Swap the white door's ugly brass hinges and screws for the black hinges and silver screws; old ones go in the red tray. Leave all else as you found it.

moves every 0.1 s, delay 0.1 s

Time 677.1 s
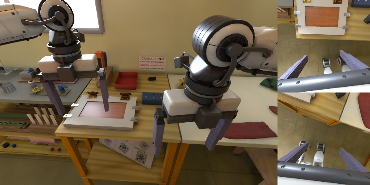C536 R527581300500600500599500511128e601526293 L456576330500600500599500511128e401518280 E494535

hold
R500498500 L500498500
R500492500e500492500 L500492500e500492500
R500483500e500483500 L500483500e500483500
R500477500e500478500 L500477500e500478500
R500474500e499477500 L500474500e501477500
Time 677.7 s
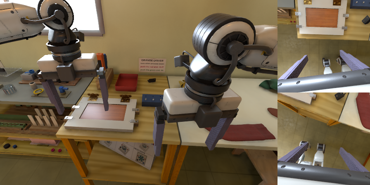C536 R527581300500600500599500511128e601527293 L456575330500600500599500511128e401519280 E494535

R500477500e500478500 L500477500e501478500
R500480500e500480500 L500480500e500480500
R500480500e500480500 L500480500e500480500
R500480500e500480500 L500480500e500480500
R500481500e500480500 L500481500e500480500
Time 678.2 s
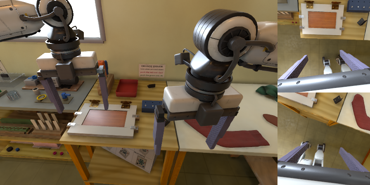C536 R527579299500600500599500511128e601527292 L456574330500600500599500511128e401518280 E494535

R500486500e501482500 L500486500e499482500
R500493500e501489500 L500493500e499489500
hold
hold
R500499500
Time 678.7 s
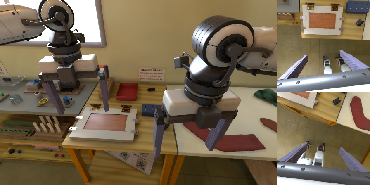C536 R527581299500600500599500511128e601526293 L456576330500600500599500511128e401518280 E494535

hold
hold
B504500506
B514500520
L499500501 B526501537
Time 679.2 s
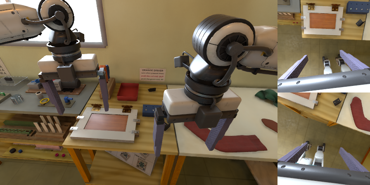C535 R527581300500600500599500511128e602526292 L456575330500600500599500511128e401518281 E494535

R498501503 B535502551
B541502560
L498500500 B544502563
L499500499 B542502561
B536502554
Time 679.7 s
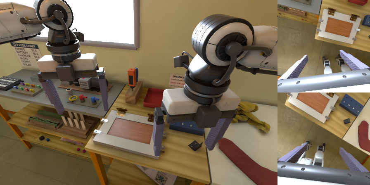C536 R527581300500600500599500511128e603526288 L455575330500600500599500511128e402518280 E494535

B528502541
B517501525
L502499499 B506500511
R502499498 B503500512
B507500526
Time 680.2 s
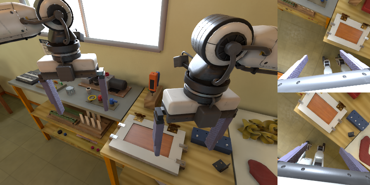C536 R527581299500600500599500511128e601526292 L456575330500600500599500511128e401518280 E494535

B513500543
R497501503 B517501556
B520501563
L499499499 B521501565
B520501562
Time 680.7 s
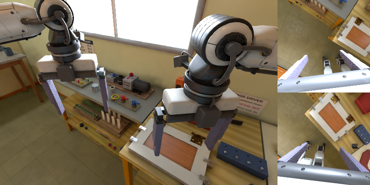C536 R527581300500600500599500511128e603526289 L456575330500600500599500511128e402518281 E494535

B517501555
B513501543
B508500528
R501499499 B503500511
R502500499 L502500500
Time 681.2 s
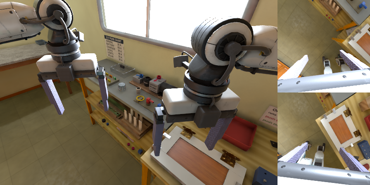C536 R527581300500600500599500511128e602526292 L455575330500600500599500511128e401518280 E494535

hold
hold
hold
E498500
E481503
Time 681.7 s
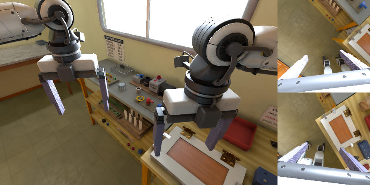C536 R527581300500600500599500511128e601526293 L455575330500600500599500511128e401518280 E494535

E452509
E419515
E396519
E390520
E404517
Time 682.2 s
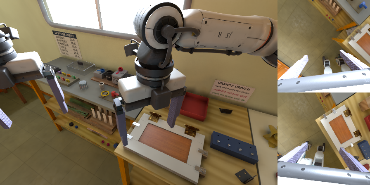C539 R501580306500600500590500544128e572524325 L423574309500600500590500545128e389516243 E473539

E434512
hold
hold
hold
hold
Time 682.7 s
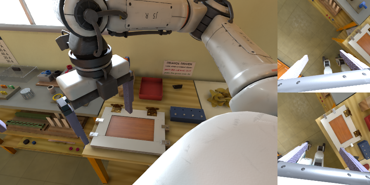C542 R479578304500600500573500568128e542523342 L403573285500600500573500568128e389515212 E457542

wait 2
R500501511501503500460 L499500494500496500460
R499501524502506501460 L498501486500492500460
R499502536504508501460 L496502479500487500460
R499502545505511501460 L495502474500484500460
R498502550505512502473 L495502471500482500460
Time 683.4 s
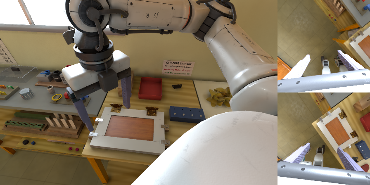C542 R478579313499600503578499562098e545525343 L402573279500600500564500577100e387515206 E457542

R498502552505512502500 L495502470500481499460
R499503552506513502500 L495502470499482499460
R498503552506513502500 L495502470499482500460
R498502553506513502500e504498499 L495502471499482500460
R498502553506513502500 L495502471499482500478e499501471
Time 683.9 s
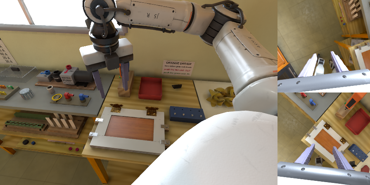C542 R477580342498599512591497542071e552528343 L399574263500600500534500594048e384517189 E457542

R498501552506512502500 L494502470500481500500e500501470
R499502552506512502500 L495502470500481500500e501503470
R498503552506513502500 L495503470499482499500
R498503552506513502500 L495502471499482499500
R497502552506512502500 L495502471500482500500
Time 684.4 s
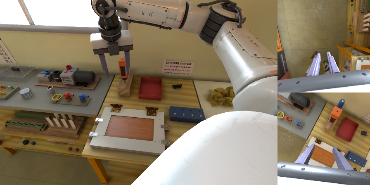C542 R477582371499598522598497518071e551527343 L396576246500600500498500600026e384519172 E457542

R498501552506512502500 L495502470500482500500
R498501550506512502500 L494502470499482500500
R498502547506511501500 L494502471499482500500
R497502537505509501500 L495502471499481500500
R498500525504506501500 L495502470500481500500
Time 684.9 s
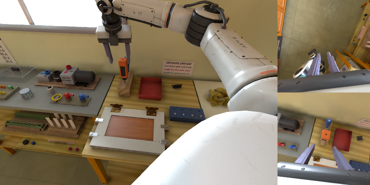C542 R477583401504595531600498492071e539528343 L392577228500600500460500592026e388526153 E457542

R498499512503503501500 L495502470500482500500
L495502470499482500500
L495502470499482500500
L494502471500482500500
R500500500 L494502471500482500500
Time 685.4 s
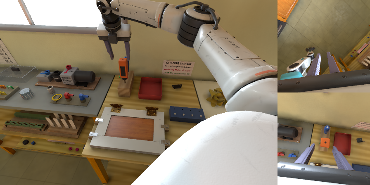C542 R477583405504594534599500488071e537528343 L390578213500600500433500574026e394532141 E457542

L495502470499481499500
L495502470499481499500
L495502471500482500500
L495502471499482501500
L495502470499482500500
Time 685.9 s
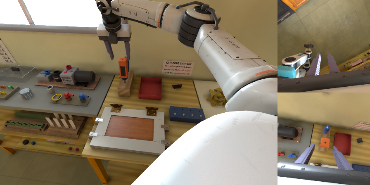C542 R477583405504594534599500488071e537528343 L387579197501600501411500546026e403541129 E457542

L495502470500482500500
L494502470499482500500e521507483
L494502471499482500500e520500486
L495502471499481500500e522500485
L495502471500481500500e522499487
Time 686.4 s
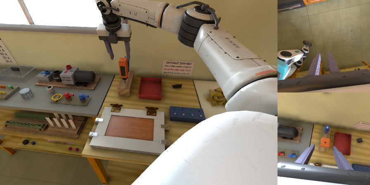C542 R477583405504594534599500488071e537528343 L384580180500600500401500512026e415545120 E457542

L495503471500482500500e523497487
L495502471499483500500e523492487
L495502473499484500500e523487488
L496501479500487500500e519489491
L497501486500491501500e511493496
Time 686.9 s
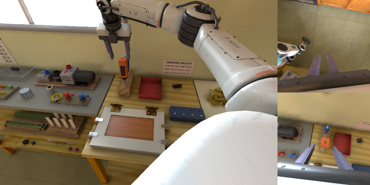C542 R477583405504594534599500488071e537528343 L381581164501600500403501477026e427542113 E457542

L499501493499495500500e506496497
Le502498499
L500500500500500500500
hold
R500501501
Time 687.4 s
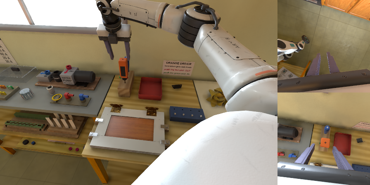C542 R477583405504594534599500488071e537528343 L380582160500600500405500469026e431540111 E457542

R502509503
R505518505500501500500 L500500500
R505526508
R503531510
R502534510
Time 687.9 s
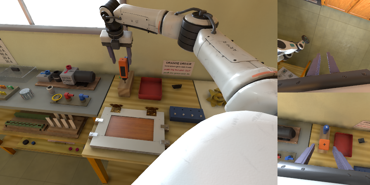C542 R478594409505594534599500487071e537533343 L380582160500600500405500469026e431540111 E457542

R502532510
R501528509
R501523507
R501517505
R501512505
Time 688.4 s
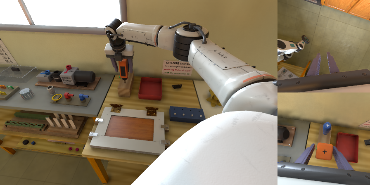C542 R479609413505594534599500487071e534540343 L380582160500600500405500469026e431540111 E457542

R500507503
hold
hold
R500499499500500500460
R500499500500500500460
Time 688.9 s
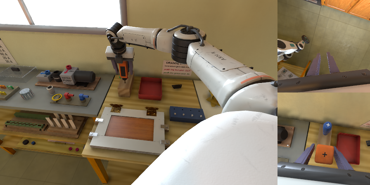C542 R479610414505594534599500487071e534541343 L380582160500600500405500469026e431540111 E457542

R500500500500500500460
R500500500500500500460
R500500500500500500460
R500500500500500500490
R500499500500500500490
R500493500500500500490
R500484500
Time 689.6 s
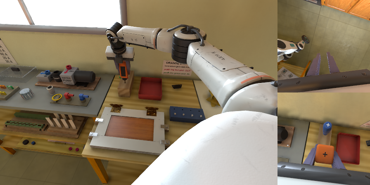C542 R479610414505594534599500487042e534541343 L380582160500600500405500469026e431540111 E457542

R499472500500500500500
R499463499
R500456499
R503455496
R513469483
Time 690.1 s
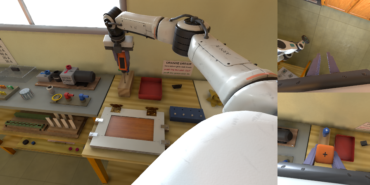C542 R479595414505594534599500488042e534534343 L380582160500600500405500469026e431540111 E457542

R524487470
R530499464
R531503461
R531504460
R532504460
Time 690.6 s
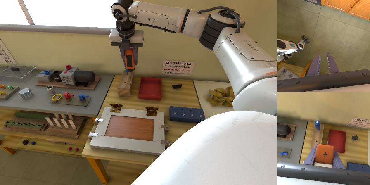C542 R493588396504594535599500488042e561532342 L380582160500600500405500469026e431540111 E457542

R532504460
R532504460
R531504460499500500500
R531504460
R529507464
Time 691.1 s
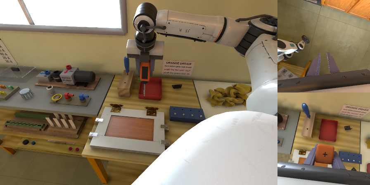C542 R510590374504594535599500488042e583535335 L380582160500600500405500469026e431540111 E457542

R525511470
R516518481
R508523491499499500500
R504523497
R502519500
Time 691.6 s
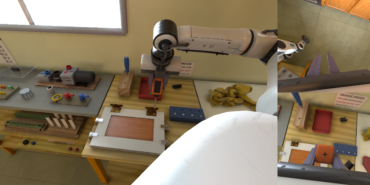C542 R520599363504594534599500489042e592538329 L380582160500600500405500469026e431540111 E457542

R500511501
hold
hold
hold
hold
R500502500500501500500
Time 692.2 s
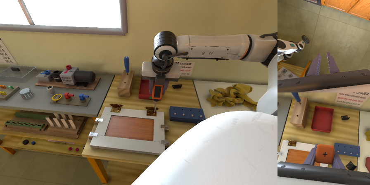C542 R520603364504594534599500489042e591538329 L380582160500600500405500469026e431540111 E457542

R500506501
R500507500500501500500
R500505500
R500504499
R500505499
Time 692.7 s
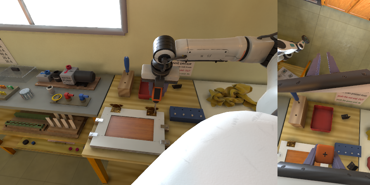C542 R520607364504594534599500487042e591539329 L380582160500600500405500469026e431540111 E457542

R500506500
R500508500
R500509500
R500510500
hold
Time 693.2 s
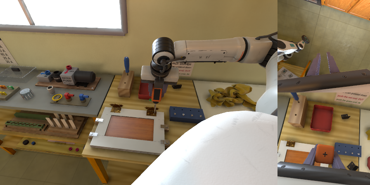C542 R520607364505594534599500487042e590539330 L380582160500600500405500469026e431540112 E457542

R501511501
hold
hold
hold
hold
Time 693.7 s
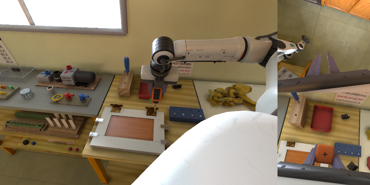C542 R520606365505594534599500487042e590539331 L380582160500600500405500469026e431540112 E457542

R501511501
hold
hold
R501511500
hold
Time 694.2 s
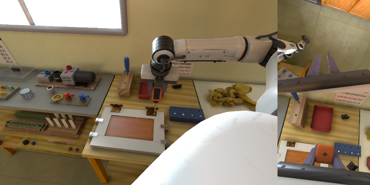C542 R520606364505594534599499487042e590539331 L380582160500600500405500469026e431540112 E457542

hold
hold
R501511501
hold
hold
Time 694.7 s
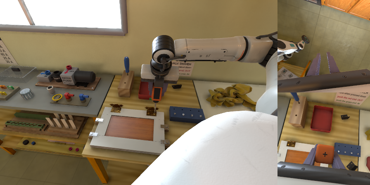C542 R520605364505594534599500487042e590539331 L380582160500600500405500469026e431540112 E457542

hold
hold
hold
hold
hold
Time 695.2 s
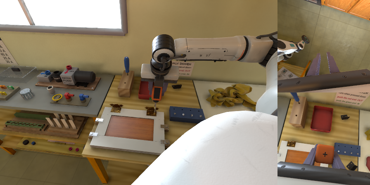C542 R520605365505594534599500487042e590539331 L380582160500600500405500469026e431540112 E457542

hold
hold
hold
R501513501
R501511501
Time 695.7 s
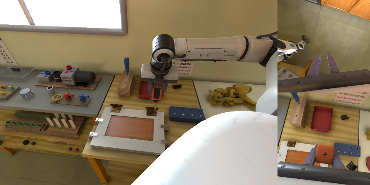C542 R520605365505594535599500487042e590539331 L380582160500600500405500469026e431540112 E457542

R501508500
R501505500
R501501500
R500497500
R500493500
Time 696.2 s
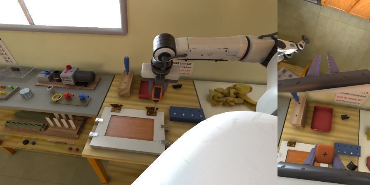C542 R520604364504594534599500487042e591539329 L380582160500600500405500469026e431540111 E457542

R498489500
R492491501
R484495502e485494510 Le500500499
R483501502
R486505502
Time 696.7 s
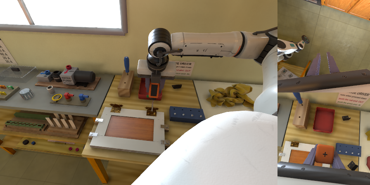C542 R515602365504594534599500487042e588538332 L380582160500600500405500469026e431541111 E457542

R492505500
hold
hold
hold
hold
R501502500
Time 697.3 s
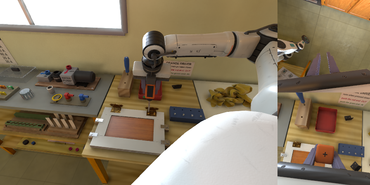C542 R512603365504594534599500487042e584537334 L380582160500600500405500469026e431541111 E457542

R501506500
R500507500
R500505500
R500505500
R500505499
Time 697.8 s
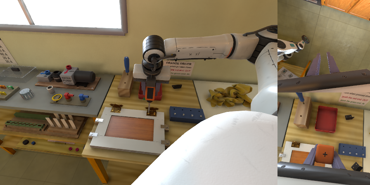C542 R512606365504594534599500487042e584538334 L380582160500600500405500469026e431541111 E457542

R500506500
R500508500
R500509500
R500510500
hold
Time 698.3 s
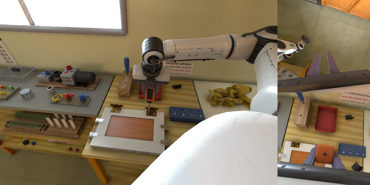C542 R512607365505594534599500487042e584538335 L380582160500600500405500469026e431541112 E457542

hold
hold
hold
hold
hold
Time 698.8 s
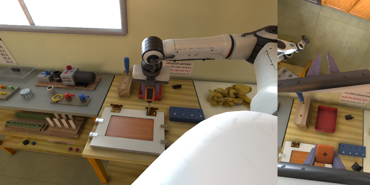C542 R512607365505594534599500487042e583538335 L380582160500600500405500469026e431541112 E457542

hold
hold
R501512501
R501512501
R501512500
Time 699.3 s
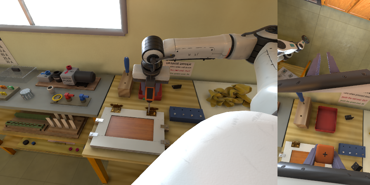C542 R512606365505594534599500487042e583538335 L380582160500600500405500469026e431541112 E457542

R501512500
R501512501
R501512501
hold
R500512500
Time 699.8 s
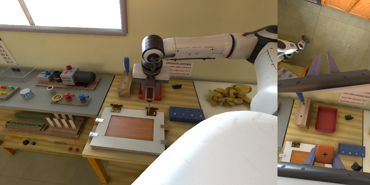C542 R512606365505594534599500487042e584538335 L380582160500600500405500469026e431541112 E457542

hold
hold
R501513501
hold
hold
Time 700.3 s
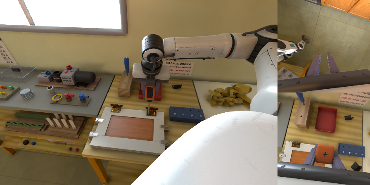C542 R512605365505594534599500487042e583538335 L380582160500600500405500469026e431541112 E457542

hold
hold
hold
hold
R501513500
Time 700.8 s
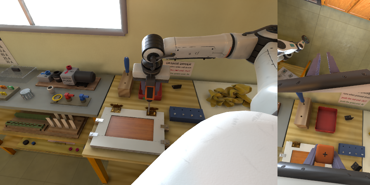C542 R512605366505594534599500487042e584538335 L380582160500600500405500469026e431541112 E457542

R501511500
R501508501
R501505501
R501501500499500500500
R500497500
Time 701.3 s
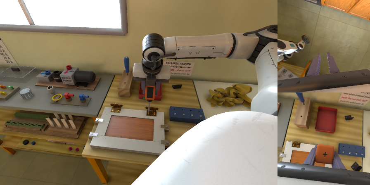C542 R512605365504594534599500487042e584538334 L380582160500600500405500469026e431541111 E457542

R500493500
R499489500
R493488500
R483489502
R468493504
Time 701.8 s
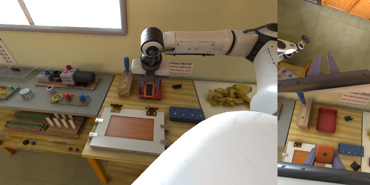C542 R509600365504594533599500487042e581537336 L380582160500600500405500469026e430541111 E457542

R455497505e458493517
R449499505e450493516
R448498506e450494512
R450499505
R454500505
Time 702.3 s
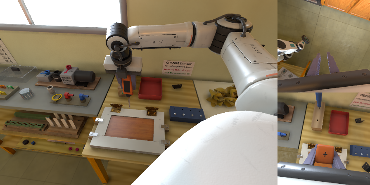C542 R482599369505594533599499487042e554533343 L380581160500600500405500469026e431541111 E457542

R468506504
R483511502
R494509501
hold
hold
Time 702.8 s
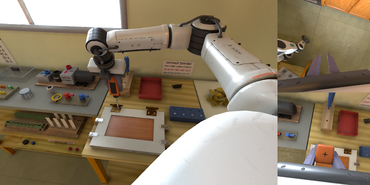C542 R473603370504594533599500487042e544535344 L380581160500600500405500469026e431541111 E457542

hold
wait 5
R501502499
R501505499
R500506500
R500505500
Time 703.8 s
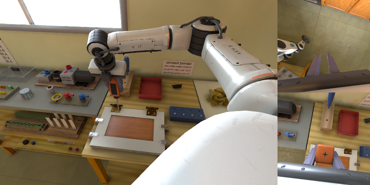C542 R473605370505594533599500487042e545535344 L380581160500600500405500469026e430541111 E457542

R500505500
R500505499
R500506499
R501508499
R501510500
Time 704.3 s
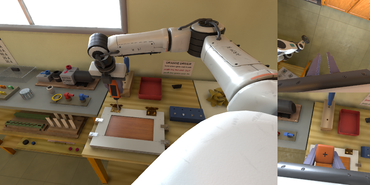C542 R473606370504594534599500487042e544536344 L380582160500600500405500469026e430541112 E457542

R501511500
hold
hold
hold
hold
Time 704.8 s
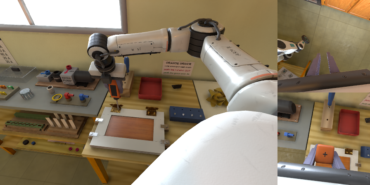C542 R472606370504594534599500487042e544536345 L380582160500600500405500469026e430541112 E457542

hold
R501512500
R501512500
R501512500
R501512500
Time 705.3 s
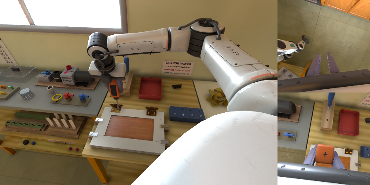C542 R472606370505594534599500487042e544536345 L380582160500600500405500469026e430541112 E457542

R501512500
R501512500
R501512500
R501512500
R501512500
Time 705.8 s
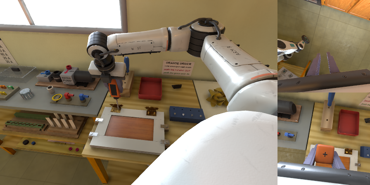C542 R472605370505594534599500487042e544536345 L380582160500600500405500469026e430541112 E457542

R501512500
R501512500
hold
hold
hold
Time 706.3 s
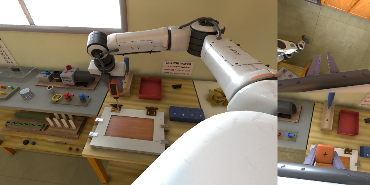C542 R472605370505594534599500487042e544536345 L380582160500600500405500469026e430541112 E457542

hold
hold
hold
hold
hold
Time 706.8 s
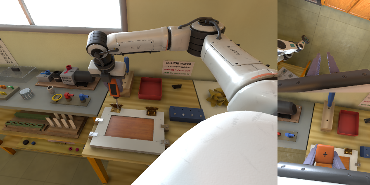C542 R472604370504594534599500487042e544536345 L380582160500600500405500469026e430541112 E457542

R501513500
R501511500
R501508500
R501505500
R501501500
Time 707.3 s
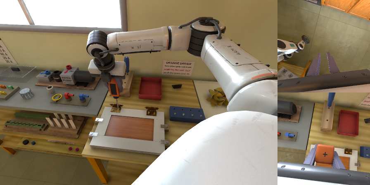C542 R473604370504594534599500487042e544536344 L380582160500600500405500469026e430541111 E457542

R501497500
R501493500
R499490500
R491491500
R484494501
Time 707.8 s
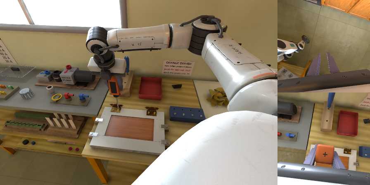C542 R471601370504594533599500487042e543534344 L380581160500600500405500469026e430541111 E457542

R482500502
R485505501
R492504500
R498501500
hold
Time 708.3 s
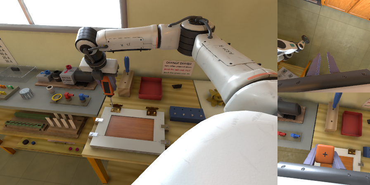C542 R465603371505594533599500487042e537535343 L380581160500600500405500469026e431541111 E457542

hold
hold
R500503500
R500506500
R500506500
R500505500500499501500
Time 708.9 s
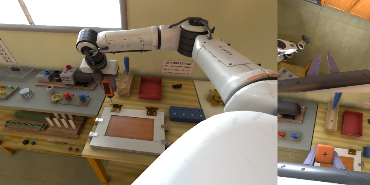C542 R465604371505594533599500487042e537536343 L380581160500600500405500469026e431541111 E457542

R500505499
R500505499
R500506499
R500509499
R500510500
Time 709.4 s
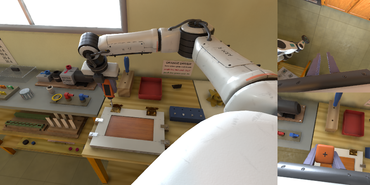C542 R465606371504594534599501488042e537537344 L380582160500600500405500469026e430541112 E457542

R500511500
hold
hold
hold
hold
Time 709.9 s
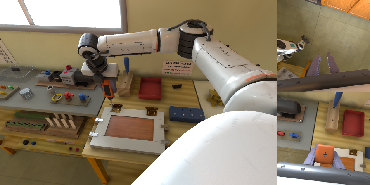C542 R465607371504594534599500488042e537537344 L380582160500600500405500469026e430541112 E457542

hold
hold
hold
R500510500
R501510500
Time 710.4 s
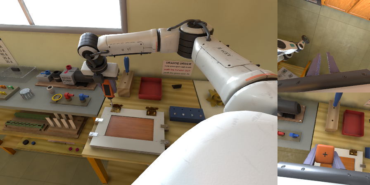C542 R465606371504594534599500488042e537537344 L380582160500600500405500469026e430541112 E457542

R501510500
R500510500
R500509500
hold
hold
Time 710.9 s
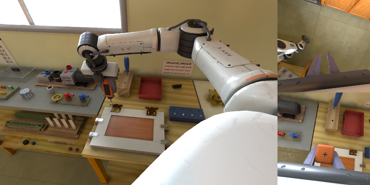C542 R465606371504594534599500488042e537537344 L380582160500600500405500469026e430541112 E457542

hold
R500510500
hold
R501510500
hold
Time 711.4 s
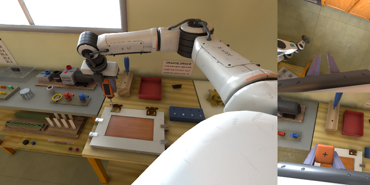C542 R465605371504594534599500488042e537537344 L380582160500600500405500469026e430541112 E457542

hold
hold
hold
hold
hold
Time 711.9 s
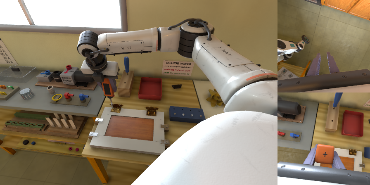C542 R465605371504594534599500488042e537536344 L380582160500600500405500469026e430541112 E457542

R500512500
hold
R501512500
hold
R501511500
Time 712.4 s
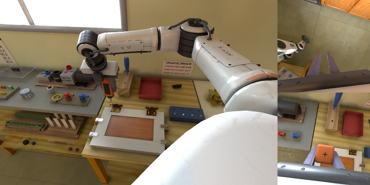C542 R465605371504594534599500488042e537536344 L380582160500600500405500469026e430541112 E457542

hold
R501508500
R500504500
R500500500
R500496500
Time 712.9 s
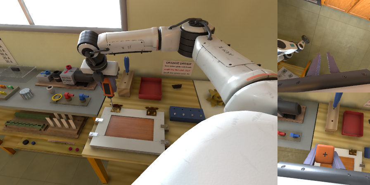C542 R465605371504594534599500488042e538536344 L380581160500600500405500469026e430541111 E457542

R500492500
R500488499
R501482498
R502475496
R507469485500501500500
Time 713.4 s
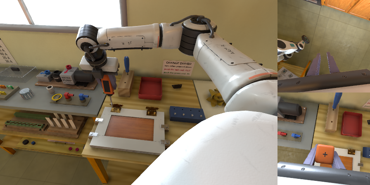C542 R466600370504594533599501488042e538534343 L380581160500600500405500469026e430541111 E457542

R514466472500502499500
R519468463500503499500
R521472458500503500500
R522474457500503500500e513484498
R521474457e510473495
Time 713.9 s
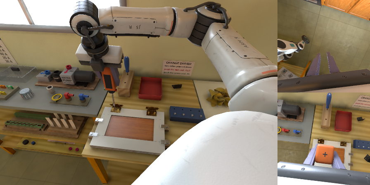C542 R474582352504594534599501484042e545525343 L380581160500600500405500469026e430541111 E457542

R521475458499503499500e509465492
R520477460499503499500e508463489
R516482468499502499500e506473491
R511487478e503483493
R506493489e502490496
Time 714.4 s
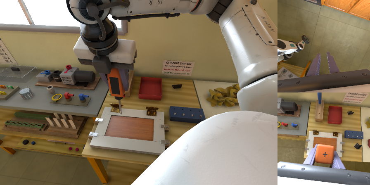C542 R484570333506594534598501481042e549510339 L380582160500600500405500469026e430541111 E457542

R501498496500501500500
hold
hold
R500499500
hold
B500500498
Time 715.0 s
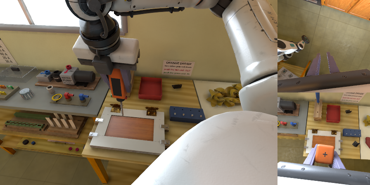C542 R485569331507594533598500480042e549509338 L380582160500600500405500469026e431541111 E457542

B500500493
B500500486
B501500478
R501499500 B502500471
L499500501 B502500464
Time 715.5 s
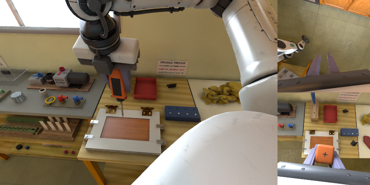C542 R485569331507594534598500480042e548509339 L380582160500600500405500469026e432541110 E457542

B502500458
B502500452
B502500446
R501499500 B502500440
B503500435
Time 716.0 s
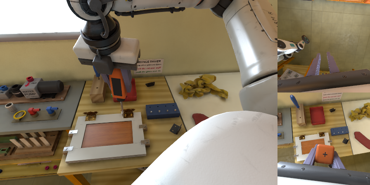C542 R485569331506594533598500480042e547509339 L380582160500600500405500469026e433540109 E457542

L500500501 B503500431
L500500501 B503499428
B503499425
B504500422
B504500420
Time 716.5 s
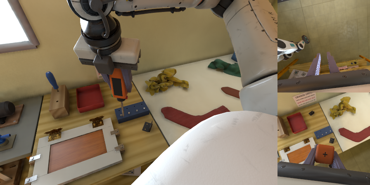C542 R485569331506594533598501480042e550509338 L380582161501600500405500469026e430540111 E457542

B503500419
B503500419
B503500419
B504499420
B504499421
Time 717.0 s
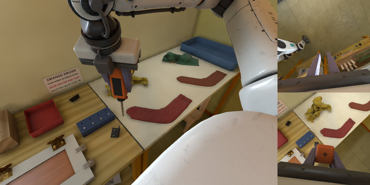C542 R485569331506594533598501480042e550509338 L380582161501600500405501469026e430540112 E457542

B503500423
B503500426
B503500430
B503500435
B503500439
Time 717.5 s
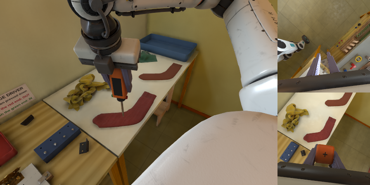C542 R485569331506594533598501480042e550509338 L380582161501600500405501469026e430540111 E457542

B502500444
B502500450
B502500456
L500500499 B502500462
B501500469
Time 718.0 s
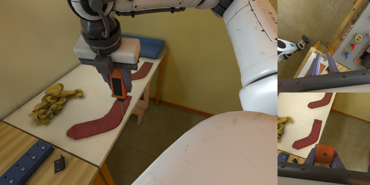C542 R485569331506594533598501480042e548509339 L380582161501600500405500469026e432540110 E457542

R499499499 B501500476
B501500483
L500500499 B501500490
B500500495
L501500499 B500500490
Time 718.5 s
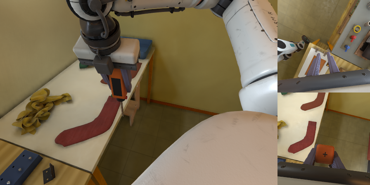C542 R485569331506594533598500480042e550509338 L380582160500600500405500469026e431540111 E457542

B500500478
L500500501 B500500465
B501500453
R501499500 B501500443
L499500500 B501500435
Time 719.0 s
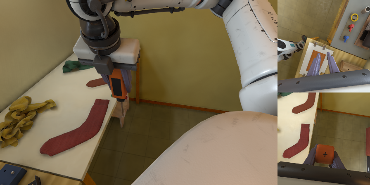C542 R485569331507594534598500480042e547509339 L380582160500600500405500469026e433540109 E457542

L500500501 B501500430
B502500428
L500500500 B502500427
B501499429
B501499433
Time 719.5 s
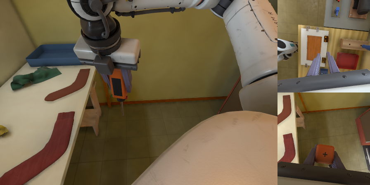C542 R485569331506594533598501480042e547509339 L380582161501600500405501469026e433540109 E457542

B501500440
B501500449
B500500459
L500500499 B500500471
L501500499 B500500484
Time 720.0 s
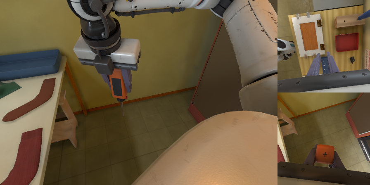C542 R485569331506594533598501480042e548509338 L380582160501600500405500469026e431540110 E457542

R498498499 L501500498
hold
hold
hold
hold
E505500
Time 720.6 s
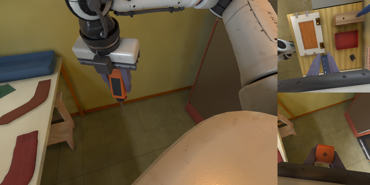C542 R485569331507594533598500480042e549509338 L380581160500600500405500469026e431540111 E457542

E522500
E548500
E579500
E607500
E631500
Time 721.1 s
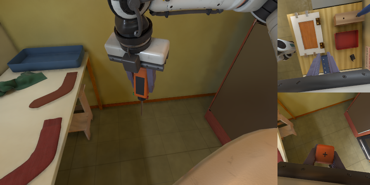C542 R509569331514594531591500458042e573509323 L368582189500600500400500492026e405540130 E470542

E648500
E658500
E660500
E653500
E638500
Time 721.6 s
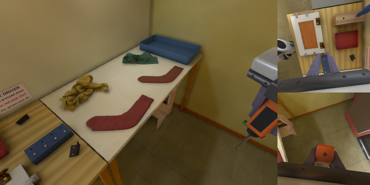C542 R581569291532594511530500405042e619509238 L380582298500600500426500568026e363540230 E517542

E615500
E587500
E554500
hold
hold
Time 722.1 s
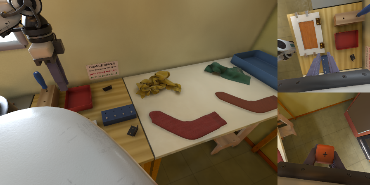C542 R601569240533594493478500402042e607509176 L432582348500600500471500596026e382540299 E548542

hold
hold
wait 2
L500509500e498494496
L500520500e496489490
L500530500e495484487
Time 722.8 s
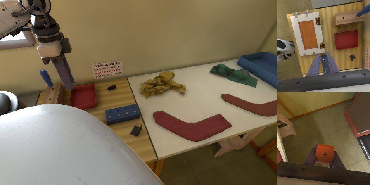C542 R601569238533594492476500403042e606509174 L434584350500600499473500596026e383538299 E549542

L500538501
L500543501
L500545501
L500546501
L500545501e501502504
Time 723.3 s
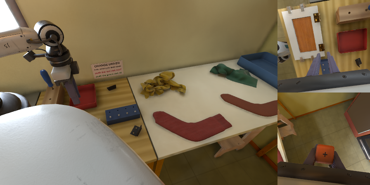C542 R601569238533594492476500403042e606509174 L434604350500600499473501596026e382534297 E549542

L500542500e502504506
L501539501e502503507
L500530501
L500520500
L500510500
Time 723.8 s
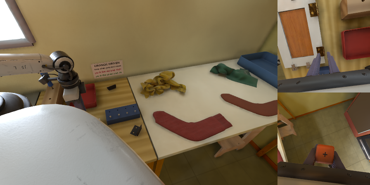C542 R601569238533594492476500403042e605509174 L435626350500600499473501596026e383535301 E549542

hold
hold
hold
hold
L500506500
L500512500
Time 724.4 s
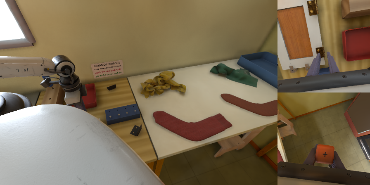C542 R601568238533594492476500403042e605509174 L435629350500600500473500596026e384535302 E549542

L500515500
L500513500
L499508500501500500500
hold
hold
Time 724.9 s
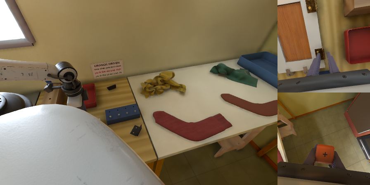C542 R601568238533594492476500403042e605509174 L435635350500600500473500596026e385535304 E549542

L500500500500500500474
hold
hold
hold
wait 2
L500499500
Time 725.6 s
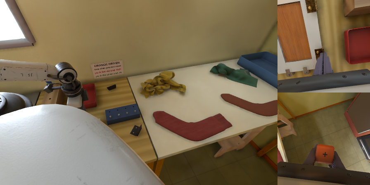C542 R601568238533594492476500403042e605509174 L435635350500600500473500596001e385535304 E549542

L500496500
L500492500
L500491500
L500490500
L499486502e497502494
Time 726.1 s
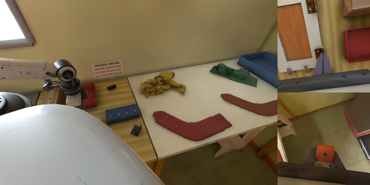C542 R601568238533594492476500403042e605509174 L435632350500600500473500596001e384534303 E549542

L498481507e498502496
L494479517e501502502
L489480528e504502508
L486488537e507503515
L485496542e511504522
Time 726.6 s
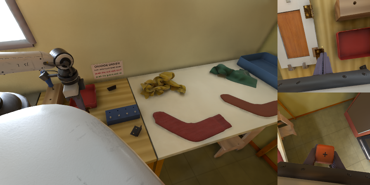C542 R601569238533594492476500403042e606509174 L431623360500600500473500596001e385536305 E549542

L484500544e513505525
L484500544
L483500544
L483500544
L485500542
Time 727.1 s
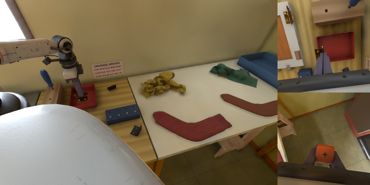C542 R601569238533594492476501403042e606509174 L423622382501600500473501596001e392538316 E549542

L486501538
L488504529
L492507519
L496505510
hold
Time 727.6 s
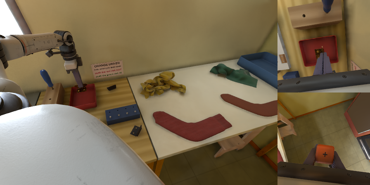C542 R601569238533594492476500403042e606509174 L417624400501600500473500596001e403539329 E549542

hold
hold
hold
L499508499
L499516499
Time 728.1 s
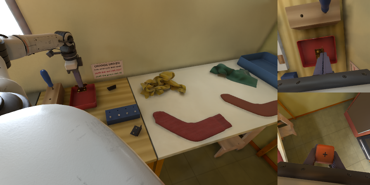C542 R601569238533594492476500403042e606509174 L417624401500600500473500596001e403539328 E549542

L500521499
L500523500
L500520500
L500515500
L500511500
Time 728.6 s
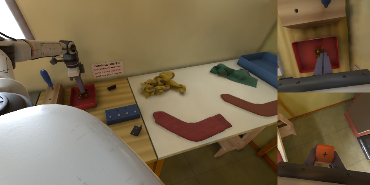C542 R601569238533594492476500403042e606509174 L416635400500600500473500596001e405540331 E549542

L500509500
hold
hold
hold
L500500500500500500515
hold
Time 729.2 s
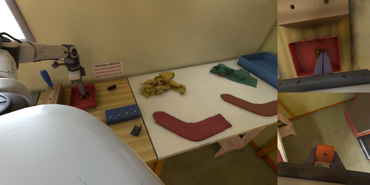C542 R601569238533594492476500403042e606509174 L416639400500600500473500596001e407541332 E549542

hold
hold
hold
hold
L500498500
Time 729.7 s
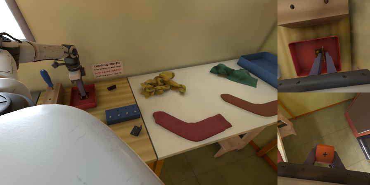C542 R601569238533594492476500403042e606509174 L417639400500600500473500596016e407541332 E549542

L499493500
L499489500
L500488500
L500486498
L499482496
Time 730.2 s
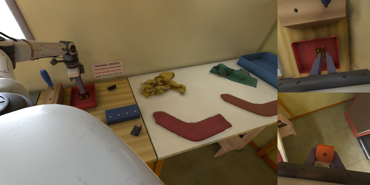C542 R601569238533594492476500403042e606509174 L416634400500600500473500596016e405540331 E549542

L494479487500500500510
Re500500500 L489479473e473497472
L484484462e468498464
L481493456e470497460
L480499454499500500500e474495460
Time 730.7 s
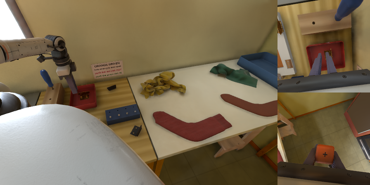C542 R601569238533594492476500403042e606509174 L410624384500600501473499596026e390538314 E549542

L480501454e477495457
L480501453
L479500453
L480500454
L480500453e490494454
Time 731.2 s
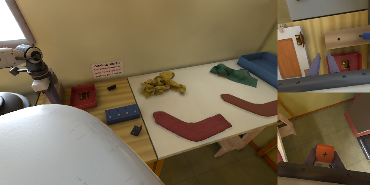C542 R601569238533594492476500403042e606509174 L398624359499600501473499596026e380533289 E549542

L480501454e493496454
L481504457e497495459
L485509466e499494469
L491513478e501489488
L495512489e501489499
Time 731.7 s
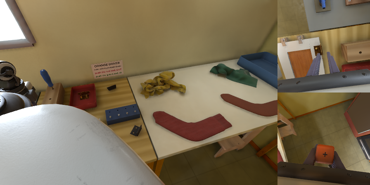C542 R601569238533594492476501403042e606509174 L390627339500600501473499596026e378531271 E549542

L498506496
hold
hold
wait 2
L500507500e501494507
L500513500e501492511
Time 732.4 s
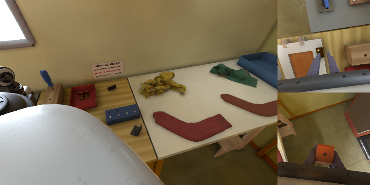C542 R601569238533594492476500403042e606509174 L389629337500600500473500596026e378529271 E549542

L499515500e502491514
L500514500e502492513
L500508500e502494510
Le501496504
hold
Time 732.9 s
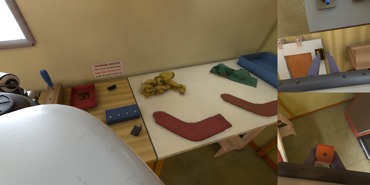C542 R601569238533594492476500403042e606509174 L389636337500600500472500596026e379524277 E549542

L500500500500500500474
hold
hold
hold
hold
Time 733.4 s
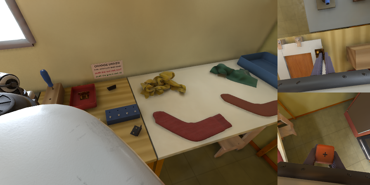C542 R601569238533594492476500403042e606509174 L389636337500600500472500596002e379524277 E549542

hold
L500499500
L500496500
L500492500
L500491500
L500490500
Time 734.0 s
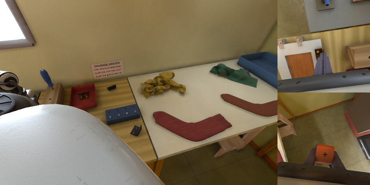C542 R601569238533594492476500403042e606509174 L389633337500600500473500596001e379522277 E549542

L502485502
L504480506
L511479518e501498508
L519481529
L524489537
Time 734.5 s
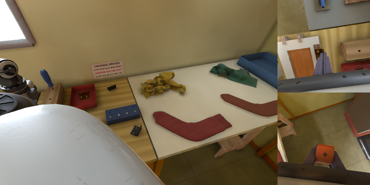C542 R601569238533594492476500403042e606509174 L394623345500600500473500596001e380520280 E549542

L526497540
L527500541e507512540
L527500542e509514539
L527500542e512513539
L527501541e515512538
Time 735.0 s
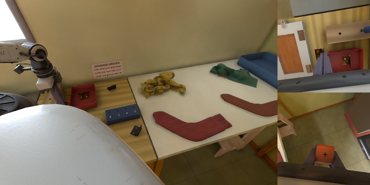C542 R601569238533594492476501403042e606509174 L407622365500600499472501596001e384525298 E549542

L526501540e517514536
L523501537
L518503529
L512506518
L505504509
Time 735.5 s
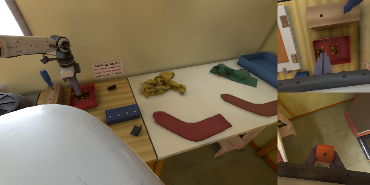C542 R601569238533594492476500403042e606509174 L420623384500600499472501596001e393532317 E549542

hold
L500500500
hold
hold
hold
L499507500
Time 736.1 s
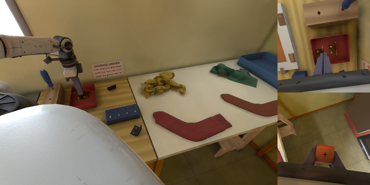C542 R601569238533594492476500403042e606509174 L421624386500600500472500596001e395533319 E549542

L499516500
L500522500
L500523500
L500519500
L500514500
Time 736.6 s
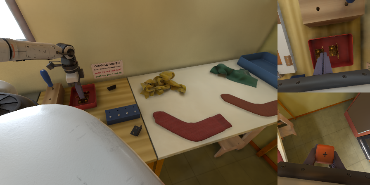C542 R601569238533594492476500403042e606509174 L421633386500600500473500596001e397534322 E549542

L499511500
L500509500
L500505500
hold
hold
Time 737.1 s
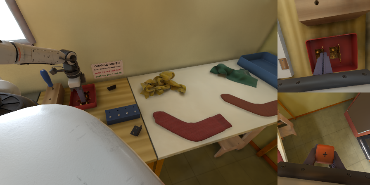C542 R601569238533594492476500403042e606509174 L421639386500600500473500596001e398535324 E549542

hold
hold
L500500500500500500515
hold
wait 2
L500497500
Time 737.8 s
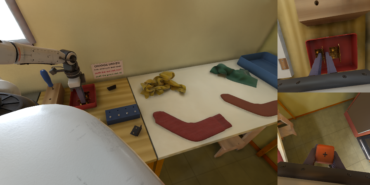C542 R601569238533594492476500403042e606509174 L421639386500600500472500596016e398535324 E549542

L500492500
L500489500
L500489499
L501491500500498499500
L500493501500494500500
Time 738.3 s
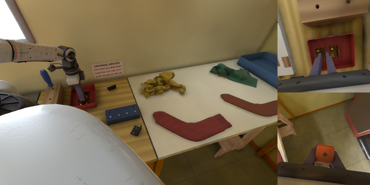C542 R601569238533594492476500403042e606509174 L421634386500600500472500596016e397534322 E549542

L501493502500489500500
L502492502500485500500
L502491502500483500500
L504491502500482500500
L504492503500482500510
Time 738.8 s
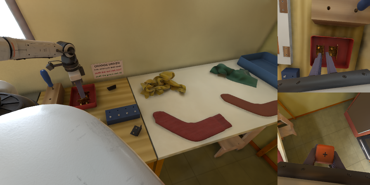C542 R601569238533594492476500403042e606509174 L422630387500600500449500586016e397533322 E549542

L505493504500482500500
L506494505500482500500
L506495505500482500500e502504503
L506496505500481500500e501505501
L506497505500481500500
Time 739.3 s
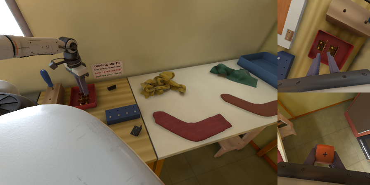C542 R601569238533594492476500403042e606509174 L425626389500600500422500563026e397534323 E549542

L507498505500482500500
L507499506500482500500
L507499506500482500500
L508500507500482500500
L509500507500482500500
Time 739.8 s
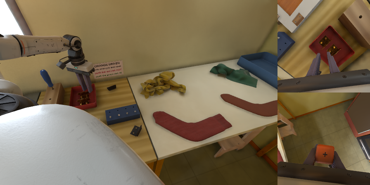C542 R601569238533594492476500403042e606509174 L429625392500600500405500531026e400536326 E549542

L508500507500481500500
L508500507500481500500
L508500507500482500500
L508500506500482500500
L508500506501482500500
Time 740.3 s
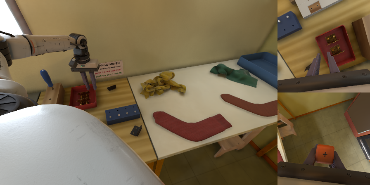C542 R601569238533594492476500403042e606509174 L433625396500600500400500496026e404538329 E549542

L508500507501482500500
L508500507500482500500
L508500507500482500500
L508500507500481500500
L508500506500481500500
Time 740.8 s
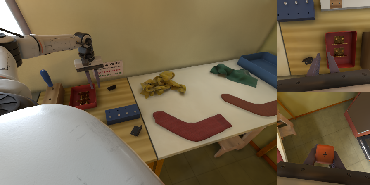C542 R601569238533594492476500403042e606509174 L438625400500600500408500461026e408540333 E549542

L509500506500482500500
L508500507500482500500
L508500507500482500500
L508500507500482500500
L508500507500482500500
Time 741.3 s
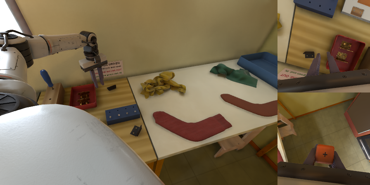C542 R601569238533594492476500403042e606509174 L443625404500600500430500429026e414542337 E549542

L508500507501482500500
L508500507501481500500
L509500507500481500500
L508500506500482500500
L508500506500482500500
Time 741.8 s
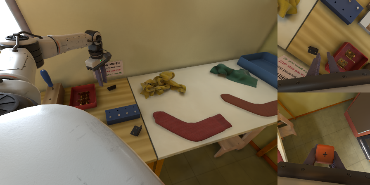C542 R601569238533594492476500403042e606509174 L448625407500600500457500410026e418544339 E549542

L508500507500482500500
L508500507500482500500
L507501506500482500500
L507501506500482500500e510499504
L507502506500481500500
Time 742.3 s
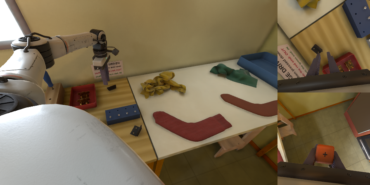C542 R601569238533594492476500403042e606509174 L452626411500600500490500400026e423546342 E549542

L507503505500481500500
L506505505500482500500
L506506505500482500500
L506508505500482500500
L506510505501482500500
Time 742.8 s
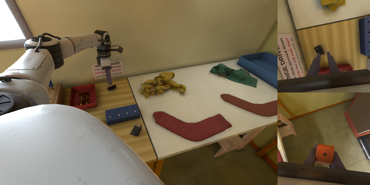C542 R601569238533594492476500403042e606509174 L456628414500600500526500404026e430547344 E549542

L505511504501483500500
L503510503500485500500
L502508502500489500500
L501505501500494500500
L500502500500498500500
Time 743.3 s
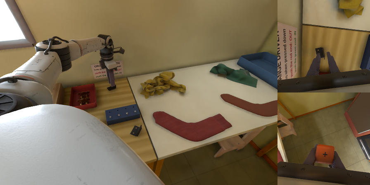C542 R601569238533594492476500403042e606509174 L457633415500600500552500414026e435550345 E549542

hold
hold
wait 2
L499507500500499500500
L499513500
L499515501
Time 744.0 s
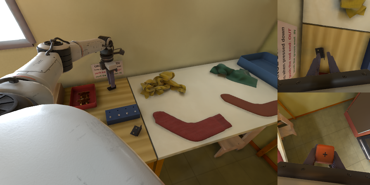C542 R601569238533594492476500403042e606509174 L457636415500600500553500415026e436551345 E549542

L498514501500499500500
L499508500
hold
hold
L499500500500500500474
hold
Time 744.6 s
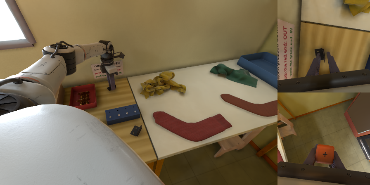C542 R601569238533594492476500403042e606509174 L457640415500600500554500416026e438553345 E549542

hold
hold
hold
hold
L500499500
L500496500
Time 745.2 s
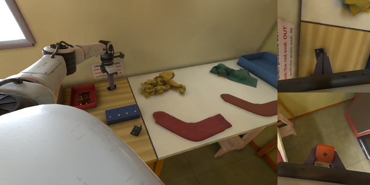C542 R601569238533594492476500403042e606509174 L457640415500600500554500416001e438553345 E549542

L500492500500501500500
L499490499500504500500
L499488498500508500500
L498483497500513500500
L497479496500516500500
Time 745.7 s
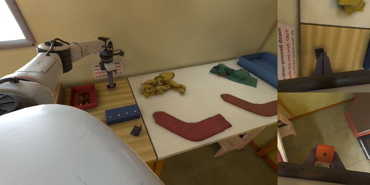C542 R601569238533594492476500403042e606509174 L456635415500600500546500411001e435551345 E549542

L495480495500518500500
L493484493500519500500
L491488490500518500500
L489492487500518500500
L487496485499519500500
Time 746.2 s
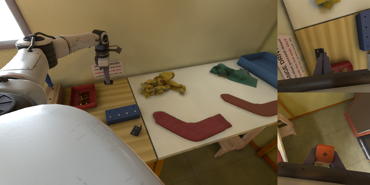C542 R601569238533594492476500403042e606509174 L452626410500600501509501400001e423545341 E549542

L486499484499519500500
L486500484500518500500
L486500483500518500500
L486500483499518500500
L485500484499518500500
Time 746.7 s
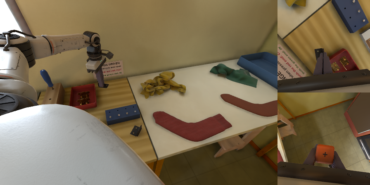C542 R601569238533594492476500403042e606509174 L445625402500600501477500403001e413542337 E549542

L485500484500518500500
L485499483500518499500
L486499483499519499500
L486500484499519500500
L486500484500518500500
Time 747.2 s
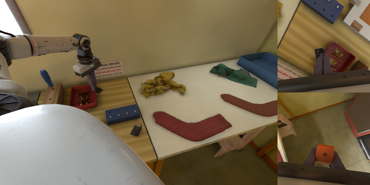C542 R601569238533594492476500403042e606509174 L437625393500600500444500417001e404538329 E549542

L485500483500518500500
L485500483500518500500e486496486
L485500484499518500500
L486500484499518500500
L485500483500518500500
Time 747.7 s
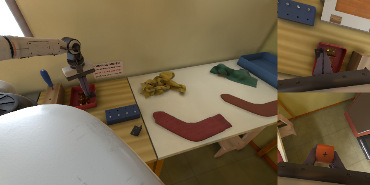C542 R601569238533594492476500403042e606509174 L428625383500600500417500445001e395533320 E549542

L485499484500519500500
L485499484500519500500
L486500484500518500500
L486500483499518500500
L486500483499518500500
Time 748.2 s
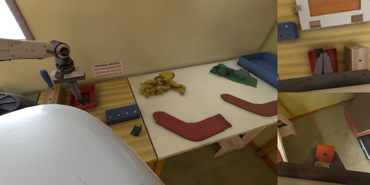C542 R601569238533594492476500403042e606509174 L420625374500600500402500478001e389529311 E549542

L485500483500518500500
L485500483500519500500e491497482
L486500484500519500500
L486500484500518500500
L485499484500518500500
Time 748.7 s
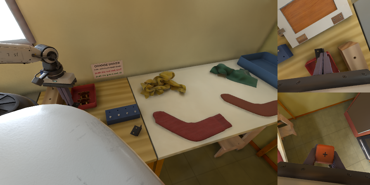C542 R601569238533594492476500403042e606509174 L412625364500600500401500514001e385526302 E549542

L485499483499519500500
L485500483499519500500
L486500484500518500500e494498481
L486500484500518500500e494498480
L485500483500518500500e495498481
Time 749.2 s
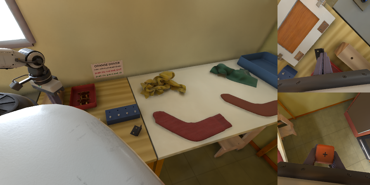C542 R601569238533594492476500403042e606509174 L405625356500600500410500544001e382524294 E549542

L485500483499519500500
L486500484499519500500
L486500484500518500500
L486500483500518500500
L486500484500519500500
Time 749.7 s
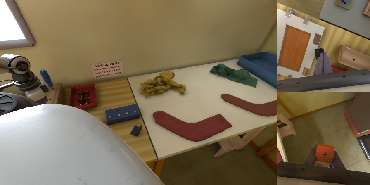C542 R601569238533594492476500403042e606509174 L396625347500600500432500573001e380522284 E549542

L487502485500519500500e498502484
L488506486499518500500e498503486
L489511488499518500500e498505490
L490515489500517500500e498506492
L493515492500513500500e499503497
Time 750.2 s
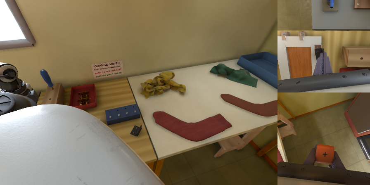C542 R601569238533594492476500403042e606509174 L390629339500600500462500592001e379523276 E549542

L496512496500509500500e501497505
L498506499
L499502499500501500500
hold
hold
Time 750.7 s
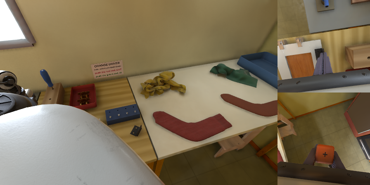C542 R601569238533594492476500403042e606509174 L388633337500600500473500596001e379523276 E549542

hold
L500499501
hold
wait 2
L500503500499500502500
L500507500499500503500
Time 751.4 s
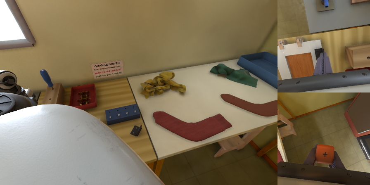C542 R601569238533594492476500403042e606509174 L388633338499600500472500596001e379523276 E549542

L501507500499499502500
L501504500
L501501499
L502501498
L503501498
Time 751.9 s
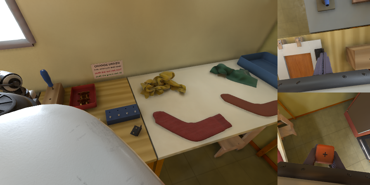C542 R601569238533594492476500403042e606509174 L389635338497600499472500596001e379523279 E549542

L503501498
L503501498
L503501497500500499500
L503502497500500497500
L502503497500500496500
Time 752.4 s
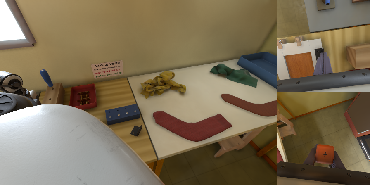C542 R601569238533594492476500403042e606509174 L389635337497600500472499596001e380523279 E549542

L501503498
L500502499
L500502499
hold
hold
L500500500500500500500
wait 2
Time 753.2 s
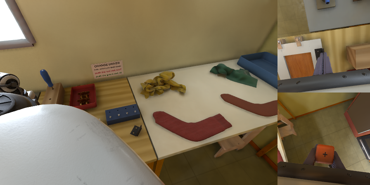C542 R601569238533594492476500403042e606509174 L389636337500600500473500596001e379524278 E549542

hold
L500500500500500500515
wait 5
L499499500
L499495499
L499491499
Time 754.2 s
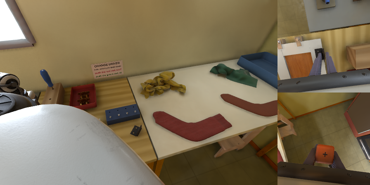C542 R601569238533594492476500403042e606509174 L389635337500600500473500596016e379523278 E549542

L500490499
L502489499500501500500
L505487500500505500500
L509487500500509500510
L517487500500514500500
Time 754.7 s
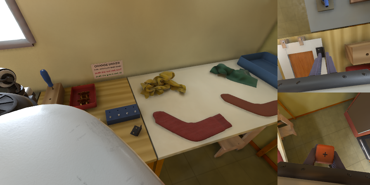C542 R601569238533594492476500403042e606509174 L390629337500600500476500597016e380520275 E549542

L524490500500517500500e501498502
L529495500499518500500e500501506
L532499501499519499500
L533500501500519499500
L533500500500518500500
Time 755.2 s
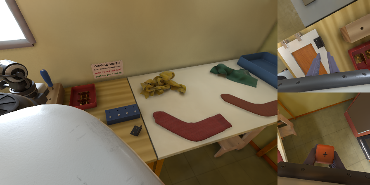C542 R601569238533594492476500403042e606509174 L404625337500600500507500600026e380519277 E549542

L534500500500518500500
L533500500500519500500
L533500501500519499500e502506518
L533500501500518499500e502508519
L533500501500518500500e504507523
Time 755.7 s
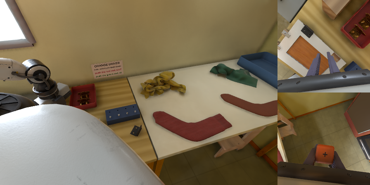C542 R601569238533594492476500403042e606509174 L422625337500600500542500591026e381520287 E549542

L533500500500519500500e506507525
L533501500500519499500e506508524
L533500500500518499500e508509525
L533500500500518500500e508510526
L533500500500519500500
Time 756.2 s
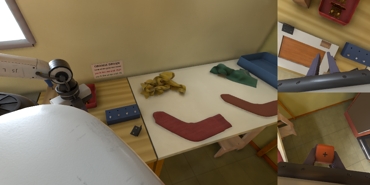C542 R601569238533594492476500403042e606509174 L443625337500600500574500567026e386525304 E549542

L533500501500519500500
L533500500500518500500
L533500500500518499500
L533500500500519499500
L533500501500519500500
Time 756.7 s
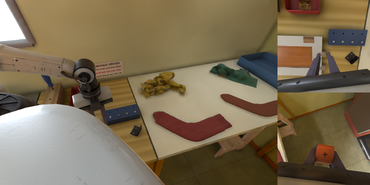C542 R601569238533594492476500403042e606509174 L461625337500600500593500537026e395532319 E549542

L533500501500518500500
L533500501500518500500
L533500500500519499500
L533500500500519499500
L532500501500518500500
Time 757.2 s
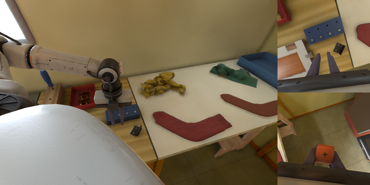C542 R601569238533594492476500403042e606509174 L478625337500600500600500504026e405539331 E549542

L532501500500518500500
L531504500500518499500
L527510500501518499500
L522515500501516500500
L514518500500512500500
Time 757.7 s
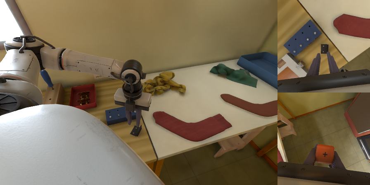C542 R601569238533594492476500403042e606509174 L495627338500600500595500469026e421546340 E549542

L507515500500508499500
L502508500
L500502500500501500500
hold
hold
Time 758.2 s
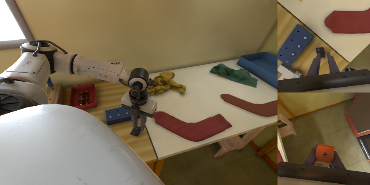C542 R601569238533594492476500403042e606509174 L499634338500600500590500457026e426550342 E549542

hold
L500506500
L500513500
L500515500
L499513500
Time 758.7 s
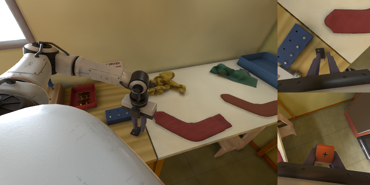C542 R601569238533594492476500403042e606509174 L499637338500600500590500457026e426551342 E549542

L499508499
L500503499
hold
L500500500501500500474
hold
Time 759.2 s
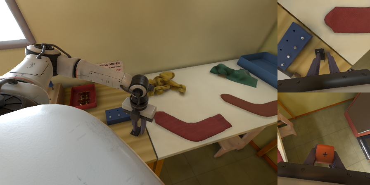C542 R601569238533594492476500403042e606509174 L499640337500600500590500457026e427552342 E549542

hold
hold
hold
hold
L500499500
L500496500
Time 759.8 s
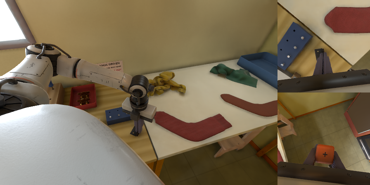C542 R601569238533594492476500403042e606509174 L499640337500600501590500457001e427552342 E549542

L500492501
L499489501500496500500
L498487500500492500500
L496483500500487500500
L494479501500483500500
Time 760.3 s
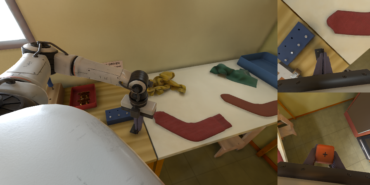C542 R601569238533594492476500403042e606509174 L498633338500600501595500468001e425550342 E549542

L492480501499482500500
L489484503500481500500
L486489503500481500500
L483493503500482500500
L481496503500482500500
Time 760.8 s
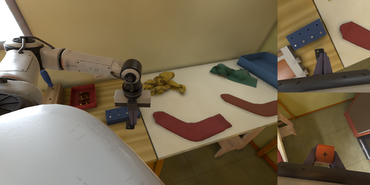C542 R601569238533594492476500403042e606509174 L493626339500600501600500500001e419546340 E549542

L479499504500481500500
L478500505499481500500
L477500504499482500500
L478500504500482500500
L478500504500481500500
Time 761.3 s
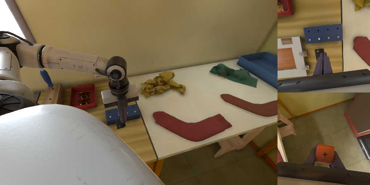C542 R601569238533594492476500403042e606509174 L480625341500600500592500539001e407539332 E549542

L478500504500481500500
L477500504500482501500e484492486
L478500504500482500500e486494486
L478499505500481500500e486494485
L478499505500481500500
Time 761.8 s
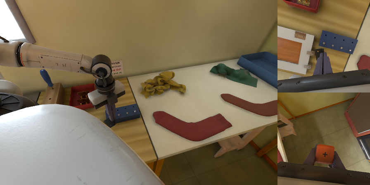C542 R601569238533594492476500403042e606509174 L467625344500600500572500569001e398534324 E549542

L478500504500482500500
L478500504500482500500
L478500504500481500500
L477500504500481501500
L477500504500482501500
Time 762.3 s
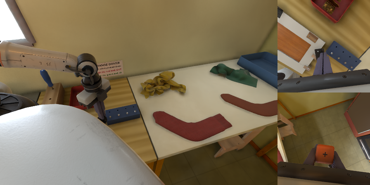C542 R601569238533594492476500403042e606509174 L456625346500600500546500589001e393531317 E549542

L478500504500482500500
L478500505500481500500e492496486
L478500505500481500500e492497486
L478500504500482500500e493496486
L480502504500482500500e494496488
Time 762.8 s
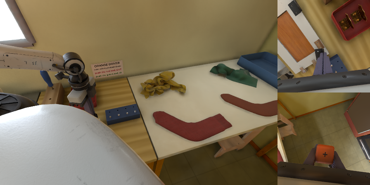C542 R601569238533594492476500403042e606509174 L444625349500600500512500599001e388527309 E549542

L481505504500481500500
L483510503500482500500
L485515503500483501500
L489515502500487501500
L494513501500491500500
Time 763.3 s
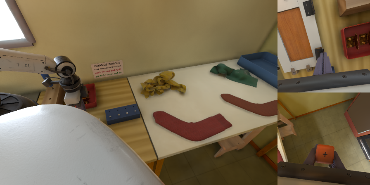C542 R601569238533594492476500403042e606509174 L434631351500600500476500597001e387526306 E549542

L498507500501495500500
L499502500
hold
hold
hold
L501503501499501501500
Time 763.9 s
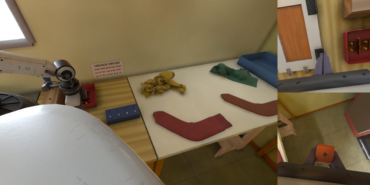C542 R601569238533594492476500403042e606509174 L433633351500600501472499596001e387526306 E549542

L502505501498501503500
L501505501
L500504500500500501500
L501502499
L502501498
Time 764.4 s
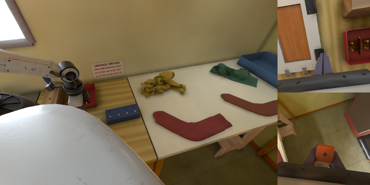C542 R601569238533594492476500403042e606509174 L434635351497600499472500596001e389527310 E549542

L503501498
L503501498
L503501499
L503501498500500498500
L503501498500500497500
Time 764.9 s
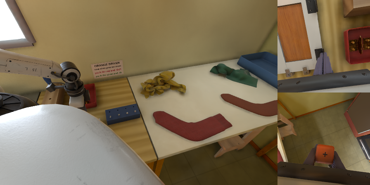C542 R601569238533594492476500403042e606509174 L435635350496600499472500596001e389527310 E549542

L503502498501500497500
L501502499
L500502500500500498500
hold
hold
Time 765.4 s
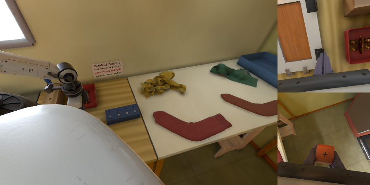C542 R601569238533594492476500403042e605509174 L435635350500600500473500596001e388526309 E549542

L500500500500500500500
hold
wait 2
L500500500500500500515
hold
hold
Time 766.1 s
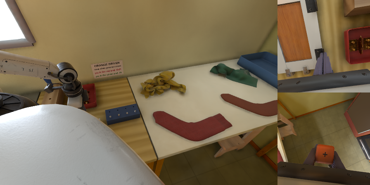C542 R601569238533594492476500403042e606509174 L435635350500600500473500596004e388526308 E549542

hold
hold
L500497500
L500493500500500499500
L500490500
L500489500
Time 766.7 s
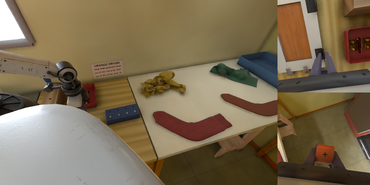C542 R601569238533594492476500403042e606509174 L435634350500600500473500596016e388526308 E549542

L502492500500503500500
L505496500500507500500
L508498501500512500500
L510499501500516500500
L511499501500518500500
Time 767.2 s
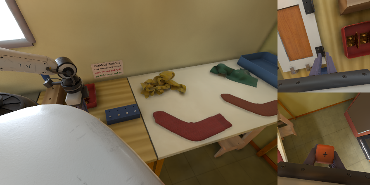C542 R601569238533594492476500403042e606509174 L437630351501600500483500599016e388525307 E549542

L512499501500519500500
L512500501500519500500
L512500502500518500500
L512500502500518500500e504507508
L512500501500519500500e503507507
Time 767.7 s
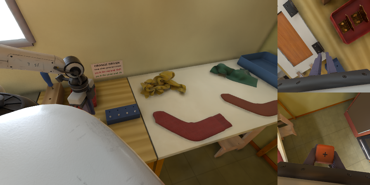C542 R601569238533594492476500403042e606509174 L444630351500600500522500598016e390528312 E549542

L512500501500519500500
L512500501500518500500
L512500501500518500500
L512500501500519500500
L512500501500519500500
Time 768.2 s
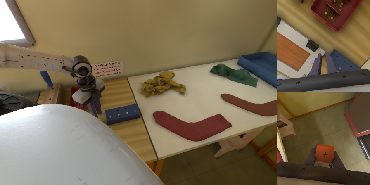C542 R601569238533594492476500403042e606509174 L450630352500600500552500585016e392530316 E549542

L512500502500518500500
L511500502500518500500
L512500501500518500500
L512500501500519500500
L512500501500519500500
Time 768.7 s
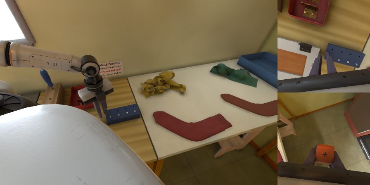C542 R601569238533594492476500403042e606509174 L457630352500600500579500561016e396532321 E549542

L512501501500518500500
L512502501500517500500
L510503501500514500500
L508503501500510500500
L505502500500505499500
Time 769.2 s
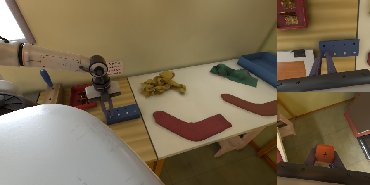C542 R601569238533594492476500403042e606509174 L463631353500600500595500532016e400535325 E549542

L501500500
L499500500500500500500
hold
hold
L499503500
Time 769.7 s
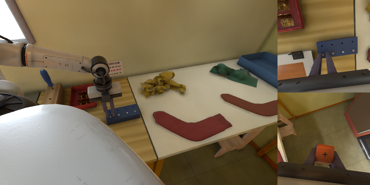C542 R601569238533594492476500403042e606509174 L465631353500600500596500527016e400535326 E549542

L499507499
L499508499
L499507499
hold
hold
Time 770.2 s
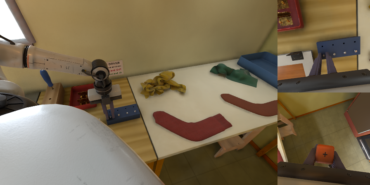C542 R601569238533594492476500403042e606509174 L464634353500600500596500528016e401536327 E549542

L500500500
L500500500500500500484
hold
hold
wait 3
L500497500
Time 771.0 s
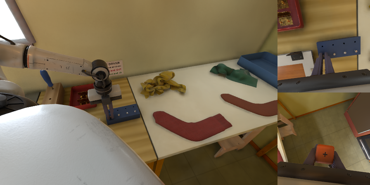C542 R601569238533594492476500403042e606509174 L464634353500600500596500528008e401536327 E549542

L500492500
L495489499
L487488497
L477490493e483491480
L465495490
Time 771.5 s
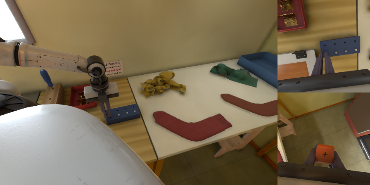C542 R601569238533594492476500403042e605509174 L459629351500600500596500528008e396532321 E549542

L457499487500500500500
L453500486
L453500486e483481464
L453500486e485484463
L453500486e489484464
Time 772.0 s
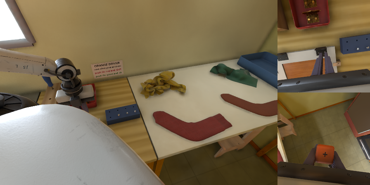C542 R601569238533594492476500403042e606509174 L436629345501600500596499528008e387524305 E549542

L452500487e491485464
L452500487e494487467
L453500487e495488468
L453500486e496492470
L453500486500500501500e497495471
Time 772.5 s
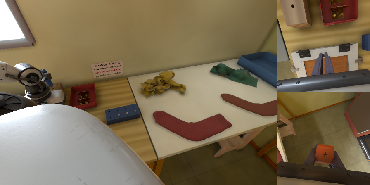C542 R601569238533594492476500403042e606509174 L410629337501600500596499528008e382516286 E549542

L455501487
L460503489
L470506491
L480510494e501498502
L489510497e502495509
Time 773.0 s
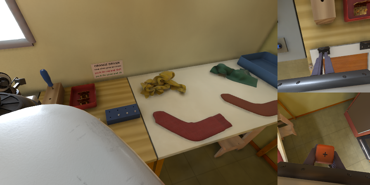C542 R601569238533594492476500403042e606509174 L389631331500600500596500528008e381515274 E549542

L495505499
hold
hold
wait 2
L500503501
L500505501
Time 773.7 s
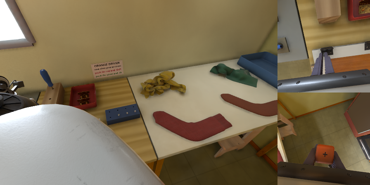C542 R601569238533594492476500403042e606509174 L387633331500600500596500528008e382514276 E549542

L500505501
L500505500
L500504500
L500503500
L500503500
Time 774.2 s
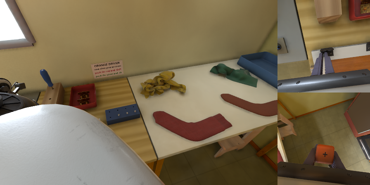C542 R601569238533594492476500403042e606509174 L387635331500600500596500528008e381515278 E549542

L500503500
L500503500
L500504500
hold
hold
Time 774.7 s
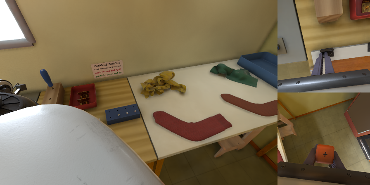C542 R601569238533594492476500403042e606509174 L387637331500600500596500528008e381516279 E549542

hold
hold
hold
L500500500
hold
hold
hold
L500500500500500500510
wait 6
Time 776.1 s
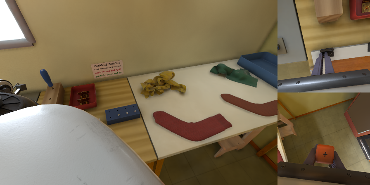C542 R601569238533594492476500403042e606509174 L387637331500600500596500528008e381516279 E549542

hold
L500499500
L500495500
L503490501
L509485503
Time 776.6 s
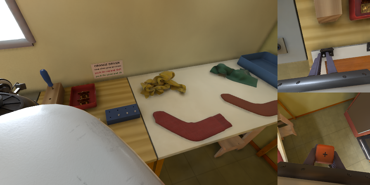C542 R601569238533594492476500403042e606509174 L387635331500600500596500528018e381515278 E549542

L520485506
L535490510500500499500
L546496513e503499521
L550499514e503504526
L551500515e504507530
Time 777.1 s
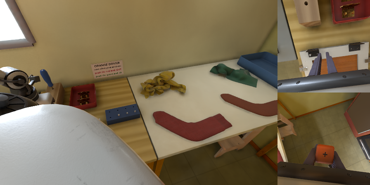C542 R601569238533594492476500403042e606509174 L404630336500600500596500528018e383512283 E549542

L551500515e505510532
L551500514e507513534
L551500514e508515534
L551500515e510519536
L551500515e513522537
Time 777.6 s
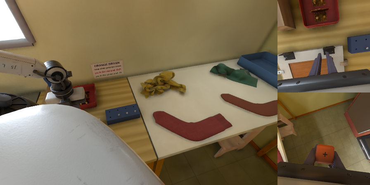C542 R601569238533594492476500403042e606509174 L433630344500600500596500528018e387517301 E549542

L551500515e518524538
L551500515e519526536
L550500515
L549500515
L544501512
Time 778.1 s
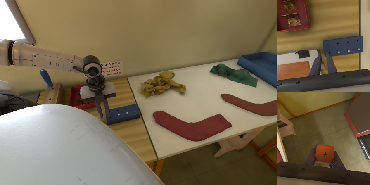C542 R601569238533594492476500403042e606509174 L464630353500600500596500528018e400534326 E549542

L533503509
L521504506
L509502503
hold
hold
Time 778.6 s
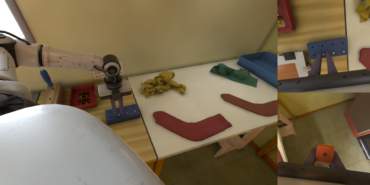C542 R601569238533594492476500403042e606509174 L474631356500600500596500528018e407540332 E549542

hold
hold
L500504500
L500508500
L500509500
L500507499
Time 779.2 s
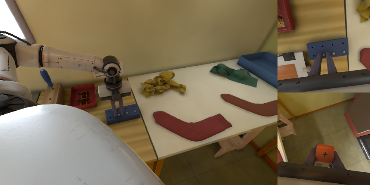C542 R601569238533594492476500403042e606509174 L474633356500600500596500528018e407540332 E549542

L500504499
hold
hold
L500500500500500500482
hold
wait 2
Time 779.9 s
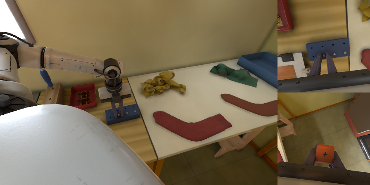C542 R601569238533594492476500403042e606509174 L474635356500600500596500528018e408540333 E549542

hold
hold
L500499500
L500495500
L498490500
L491487498
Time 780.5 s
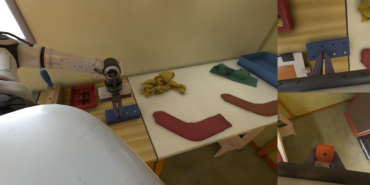C542 R601569238533594492476500403042e606509174 L474634356500600500596500528008e407540332 E549542

L482488495
L469493491
L458498488
L453500486
L451500486e476477465
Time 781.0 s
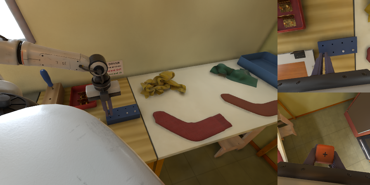C542 R601569238533594492476500403042e606509174 L459629351501600500596499528008e395529320 E549542

L451500486499500501500
L452500486
L451500486
L451500486
L451500486e490483464
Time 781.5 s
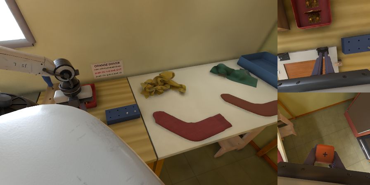C542 R601569238533594492476500403042e606509174 L434629345500600500596500527008e388519304 E549542

L451500486e492488465
L451500486e494490468
L452500486e496492472
L456502488e496496475
L462504489
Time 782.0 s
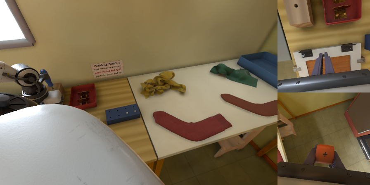C542 R601569238533594492476500403042e606509174 L407629337500600500596500528008e384512286 E549542

L473508492
L483511496
L492508498
hold
hold
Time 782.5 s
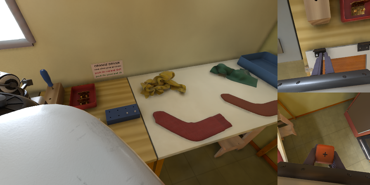C542 R601569238533594492476500403042e606509174 L394633333500600500596500528008e382513281 E549542

hold
hold
L501502500
L501505500
L500506500501500500500
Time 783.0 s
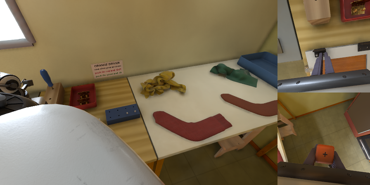C542 R601569238533594492476500403042e606509174 L394634333500600500596500528008e382513281 E549542

L500504500
L500503500
L500503500
L500504500
L500504500
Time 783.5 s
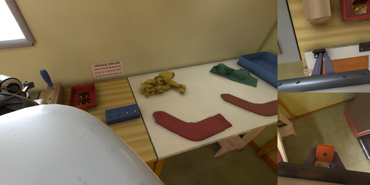C542 R601569238533594492476500403042e606509174 L394636333500600500596500528008e382514282 E549542

L500503500
L500503500
hold
hold
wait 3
L501501500500500499510
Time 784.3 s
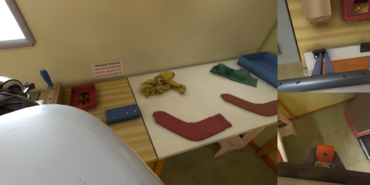C542 R601569238533594492476500403042e606509174 L394637333500600500596500528008e382515283 E549542

hold
hold
hold
L499497500
L499493500
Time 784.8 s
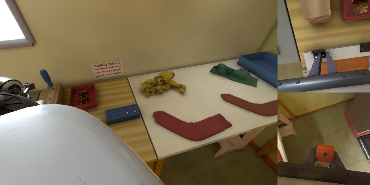C542 R601569238533594492476500403042e606509174 L394637333500600500596499527018e382515283 E549542

L503488501
L509485503
L520486506
L533491509e503498513
L542496512e503503521
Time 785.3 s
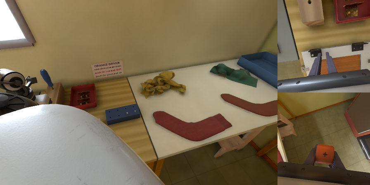C542 R601569238533594492476500403042e606509174 L401630335500600501596500528018e383511282 E549542

L546499514e504506527
L548500513e505510530
L548500513e505512530
L547500513e508515533
L547500514e509518533
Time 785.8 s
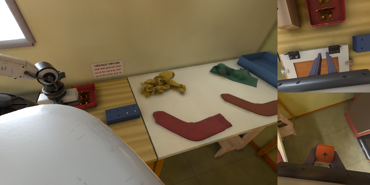C542 R601569238533594492476500403042e606509174 L427630342500600500596500528018e386515297 E549542

L547500514
L548500514
L547500514
L547500513
L547500513
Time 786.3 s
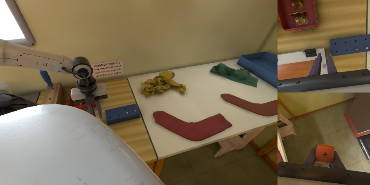C542 R601568238533594492476500403042e605509174 L453629350500600500596500528018e393526316 E549542

L547500514
L546500514
L545500513
L538501510
L527503508
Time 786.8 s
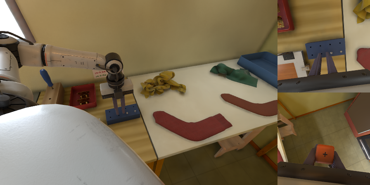C542 R601568238533594492476500403042e605509174 L479630357500600500596500528018e408540333 E549542

L515504505
L506502501
hold
L500500500
hold
hold
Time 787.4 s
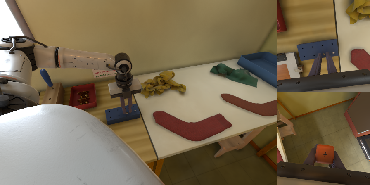C542 R601568238533594492476500403042e606509174 L485631359500600500596499528018e415545337 E549542

hold
L499504500
L499507500
L500508500
L500507500
L500504500
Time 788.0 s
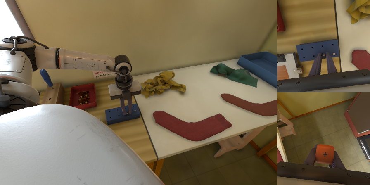C542 R601568238533594492476500403042e606509174 L484634359500600500596500527018e415546337 E549542

hold
hold
L500500500499500500482
hold
hold
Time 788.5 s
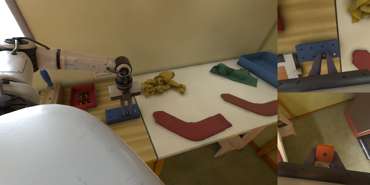C542 R601568238533594492476500403042e606509174 L484634359500600500596500528018e415546337 E549542

hold
hold
hold
L499497500
L499492500
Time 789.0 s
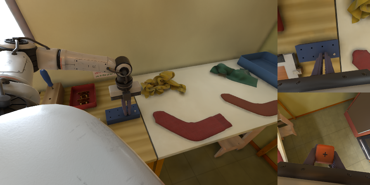C542 R601568238533594492476500403042e606509174 L484634359500600500596500527008e415546337 E549542

L496489499
L490488497
L479490494
L467495490
L460499488
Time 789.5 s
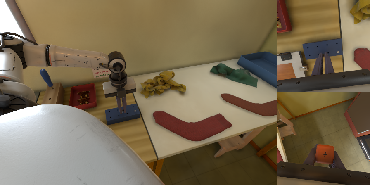C542 R601569238533594492476500403042e605509174 L477629357501600500596500527008e410542334 E549542

L456500487
L456500487e473478471
L455500487500500501500
L456500488
L455500488
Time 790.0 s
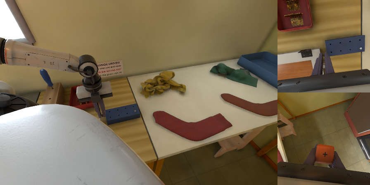C542 R601568238533594492476500403042e606509174 L453628350500600500596500527008e395529319 E549542

L458501488
L464503490e489486475
L473506492e492493483
L482510495
L490509498
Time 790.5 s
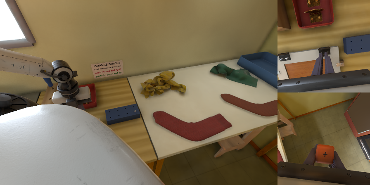C542 R601569238533594492476500403042e606509174 L433632344500600500596500527008e388520305 E549542

L496505499
L499501500
hold
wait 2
L500503500
L500505500
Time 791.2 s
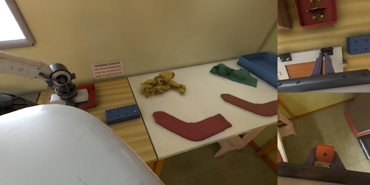C542 R601569238533594492476500403042e606509174 L432633344500600500596500527008e388520305 E549542

L500506500
L500505499
L500504500
L501503500
L500503500
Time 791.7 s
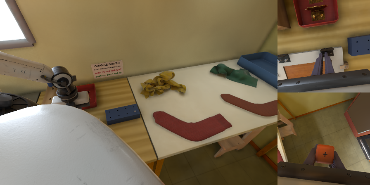C542 R601569238533594492476500403042e606509174 L432636344500600500596500527008e388520306 E549542

L500503500
L500503500
L499503500
L500502500
hold
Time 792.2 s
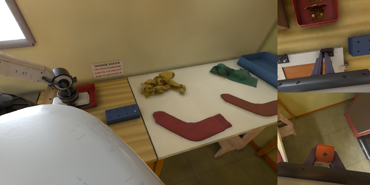C542 R601569238533594492476500403042e606509174 L432637344500600500596500527008e389521307 E549542

hold
hold
hold
L500500500
hold
hold
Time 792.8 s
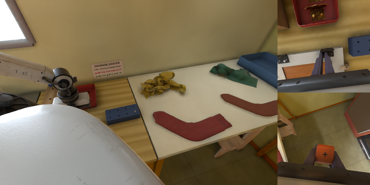C542 R601569238533594492476500403042e606509174 L432637344500600500596500527008e389521307 E549542

hold
L500500500500500500510
hold
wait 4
L500499500
L500495500
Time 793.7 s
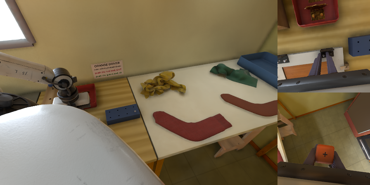C542 R601569238533594492476500403042e606509174 L432637344500600500596500527018e389521307 E549542

L502490501
L508485502
L519485505
L533490509
L544495513
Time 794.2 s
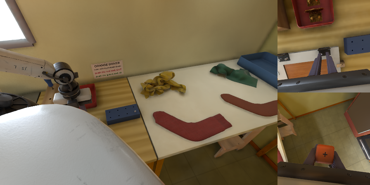C542 R601569238533594492476500403042e606509174 L437631345500600500596500527018e389520307 E549542

L549499515
L550500514
L550500514
L549500515
L549500514
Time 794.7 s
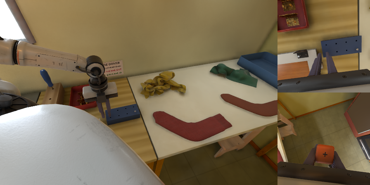C542 R601569238533594492476500403042e606509174 L463630353499600500596501527018e400533325 E549542

L548500513
L547500514
L542501513
L532504509e525510513
L520504505
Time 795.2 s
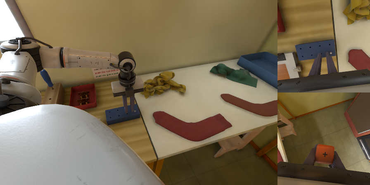C542 R601569238533594492476500403042e606509174 L489630360499600499596501527018e419548339 E549542

hold
L501501500
hold
hold
hold
hold
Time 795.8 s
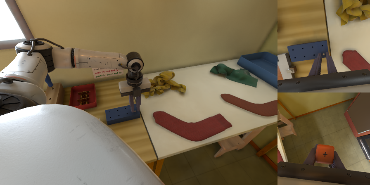C542 R601569238533594492476500403042e606509174 L495631361500600500596500527018e424549341 E549542

hold
L499500500
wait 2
L500504500
L500507500
L500508500500500499500
L500507500
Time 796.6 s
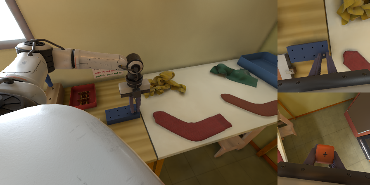C542 R601569238533594492476500403042e606509174 L494633361500600500596500527018e424549341 E549542

L500504501
hold
hold
L500500499500500500482
hold
hold
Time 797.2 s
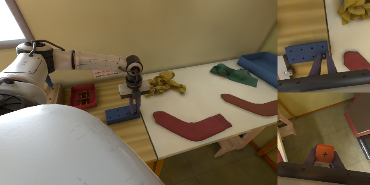C542 R601569238533594492476500403042e606509174 L494635361500600500596500527018e424549341 E549542

hold
hold
hold
L500499500
L500494500
L499489500
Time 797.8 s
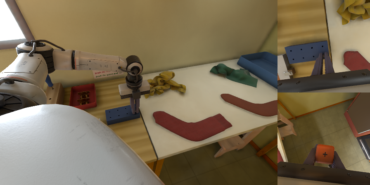C542 R601569238533594492476500403042e606509174 L494634361500600500596500527008e424549341 E549542

L492488498
L483489496
L471493492
L461497489
L456499487
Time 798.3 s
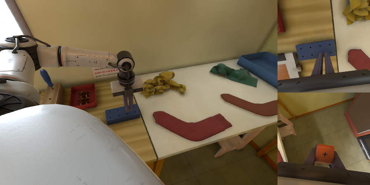C542 R601569238533594492476500403042e606509174 L482629358501600500596499527008e412543336 E549542

L454500486
L453501487
L453500487
L454500487
L455501487
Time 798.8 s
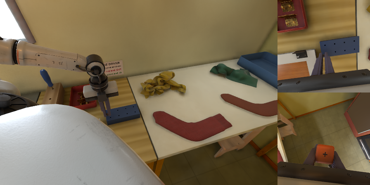C542 R601569238533594492476500403042e606509174 L456629351501600500596499527008e396529320 E549542

L459502488e483481472
L465504490e488487477
L475508493
L485511496
L493507499
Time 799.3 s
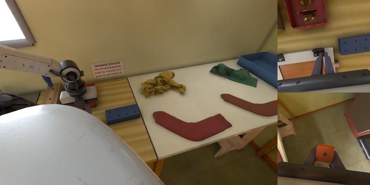C542 R601569238533594492476500403042e606509174 L440632346501600500596499527008e390522310 E549542

hold
hold
hold
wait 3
L501501500
hold
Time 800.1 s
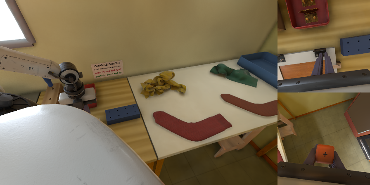C542 R601569238533594492476500403042e606509174 L440633346500600500596500527008e390522310 E549542

L500500500
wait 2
L500503499
L500505499
L500505500
L500505500
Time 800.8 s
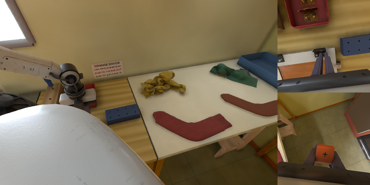C542 R601569238533594492476500403042e606509174 L440634346500600500596500527008e390522311 E549542

L500504500
L499503500
L499503500
L500503500
L500503500
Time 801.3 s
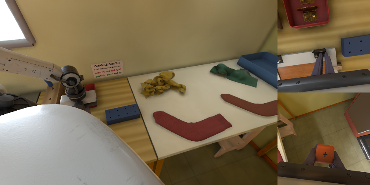C542 R601569238533594492476500403042e606509174 L440636346500600500596500527008e391523312 E549542

L500503500
hold
L500501500500501500500
hold
hold
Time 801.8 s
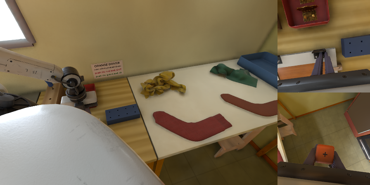C542 R601569238533594492476500403042e606509174 L440637346500600500596500527008e391523312 E549542

hold
L500501500500500500510
hold
hold
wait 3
L500497500
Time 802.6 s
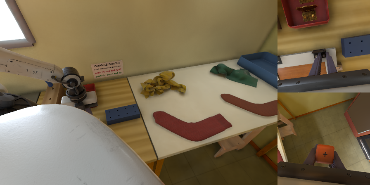C542 R601569238533594492476500403042e606509174 L440638346500600500596500527018e391523312 E549542

L500493500
L504488498
L511485494
R498499504500502500500 L520479489
R495500510500505500500 L528473485
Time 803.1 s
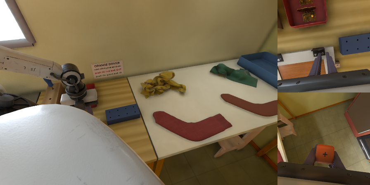C542 R601569239533594492476500403042e606509175 L443632344500600500596500527018e390522311 E549542

R490501518500508500500e496489525 L534470482499499499540e500507503
R486502525500511500500e491482534 L538471480497499498540
R484502530500514500500e489484540 L541475478493497496540
R483502532501515500500e489491542 L545480475488495493540
R483503532501514500500e489496541 L548483474486494491540
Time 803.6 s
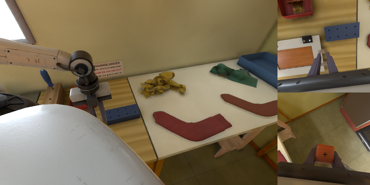C542 R595570249531594486459500409042e602503190 L461617334503600496596498529032e392526314 E549542

R484502530500514500500e487498538 L548484474486494490536
R486501525500512500500e488500531 L548483474485494490500
R490501519501508500500e491501522 L548483474485494490500
R494501511501505500500e495500512 L549483474486494490500
R497500504 L549482474486494490500
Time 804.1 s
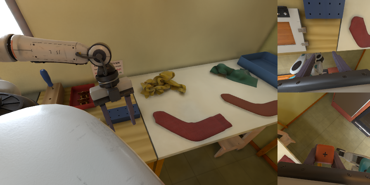C542 R587571264527594479438500421042e596502209 L488608320522593470591492542079e400534325 E549542

L548482474486493490500
L548482475486493490500
L548482475486494490500
L548482476486494490500
L548481476486493490500
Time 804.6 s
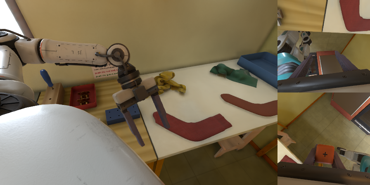C542 R587572265527594479437500422042e596502210 L515598305542577451583490555090e411541335 E549542

L548481476486493490500
L547481476486494490500
L547481477486494490500
L548481478486493490500e530516509
L548480477486493490500e531516508
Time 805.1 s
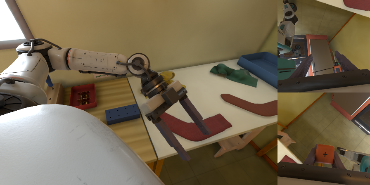C542 R587572265527594479437500422042e596502210 L544586291561550439573493568090e430552343 E549542

R500499500 L547481477486493490500e533518506
L546483478486493490500
L542487479489494492500
L535492480493496494500
L530498481497497496500
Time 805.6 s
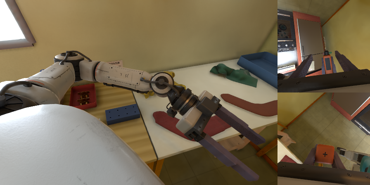C542 R587572265527594479437500422042e596502210 L567577279574525437565500576090e446560345 E549542

L527503481499499498500
L525505481
L524507481
L519506483
L510504486
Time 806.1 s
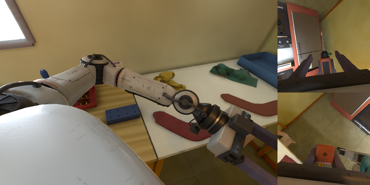C542 R587572265527594479437500422042e596502210 L582579268575520438564500577090e464561345 E549542

L501501489
L495500490
L492500490
L492500490e512459503
L494500493e509470501
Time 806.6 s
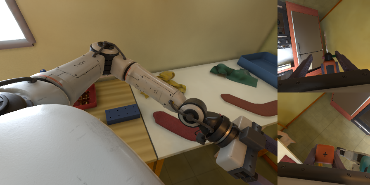C542 R587572265526594478437500422042e596502210 L583580261576520438563500577090e474545346 E549542

L496500496e503490500
Le501497500
Le500500500
Le499503500
hold
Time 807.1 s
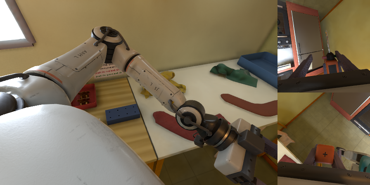C542 R586572265526594478437499422042e596502210 L582580260576520438563500578091e475541346 E549542

hold
hold
L500499502
L499498509e480543499
L489496519500500500500e463549499
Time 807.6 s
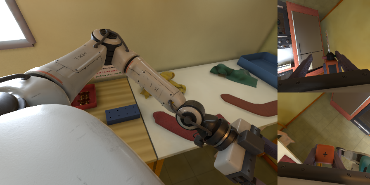C542 R586572265526594479437500422042e596502210 L582580261576521438563500577090e471550346 E549542

L476494527e454535498
L468490529e448522497
L465488531
L466487533
R500499500 L467486534
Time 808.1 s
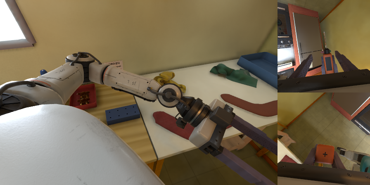C542 R587572265527594479437500422042e596502210 L569576275576521438563500578090e448561345 E549542

R502498499500497500500 L468485535
R505497499500493500500 L469485536
R508495499500489500500 L470485537
R510494498500486500500 L470485537
R511494498500484500500 L470485537
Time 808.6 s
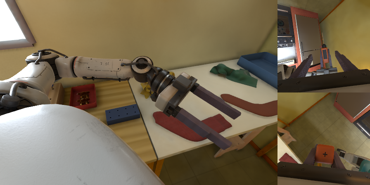C542 R589571265528594481445500416042e597502208 L551568295576521438563500578090e425556341 E549542

R511494498499483500500 L469485536
R511494498499483500500 L470485535
R511494498500484500500 L473486534
R511494498500485500500 L479489527
R510495499500486500500 L486492518
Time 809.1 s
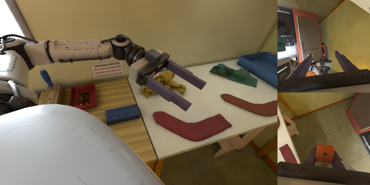C542 R596568264533594492477500403042e601503198 L534559316576521438563500577090e410542334 E549542

R507496499500488500500 L493496510
R505497499500492499500
hold
R500499500500499500500
hold
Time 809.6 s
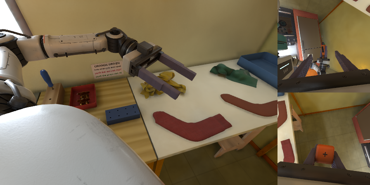C542 R599567263535594497492500400042e602504195 L531558319576520438563500577090e410541334 E549542

hold
hold
B500500501
B500500505
B500500511
B500500517
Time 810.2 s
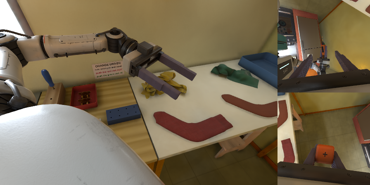C542 R599567263534594498493500400042e602504194 L531558319576520438563500577090e410541334 E549542

B500500522
R499498501 L499500500 B500500528
B500500533
B500500538
B500500543
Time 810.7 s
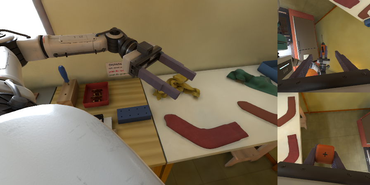C542 R599567264534594497493500400042e602504193 L531558319576520438563500577090e411541335 E549542

L499500500 B500500549
B500500553
R499499501 B500500557
B500500561
B500500565
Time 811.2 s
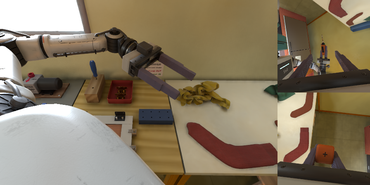C542 R599567264534594497493500400042e601504192 L531558319576520438563500577090e412541336 E549542

B500500568
B500500571
B500500574
L499500500 B500500577
B500500579
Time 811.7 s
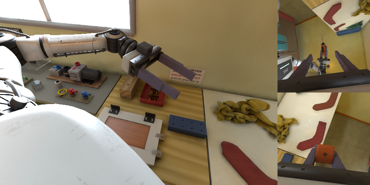C542 R599567264534594497493500400042e601504192 L531558319576520438563500578090e413541336 E549542

B500500581
B500500582
B500500583
B500500583
B500500583
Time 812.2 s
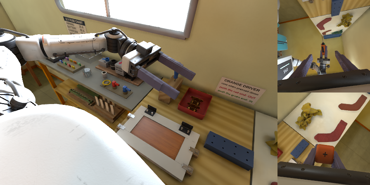C542 R599567264534594497493500400042e601504192 L530558319576520438563500578090e413541336 E549542

B500500583
B500500583
B500500582
B500500581
B500500579
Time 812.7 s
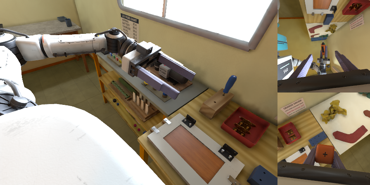C542 R599567264534594497493500400042e602504195 L530558319576520438563500578090e409541334 E549542

B500500576
B500500574
B500500571
B500500568
B500500564
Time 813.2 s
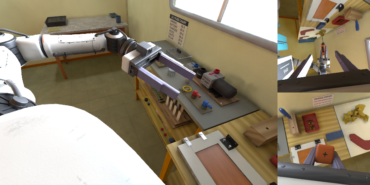C542 R599567264534594497493500400042e602504195 L530558319576520438563500578090e409541334 E549542

B500500561
B500500557
B500500552
L501500500 B500500548
R500499499 B500500543
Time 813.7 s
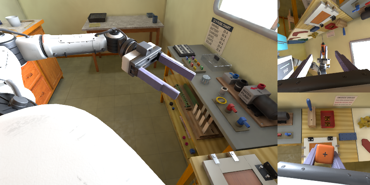C542 R599567264534594497493500400042e602504193 L531558319576520438563500578090e411541335 E549542

B500500538
L500500499 B500500533
B500500527
B500500522
B500500516
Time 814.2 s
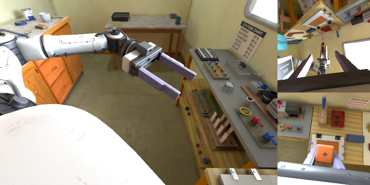C542 R599567264534594497493500400042e602504194 L531558319576520438563500577090e410541334 E549542

R500499499 B500500511
hold
hold
hold
hold
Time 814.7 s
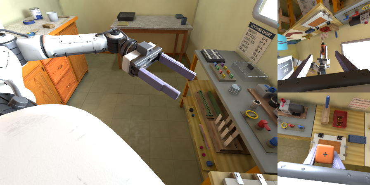C542 R599567263534594497493500400042e602504195 L531558319576520438563500577090e409541334 E549542

L500500500
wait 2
E497500
E482500
E457500
E425500
E396500
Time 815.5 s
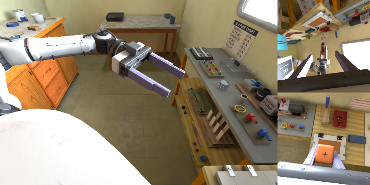C542 R594567274534594501504500400042e605504206 L521558322582520447555500584090e399541324 E543542

E371500
E354500
E345500
E345500
E355500
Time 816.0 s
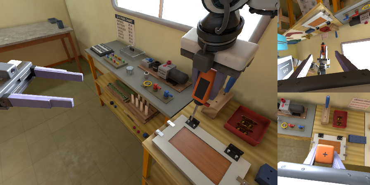C542 R539567327525594524570500429042e592504284 L452558313597520516484500599090e361541231 E500542

E373500
E398500
E430500
hold
hold
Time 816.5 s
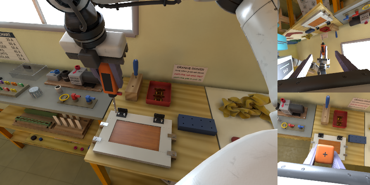C542 R476567333507594534598500481042e545504328 L413558272571520568431500572090e383541153 E466542

hold
hold
hold
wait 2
R499507506
R497516514
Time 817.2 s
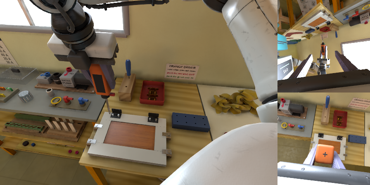C542 R473567332505594534599500484042e541504329 L411558269568520570428500570090e386541150 E464542

R495524522
R494531527
R493535530
R493535531500499501500
R494533530
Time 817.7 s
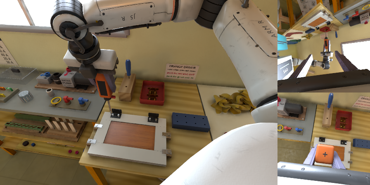C542 R470584346506594534599500484042e540513333 L411558269568520570428500570090e386541149 E464542

R495530527
R495525523
R495519518
R496514514500500500500
R497511512
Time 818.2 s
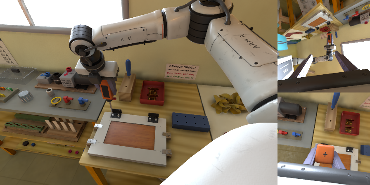C542 R467599359505594533599500485042e538522335 L411558269568521570428500570090e386541149 E464542

R498507507
hold
hold
hold
hold
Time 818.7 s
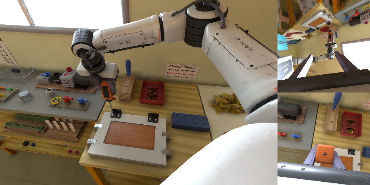C542 R466601362505594534599500485042e537524335 L411558269568520570428500570090e386541150 E464542

R501501500
R501504500
R500506500
R500505499
R500505499
R500505500
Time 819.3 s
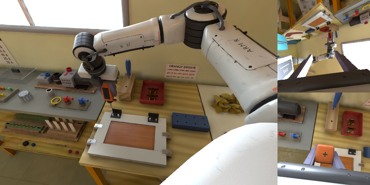C542 R467604362505594533599500485042e537525335 L411558269568520570428500570090e386541149 E464542

R500506500
R500508500
R500510500
hold
R500511500
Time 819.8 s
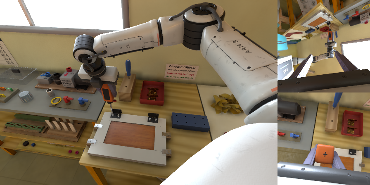C542 R466605362505594534599500485042e536526336 L411558269568520570428500570090e386541150 E464542

R501512500e500501500
hold
R501513500
hold
R501513500
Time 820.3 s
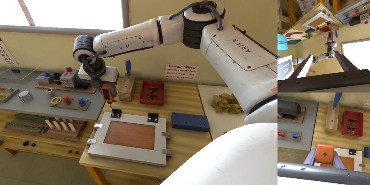C542 R466605362505594534599500485042e535525336 L411558269568520570428500570090e386541150 E464542

R501514500
hold
R501514500
R501515500
R501515500
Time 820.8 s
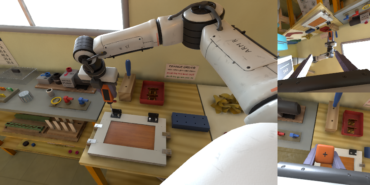C542 R466605362505594534599500485042e535525336 L411558269568520570428500570090e386541150 E464542

R501516500
hold
R501516500
R501516500
hold
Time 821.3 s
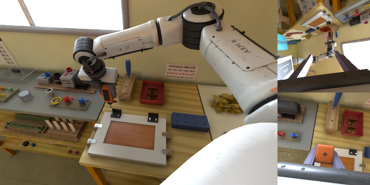C542 R466606362506594534599500485042e535526336 L411558269568520570428500570090e386541150 E464542

hold
hold
hold
hold
hold
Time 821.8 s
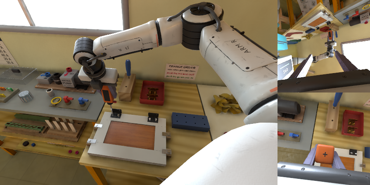C542 R466606362506594534599500485042e535526336 L411558269568520570428500570090e386541150 E464542

hold
hold
hold
hold
hold
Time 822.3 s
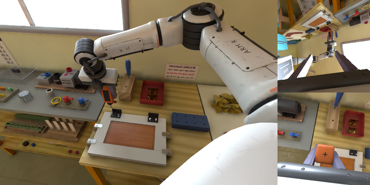C542 R466607362505594534599500487042e535526336 L411557269568520570428500570090e386541150 E464542

hold
hold
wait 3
R501507500499500500500
R501502500499499500500
R501499500
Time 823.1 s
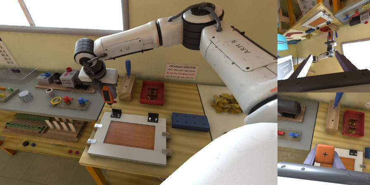C542 R466607362505594534599500486042e536526336 L411557269568520570428500570090e386541150 E464542

R501497500
R500494500
R501490499
R506484498500501500500
R512485498500502500500
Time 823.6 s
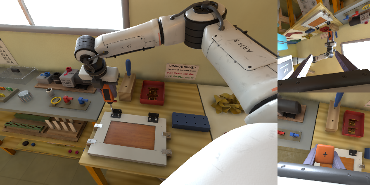C542 R467604361505594534599500487042e538524335 L411557269568520570428500570090e386541149 E464542

R516490498
R517496497
R512500497
R504500499
hold
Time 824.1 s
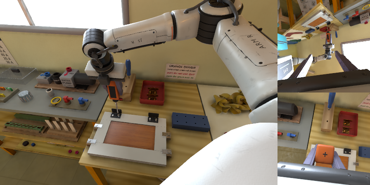C542 R474601360505594533599500485042e544523336 L411557269568520570428500570090e386541149 E464542

hold
hold
hold
R500502500
R500506500501501500500
R501506500
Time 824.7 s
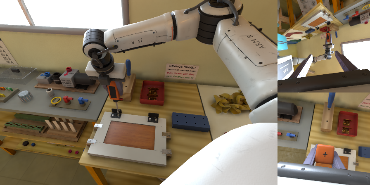C542 R474601361505594533599500485042e544523336 L411558269568520570428500570090e386541150 E464542

R500505499
R500505499
R500506499
R500506500
R500508500
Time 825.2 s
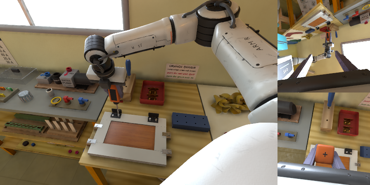C542 R474605361505594534599500484042e544524336 L411558269568520570428500570090e386541150 E464542

R500509500
R501510500
R501511500
hold
R501512501
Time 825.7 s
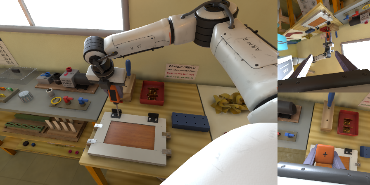C542 R474605361506594535599500484042e543525337 L411558269568520570428500570090e386541150 E464542

R501512501
R501513500
R501513500
R501513500
R501514501
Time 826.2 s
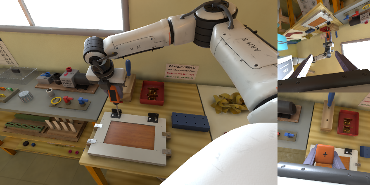C542 R474605361506594535599500484042e542525337 L411558269568520570428500570090e386541150 E464542

R501514501
R501515501
hold
R501515500
R501516500
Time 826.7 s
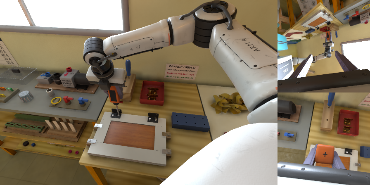C542 R473606361506594535599499484042e542525337 L411558269568520570428500570090e386541150 E464542

hold
R501516501
hold
hold
hold
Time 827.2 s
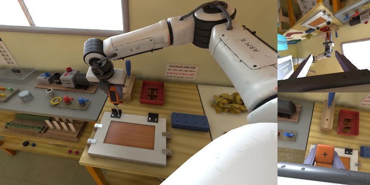C542 R473606361506594535599499484042e542526337 L411558269568520570428500570090e386541150 E464542

hold
hold
hold
hold
R501512500499500501500
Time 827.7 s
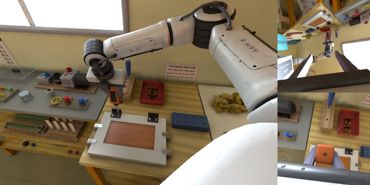C542 R473607361506594535599499484042e542526337 L411557269568520570428500570090e386541150 E464542

hold
hold
R502512500
hold
hold
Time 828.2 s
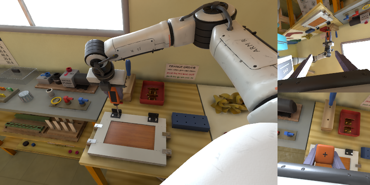C542 R473607361505594535599500486042e543526337 L411557269568520570428500570090e386541150 E464542

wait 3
R501507500499500501500
R501502500499499501500
R501499500
R500496500
R500493500
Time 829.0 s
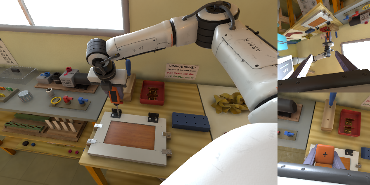C542 R474607360504594534599501487042e544525336 L411557269568520570428500570090e386541149 E464542

R500489499
R504484499500501500500
R510482499500502500500
R526488496500502500500
R543496493
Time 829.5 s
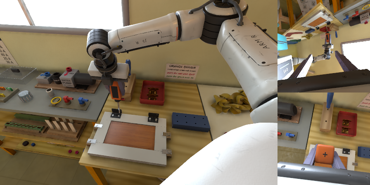C542 R480600360505594534599501485042e551522336 L411558269568520570428500570090e386541149 E464542

R551499492e548499496
R552499492e549499492
R550499492
R547500493
R536502495
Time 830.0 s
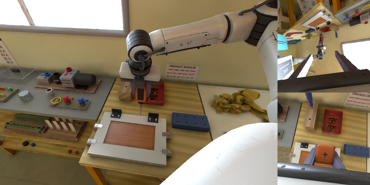C542 R507600355504594534599501485042e579524331 L411558269568520570428500570090e386541150 E464542

R523503496
R511502498
hold
hold
hold
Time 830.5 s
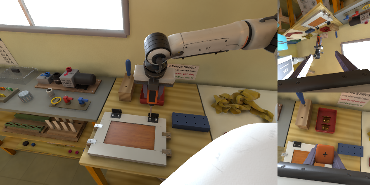C542 R514601354505594534599501485042e585526329 L411558269568520570428500570090e386541150 E464542

hold
hold
hold
R499499500
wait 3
R500502500
R500505500
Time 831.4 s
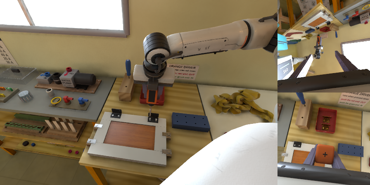C542 R513601354505594534599501485042e584526329 L411558269568520570428500570090e386541149 E464542

R501506500
R501505500
R500505499
R500506499
R500506500
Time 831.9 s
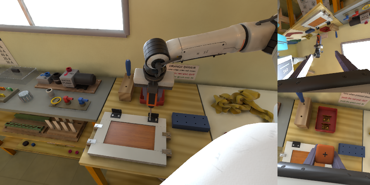C542 R513605355505594534599500485042e584528329 L411558269568520570428500570090e386541150 E464542

R500507500
R500509500
R500510500
hold
R501511500
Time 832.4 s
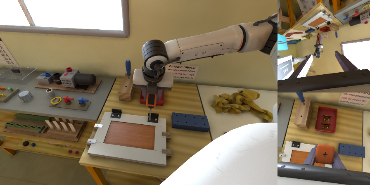C542 R513605355506594535599500485042e583528330 L411558269568520570428500570090e386541150 E464542

R501511500
R501512500
hold
R501513500
hold
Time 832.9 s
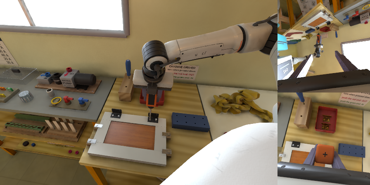C542 R513605355506594535599500485042e583528330 L411558269568520570428500570090e386541150 E464542

R501513500
R501514500
R501514500
R501514500
R501515500
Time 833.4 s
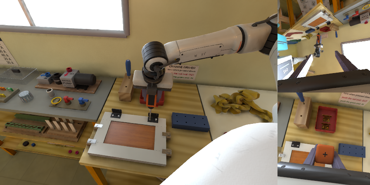C542 R513606355506594535599500485042e583528331 L411558269568520570428500570090e386541150 E464542

R501515500
R501515500
R501515500
R501515500
hold
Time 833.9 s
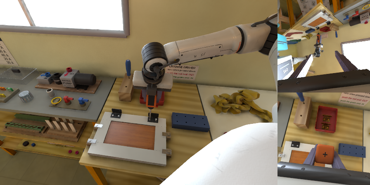C542 R513606355506594535599499485042e583528331 L411558269568520570428500570090e386541150 E464542

hold
hold
hold
hold
hold
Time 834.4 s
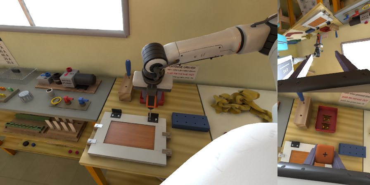C542 R513607355506594535599499485042e583528331 L411558269568520570428500570090e386541150 E464542

R501511500499501501500
hold
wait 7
R501506500499500501500
R501501500499499501500
R501498500499499501500
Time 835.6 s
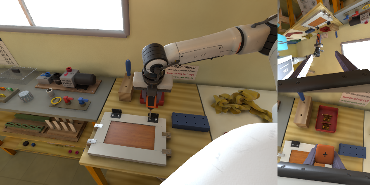C542 R513607355505594535599499487042e583528330 L411558269568520570428500570090e386541150 E464542

R500496500
R500493499
R501489499
R506485498500502500500
R511485498500503500500
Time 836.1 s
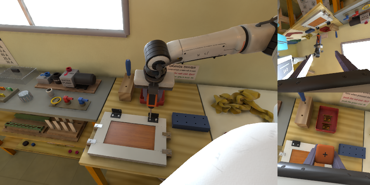C542 R514605354504594534599500487042e585528329 L411557269568520570428500570090e386541149 E464542

R516491497
R517497497500501500500
R512499498
hold
hold
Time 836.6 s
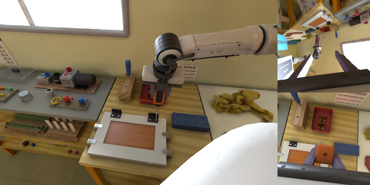C542 R521601353505594534599500484042e592529325 L411558269568520570428500570090e386541149 E464542

hold
hold
R500503500
R500507500e500497500
R501507500e499498500
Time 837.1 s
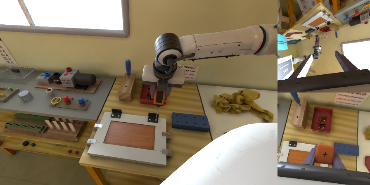C542 R521601353505594534599500484042e592529325 L411558269568520570428500570090e386541150 E464542

R500504500
R500505499
R500506500
R500506500
R500507499
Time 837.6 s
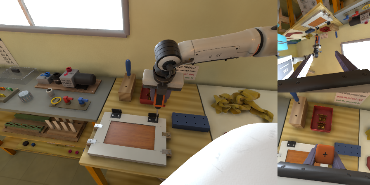C542 R521605354505594534599500484042e591529326 L411558269568520570428500570090e386541150 E464542

R500509499
hold
R501510500
R501511500
hold
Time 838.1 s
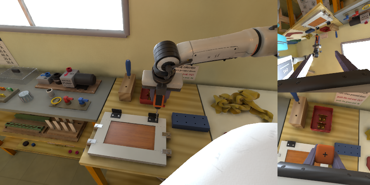C542 R521605354506594534599500484042e591529326 L411558269568520570428500570090e386541150 E464542

R501512500
R501512500
R501513500
hold
R501513500
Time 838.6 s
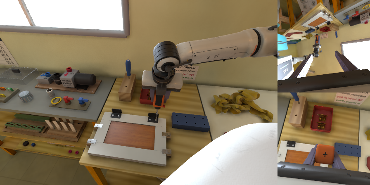C542 R521606354506594535599499484042e590530327 L411558269568520570428500570090e386541150 E464542

R501514500
hold
R501514500
R501515500
hold
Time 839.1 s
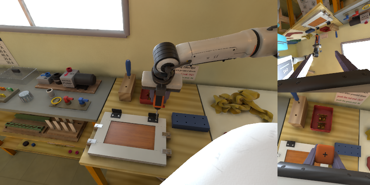C542 R521606354506594535599499484042e590530327 L411558269568520570428500570090e386541150 E464542

R501515500
R501515500
hold
hold
R502514500
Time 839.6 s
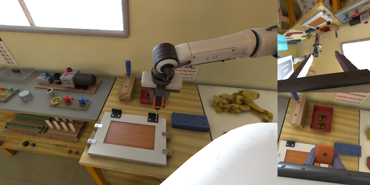C542 R520607354506594535599499485042e590530327 L411558269568520570428500570090e386541150 E464542

hold
hold
R501513500
hold
hold
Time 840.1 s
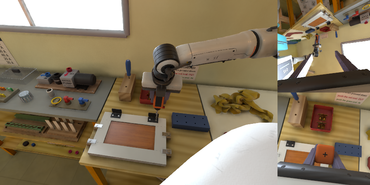C542 R521607354506594535599500485042e590530327 L411558269568520570428500570090e386541150 E464542

hold
hold
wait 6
R501506500500501501500
R501501500500500501500
R501498500
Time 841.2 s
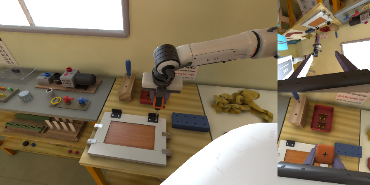C542 R521607353505594535599500486042e591530326 L411558269568520570428500570090e386541150 E464542

R501496500
R500493500
R500488500
R500479499500501500500
R498474500
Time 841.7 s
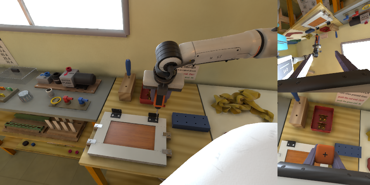C542 R521603353504594535599501485042e592529325 L411557269568520570428500570090e386541150 E464542

R489477513500501499500
R480480526
R473485534500501500500e470485513
R469490537e466487513
R468492539e465491512
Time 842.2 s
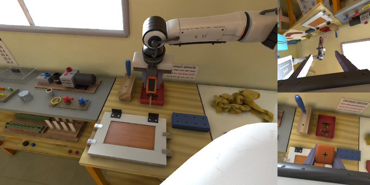C542 R512594366506594534599500483042e583524329 L411558269568520570428500570090e386541149 E464542

R468493540e463494511
R468492540e462494509
R468492540
R469493540
R469493540
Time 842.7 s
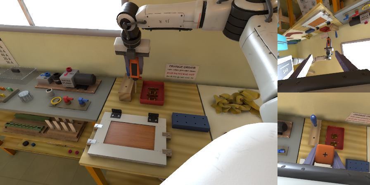C542 R494590388506594533599500483042e561521335 L411558269568521570428500570090e386541149 E464542

R471493537
R475496532501500500500
R484504521
R493510510
R499508504
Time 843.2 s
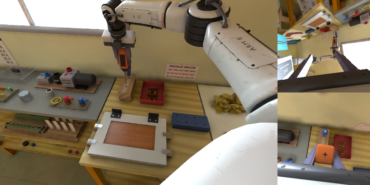C542 R481590404506594534599500483042e537525335 L411558269568521570428500570090e386541149 E464542

hold
hold
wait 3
R501503500
R501508499
R501511499
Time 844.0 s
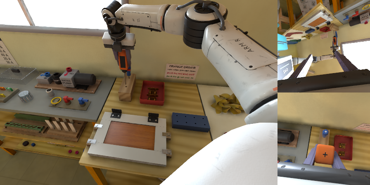C542 R481592404506594534599500483042e537526336 L411558269568520570428500570090e386541150 E464542

R501512500
R500516500
R500521499
R500524499
R500525499
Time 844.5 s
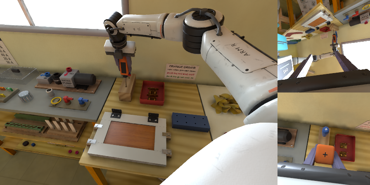C542 R482602404506594534599500483042e538531336 L411558269568520570428500570090e386541149 E464542

R500519499
R500512499
R500505499
R500501499
hold
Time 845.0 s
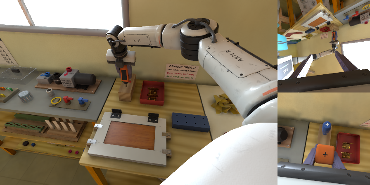C542 R482610404506594534599500483042e537534336 L411558269568520570428500570090e386541149 E464542

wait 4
R500498498
hold
hold
hold
R500499499499501500528
hold
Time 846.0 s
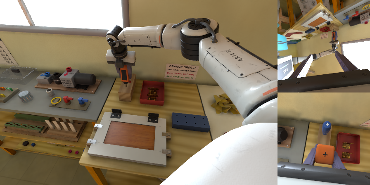C542 R482610404506594535599500483042e537534336 L411558269568520570428500570090e386541149 E464542

R500499499500500500500
hold
hold
hold
R500495498
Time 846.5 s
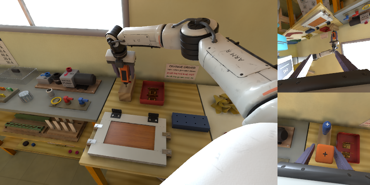C542 R481610404506594535599500483070e537534337 L411558269568520570428500570090e386541150 E464542

R500485494
R499472490
R498463486
R497459485
R497459485
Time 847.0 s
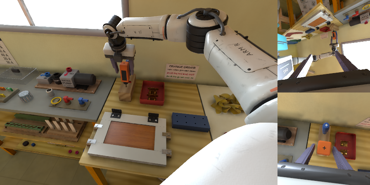C542 R481599400506594535599500483070e540528336 L411558269568520570428500570090e386541150 E464542

R498463486e504479496
R499471489e503483496
R499482493e501490497
hold
hold
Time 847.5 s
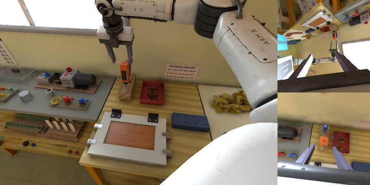C542 R480581393506594535599500483070e542518335 L411558269568520570428500570090e386541150 E464542

R500500500
hold
hold
hold
hold
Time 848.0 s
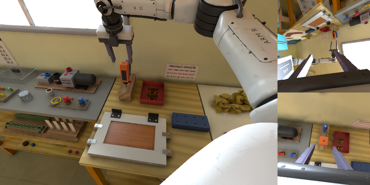C542 R480581393506594535599500483070e542518335 L411558269568520570428500570090e386541150 E464542

hold
hold
hold
hold
hold
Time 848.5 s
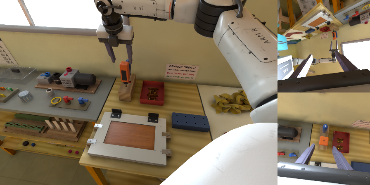C542 R480581393506594535599500483070e542518335 L411558269568520570428500570090e386541150 E464542

done
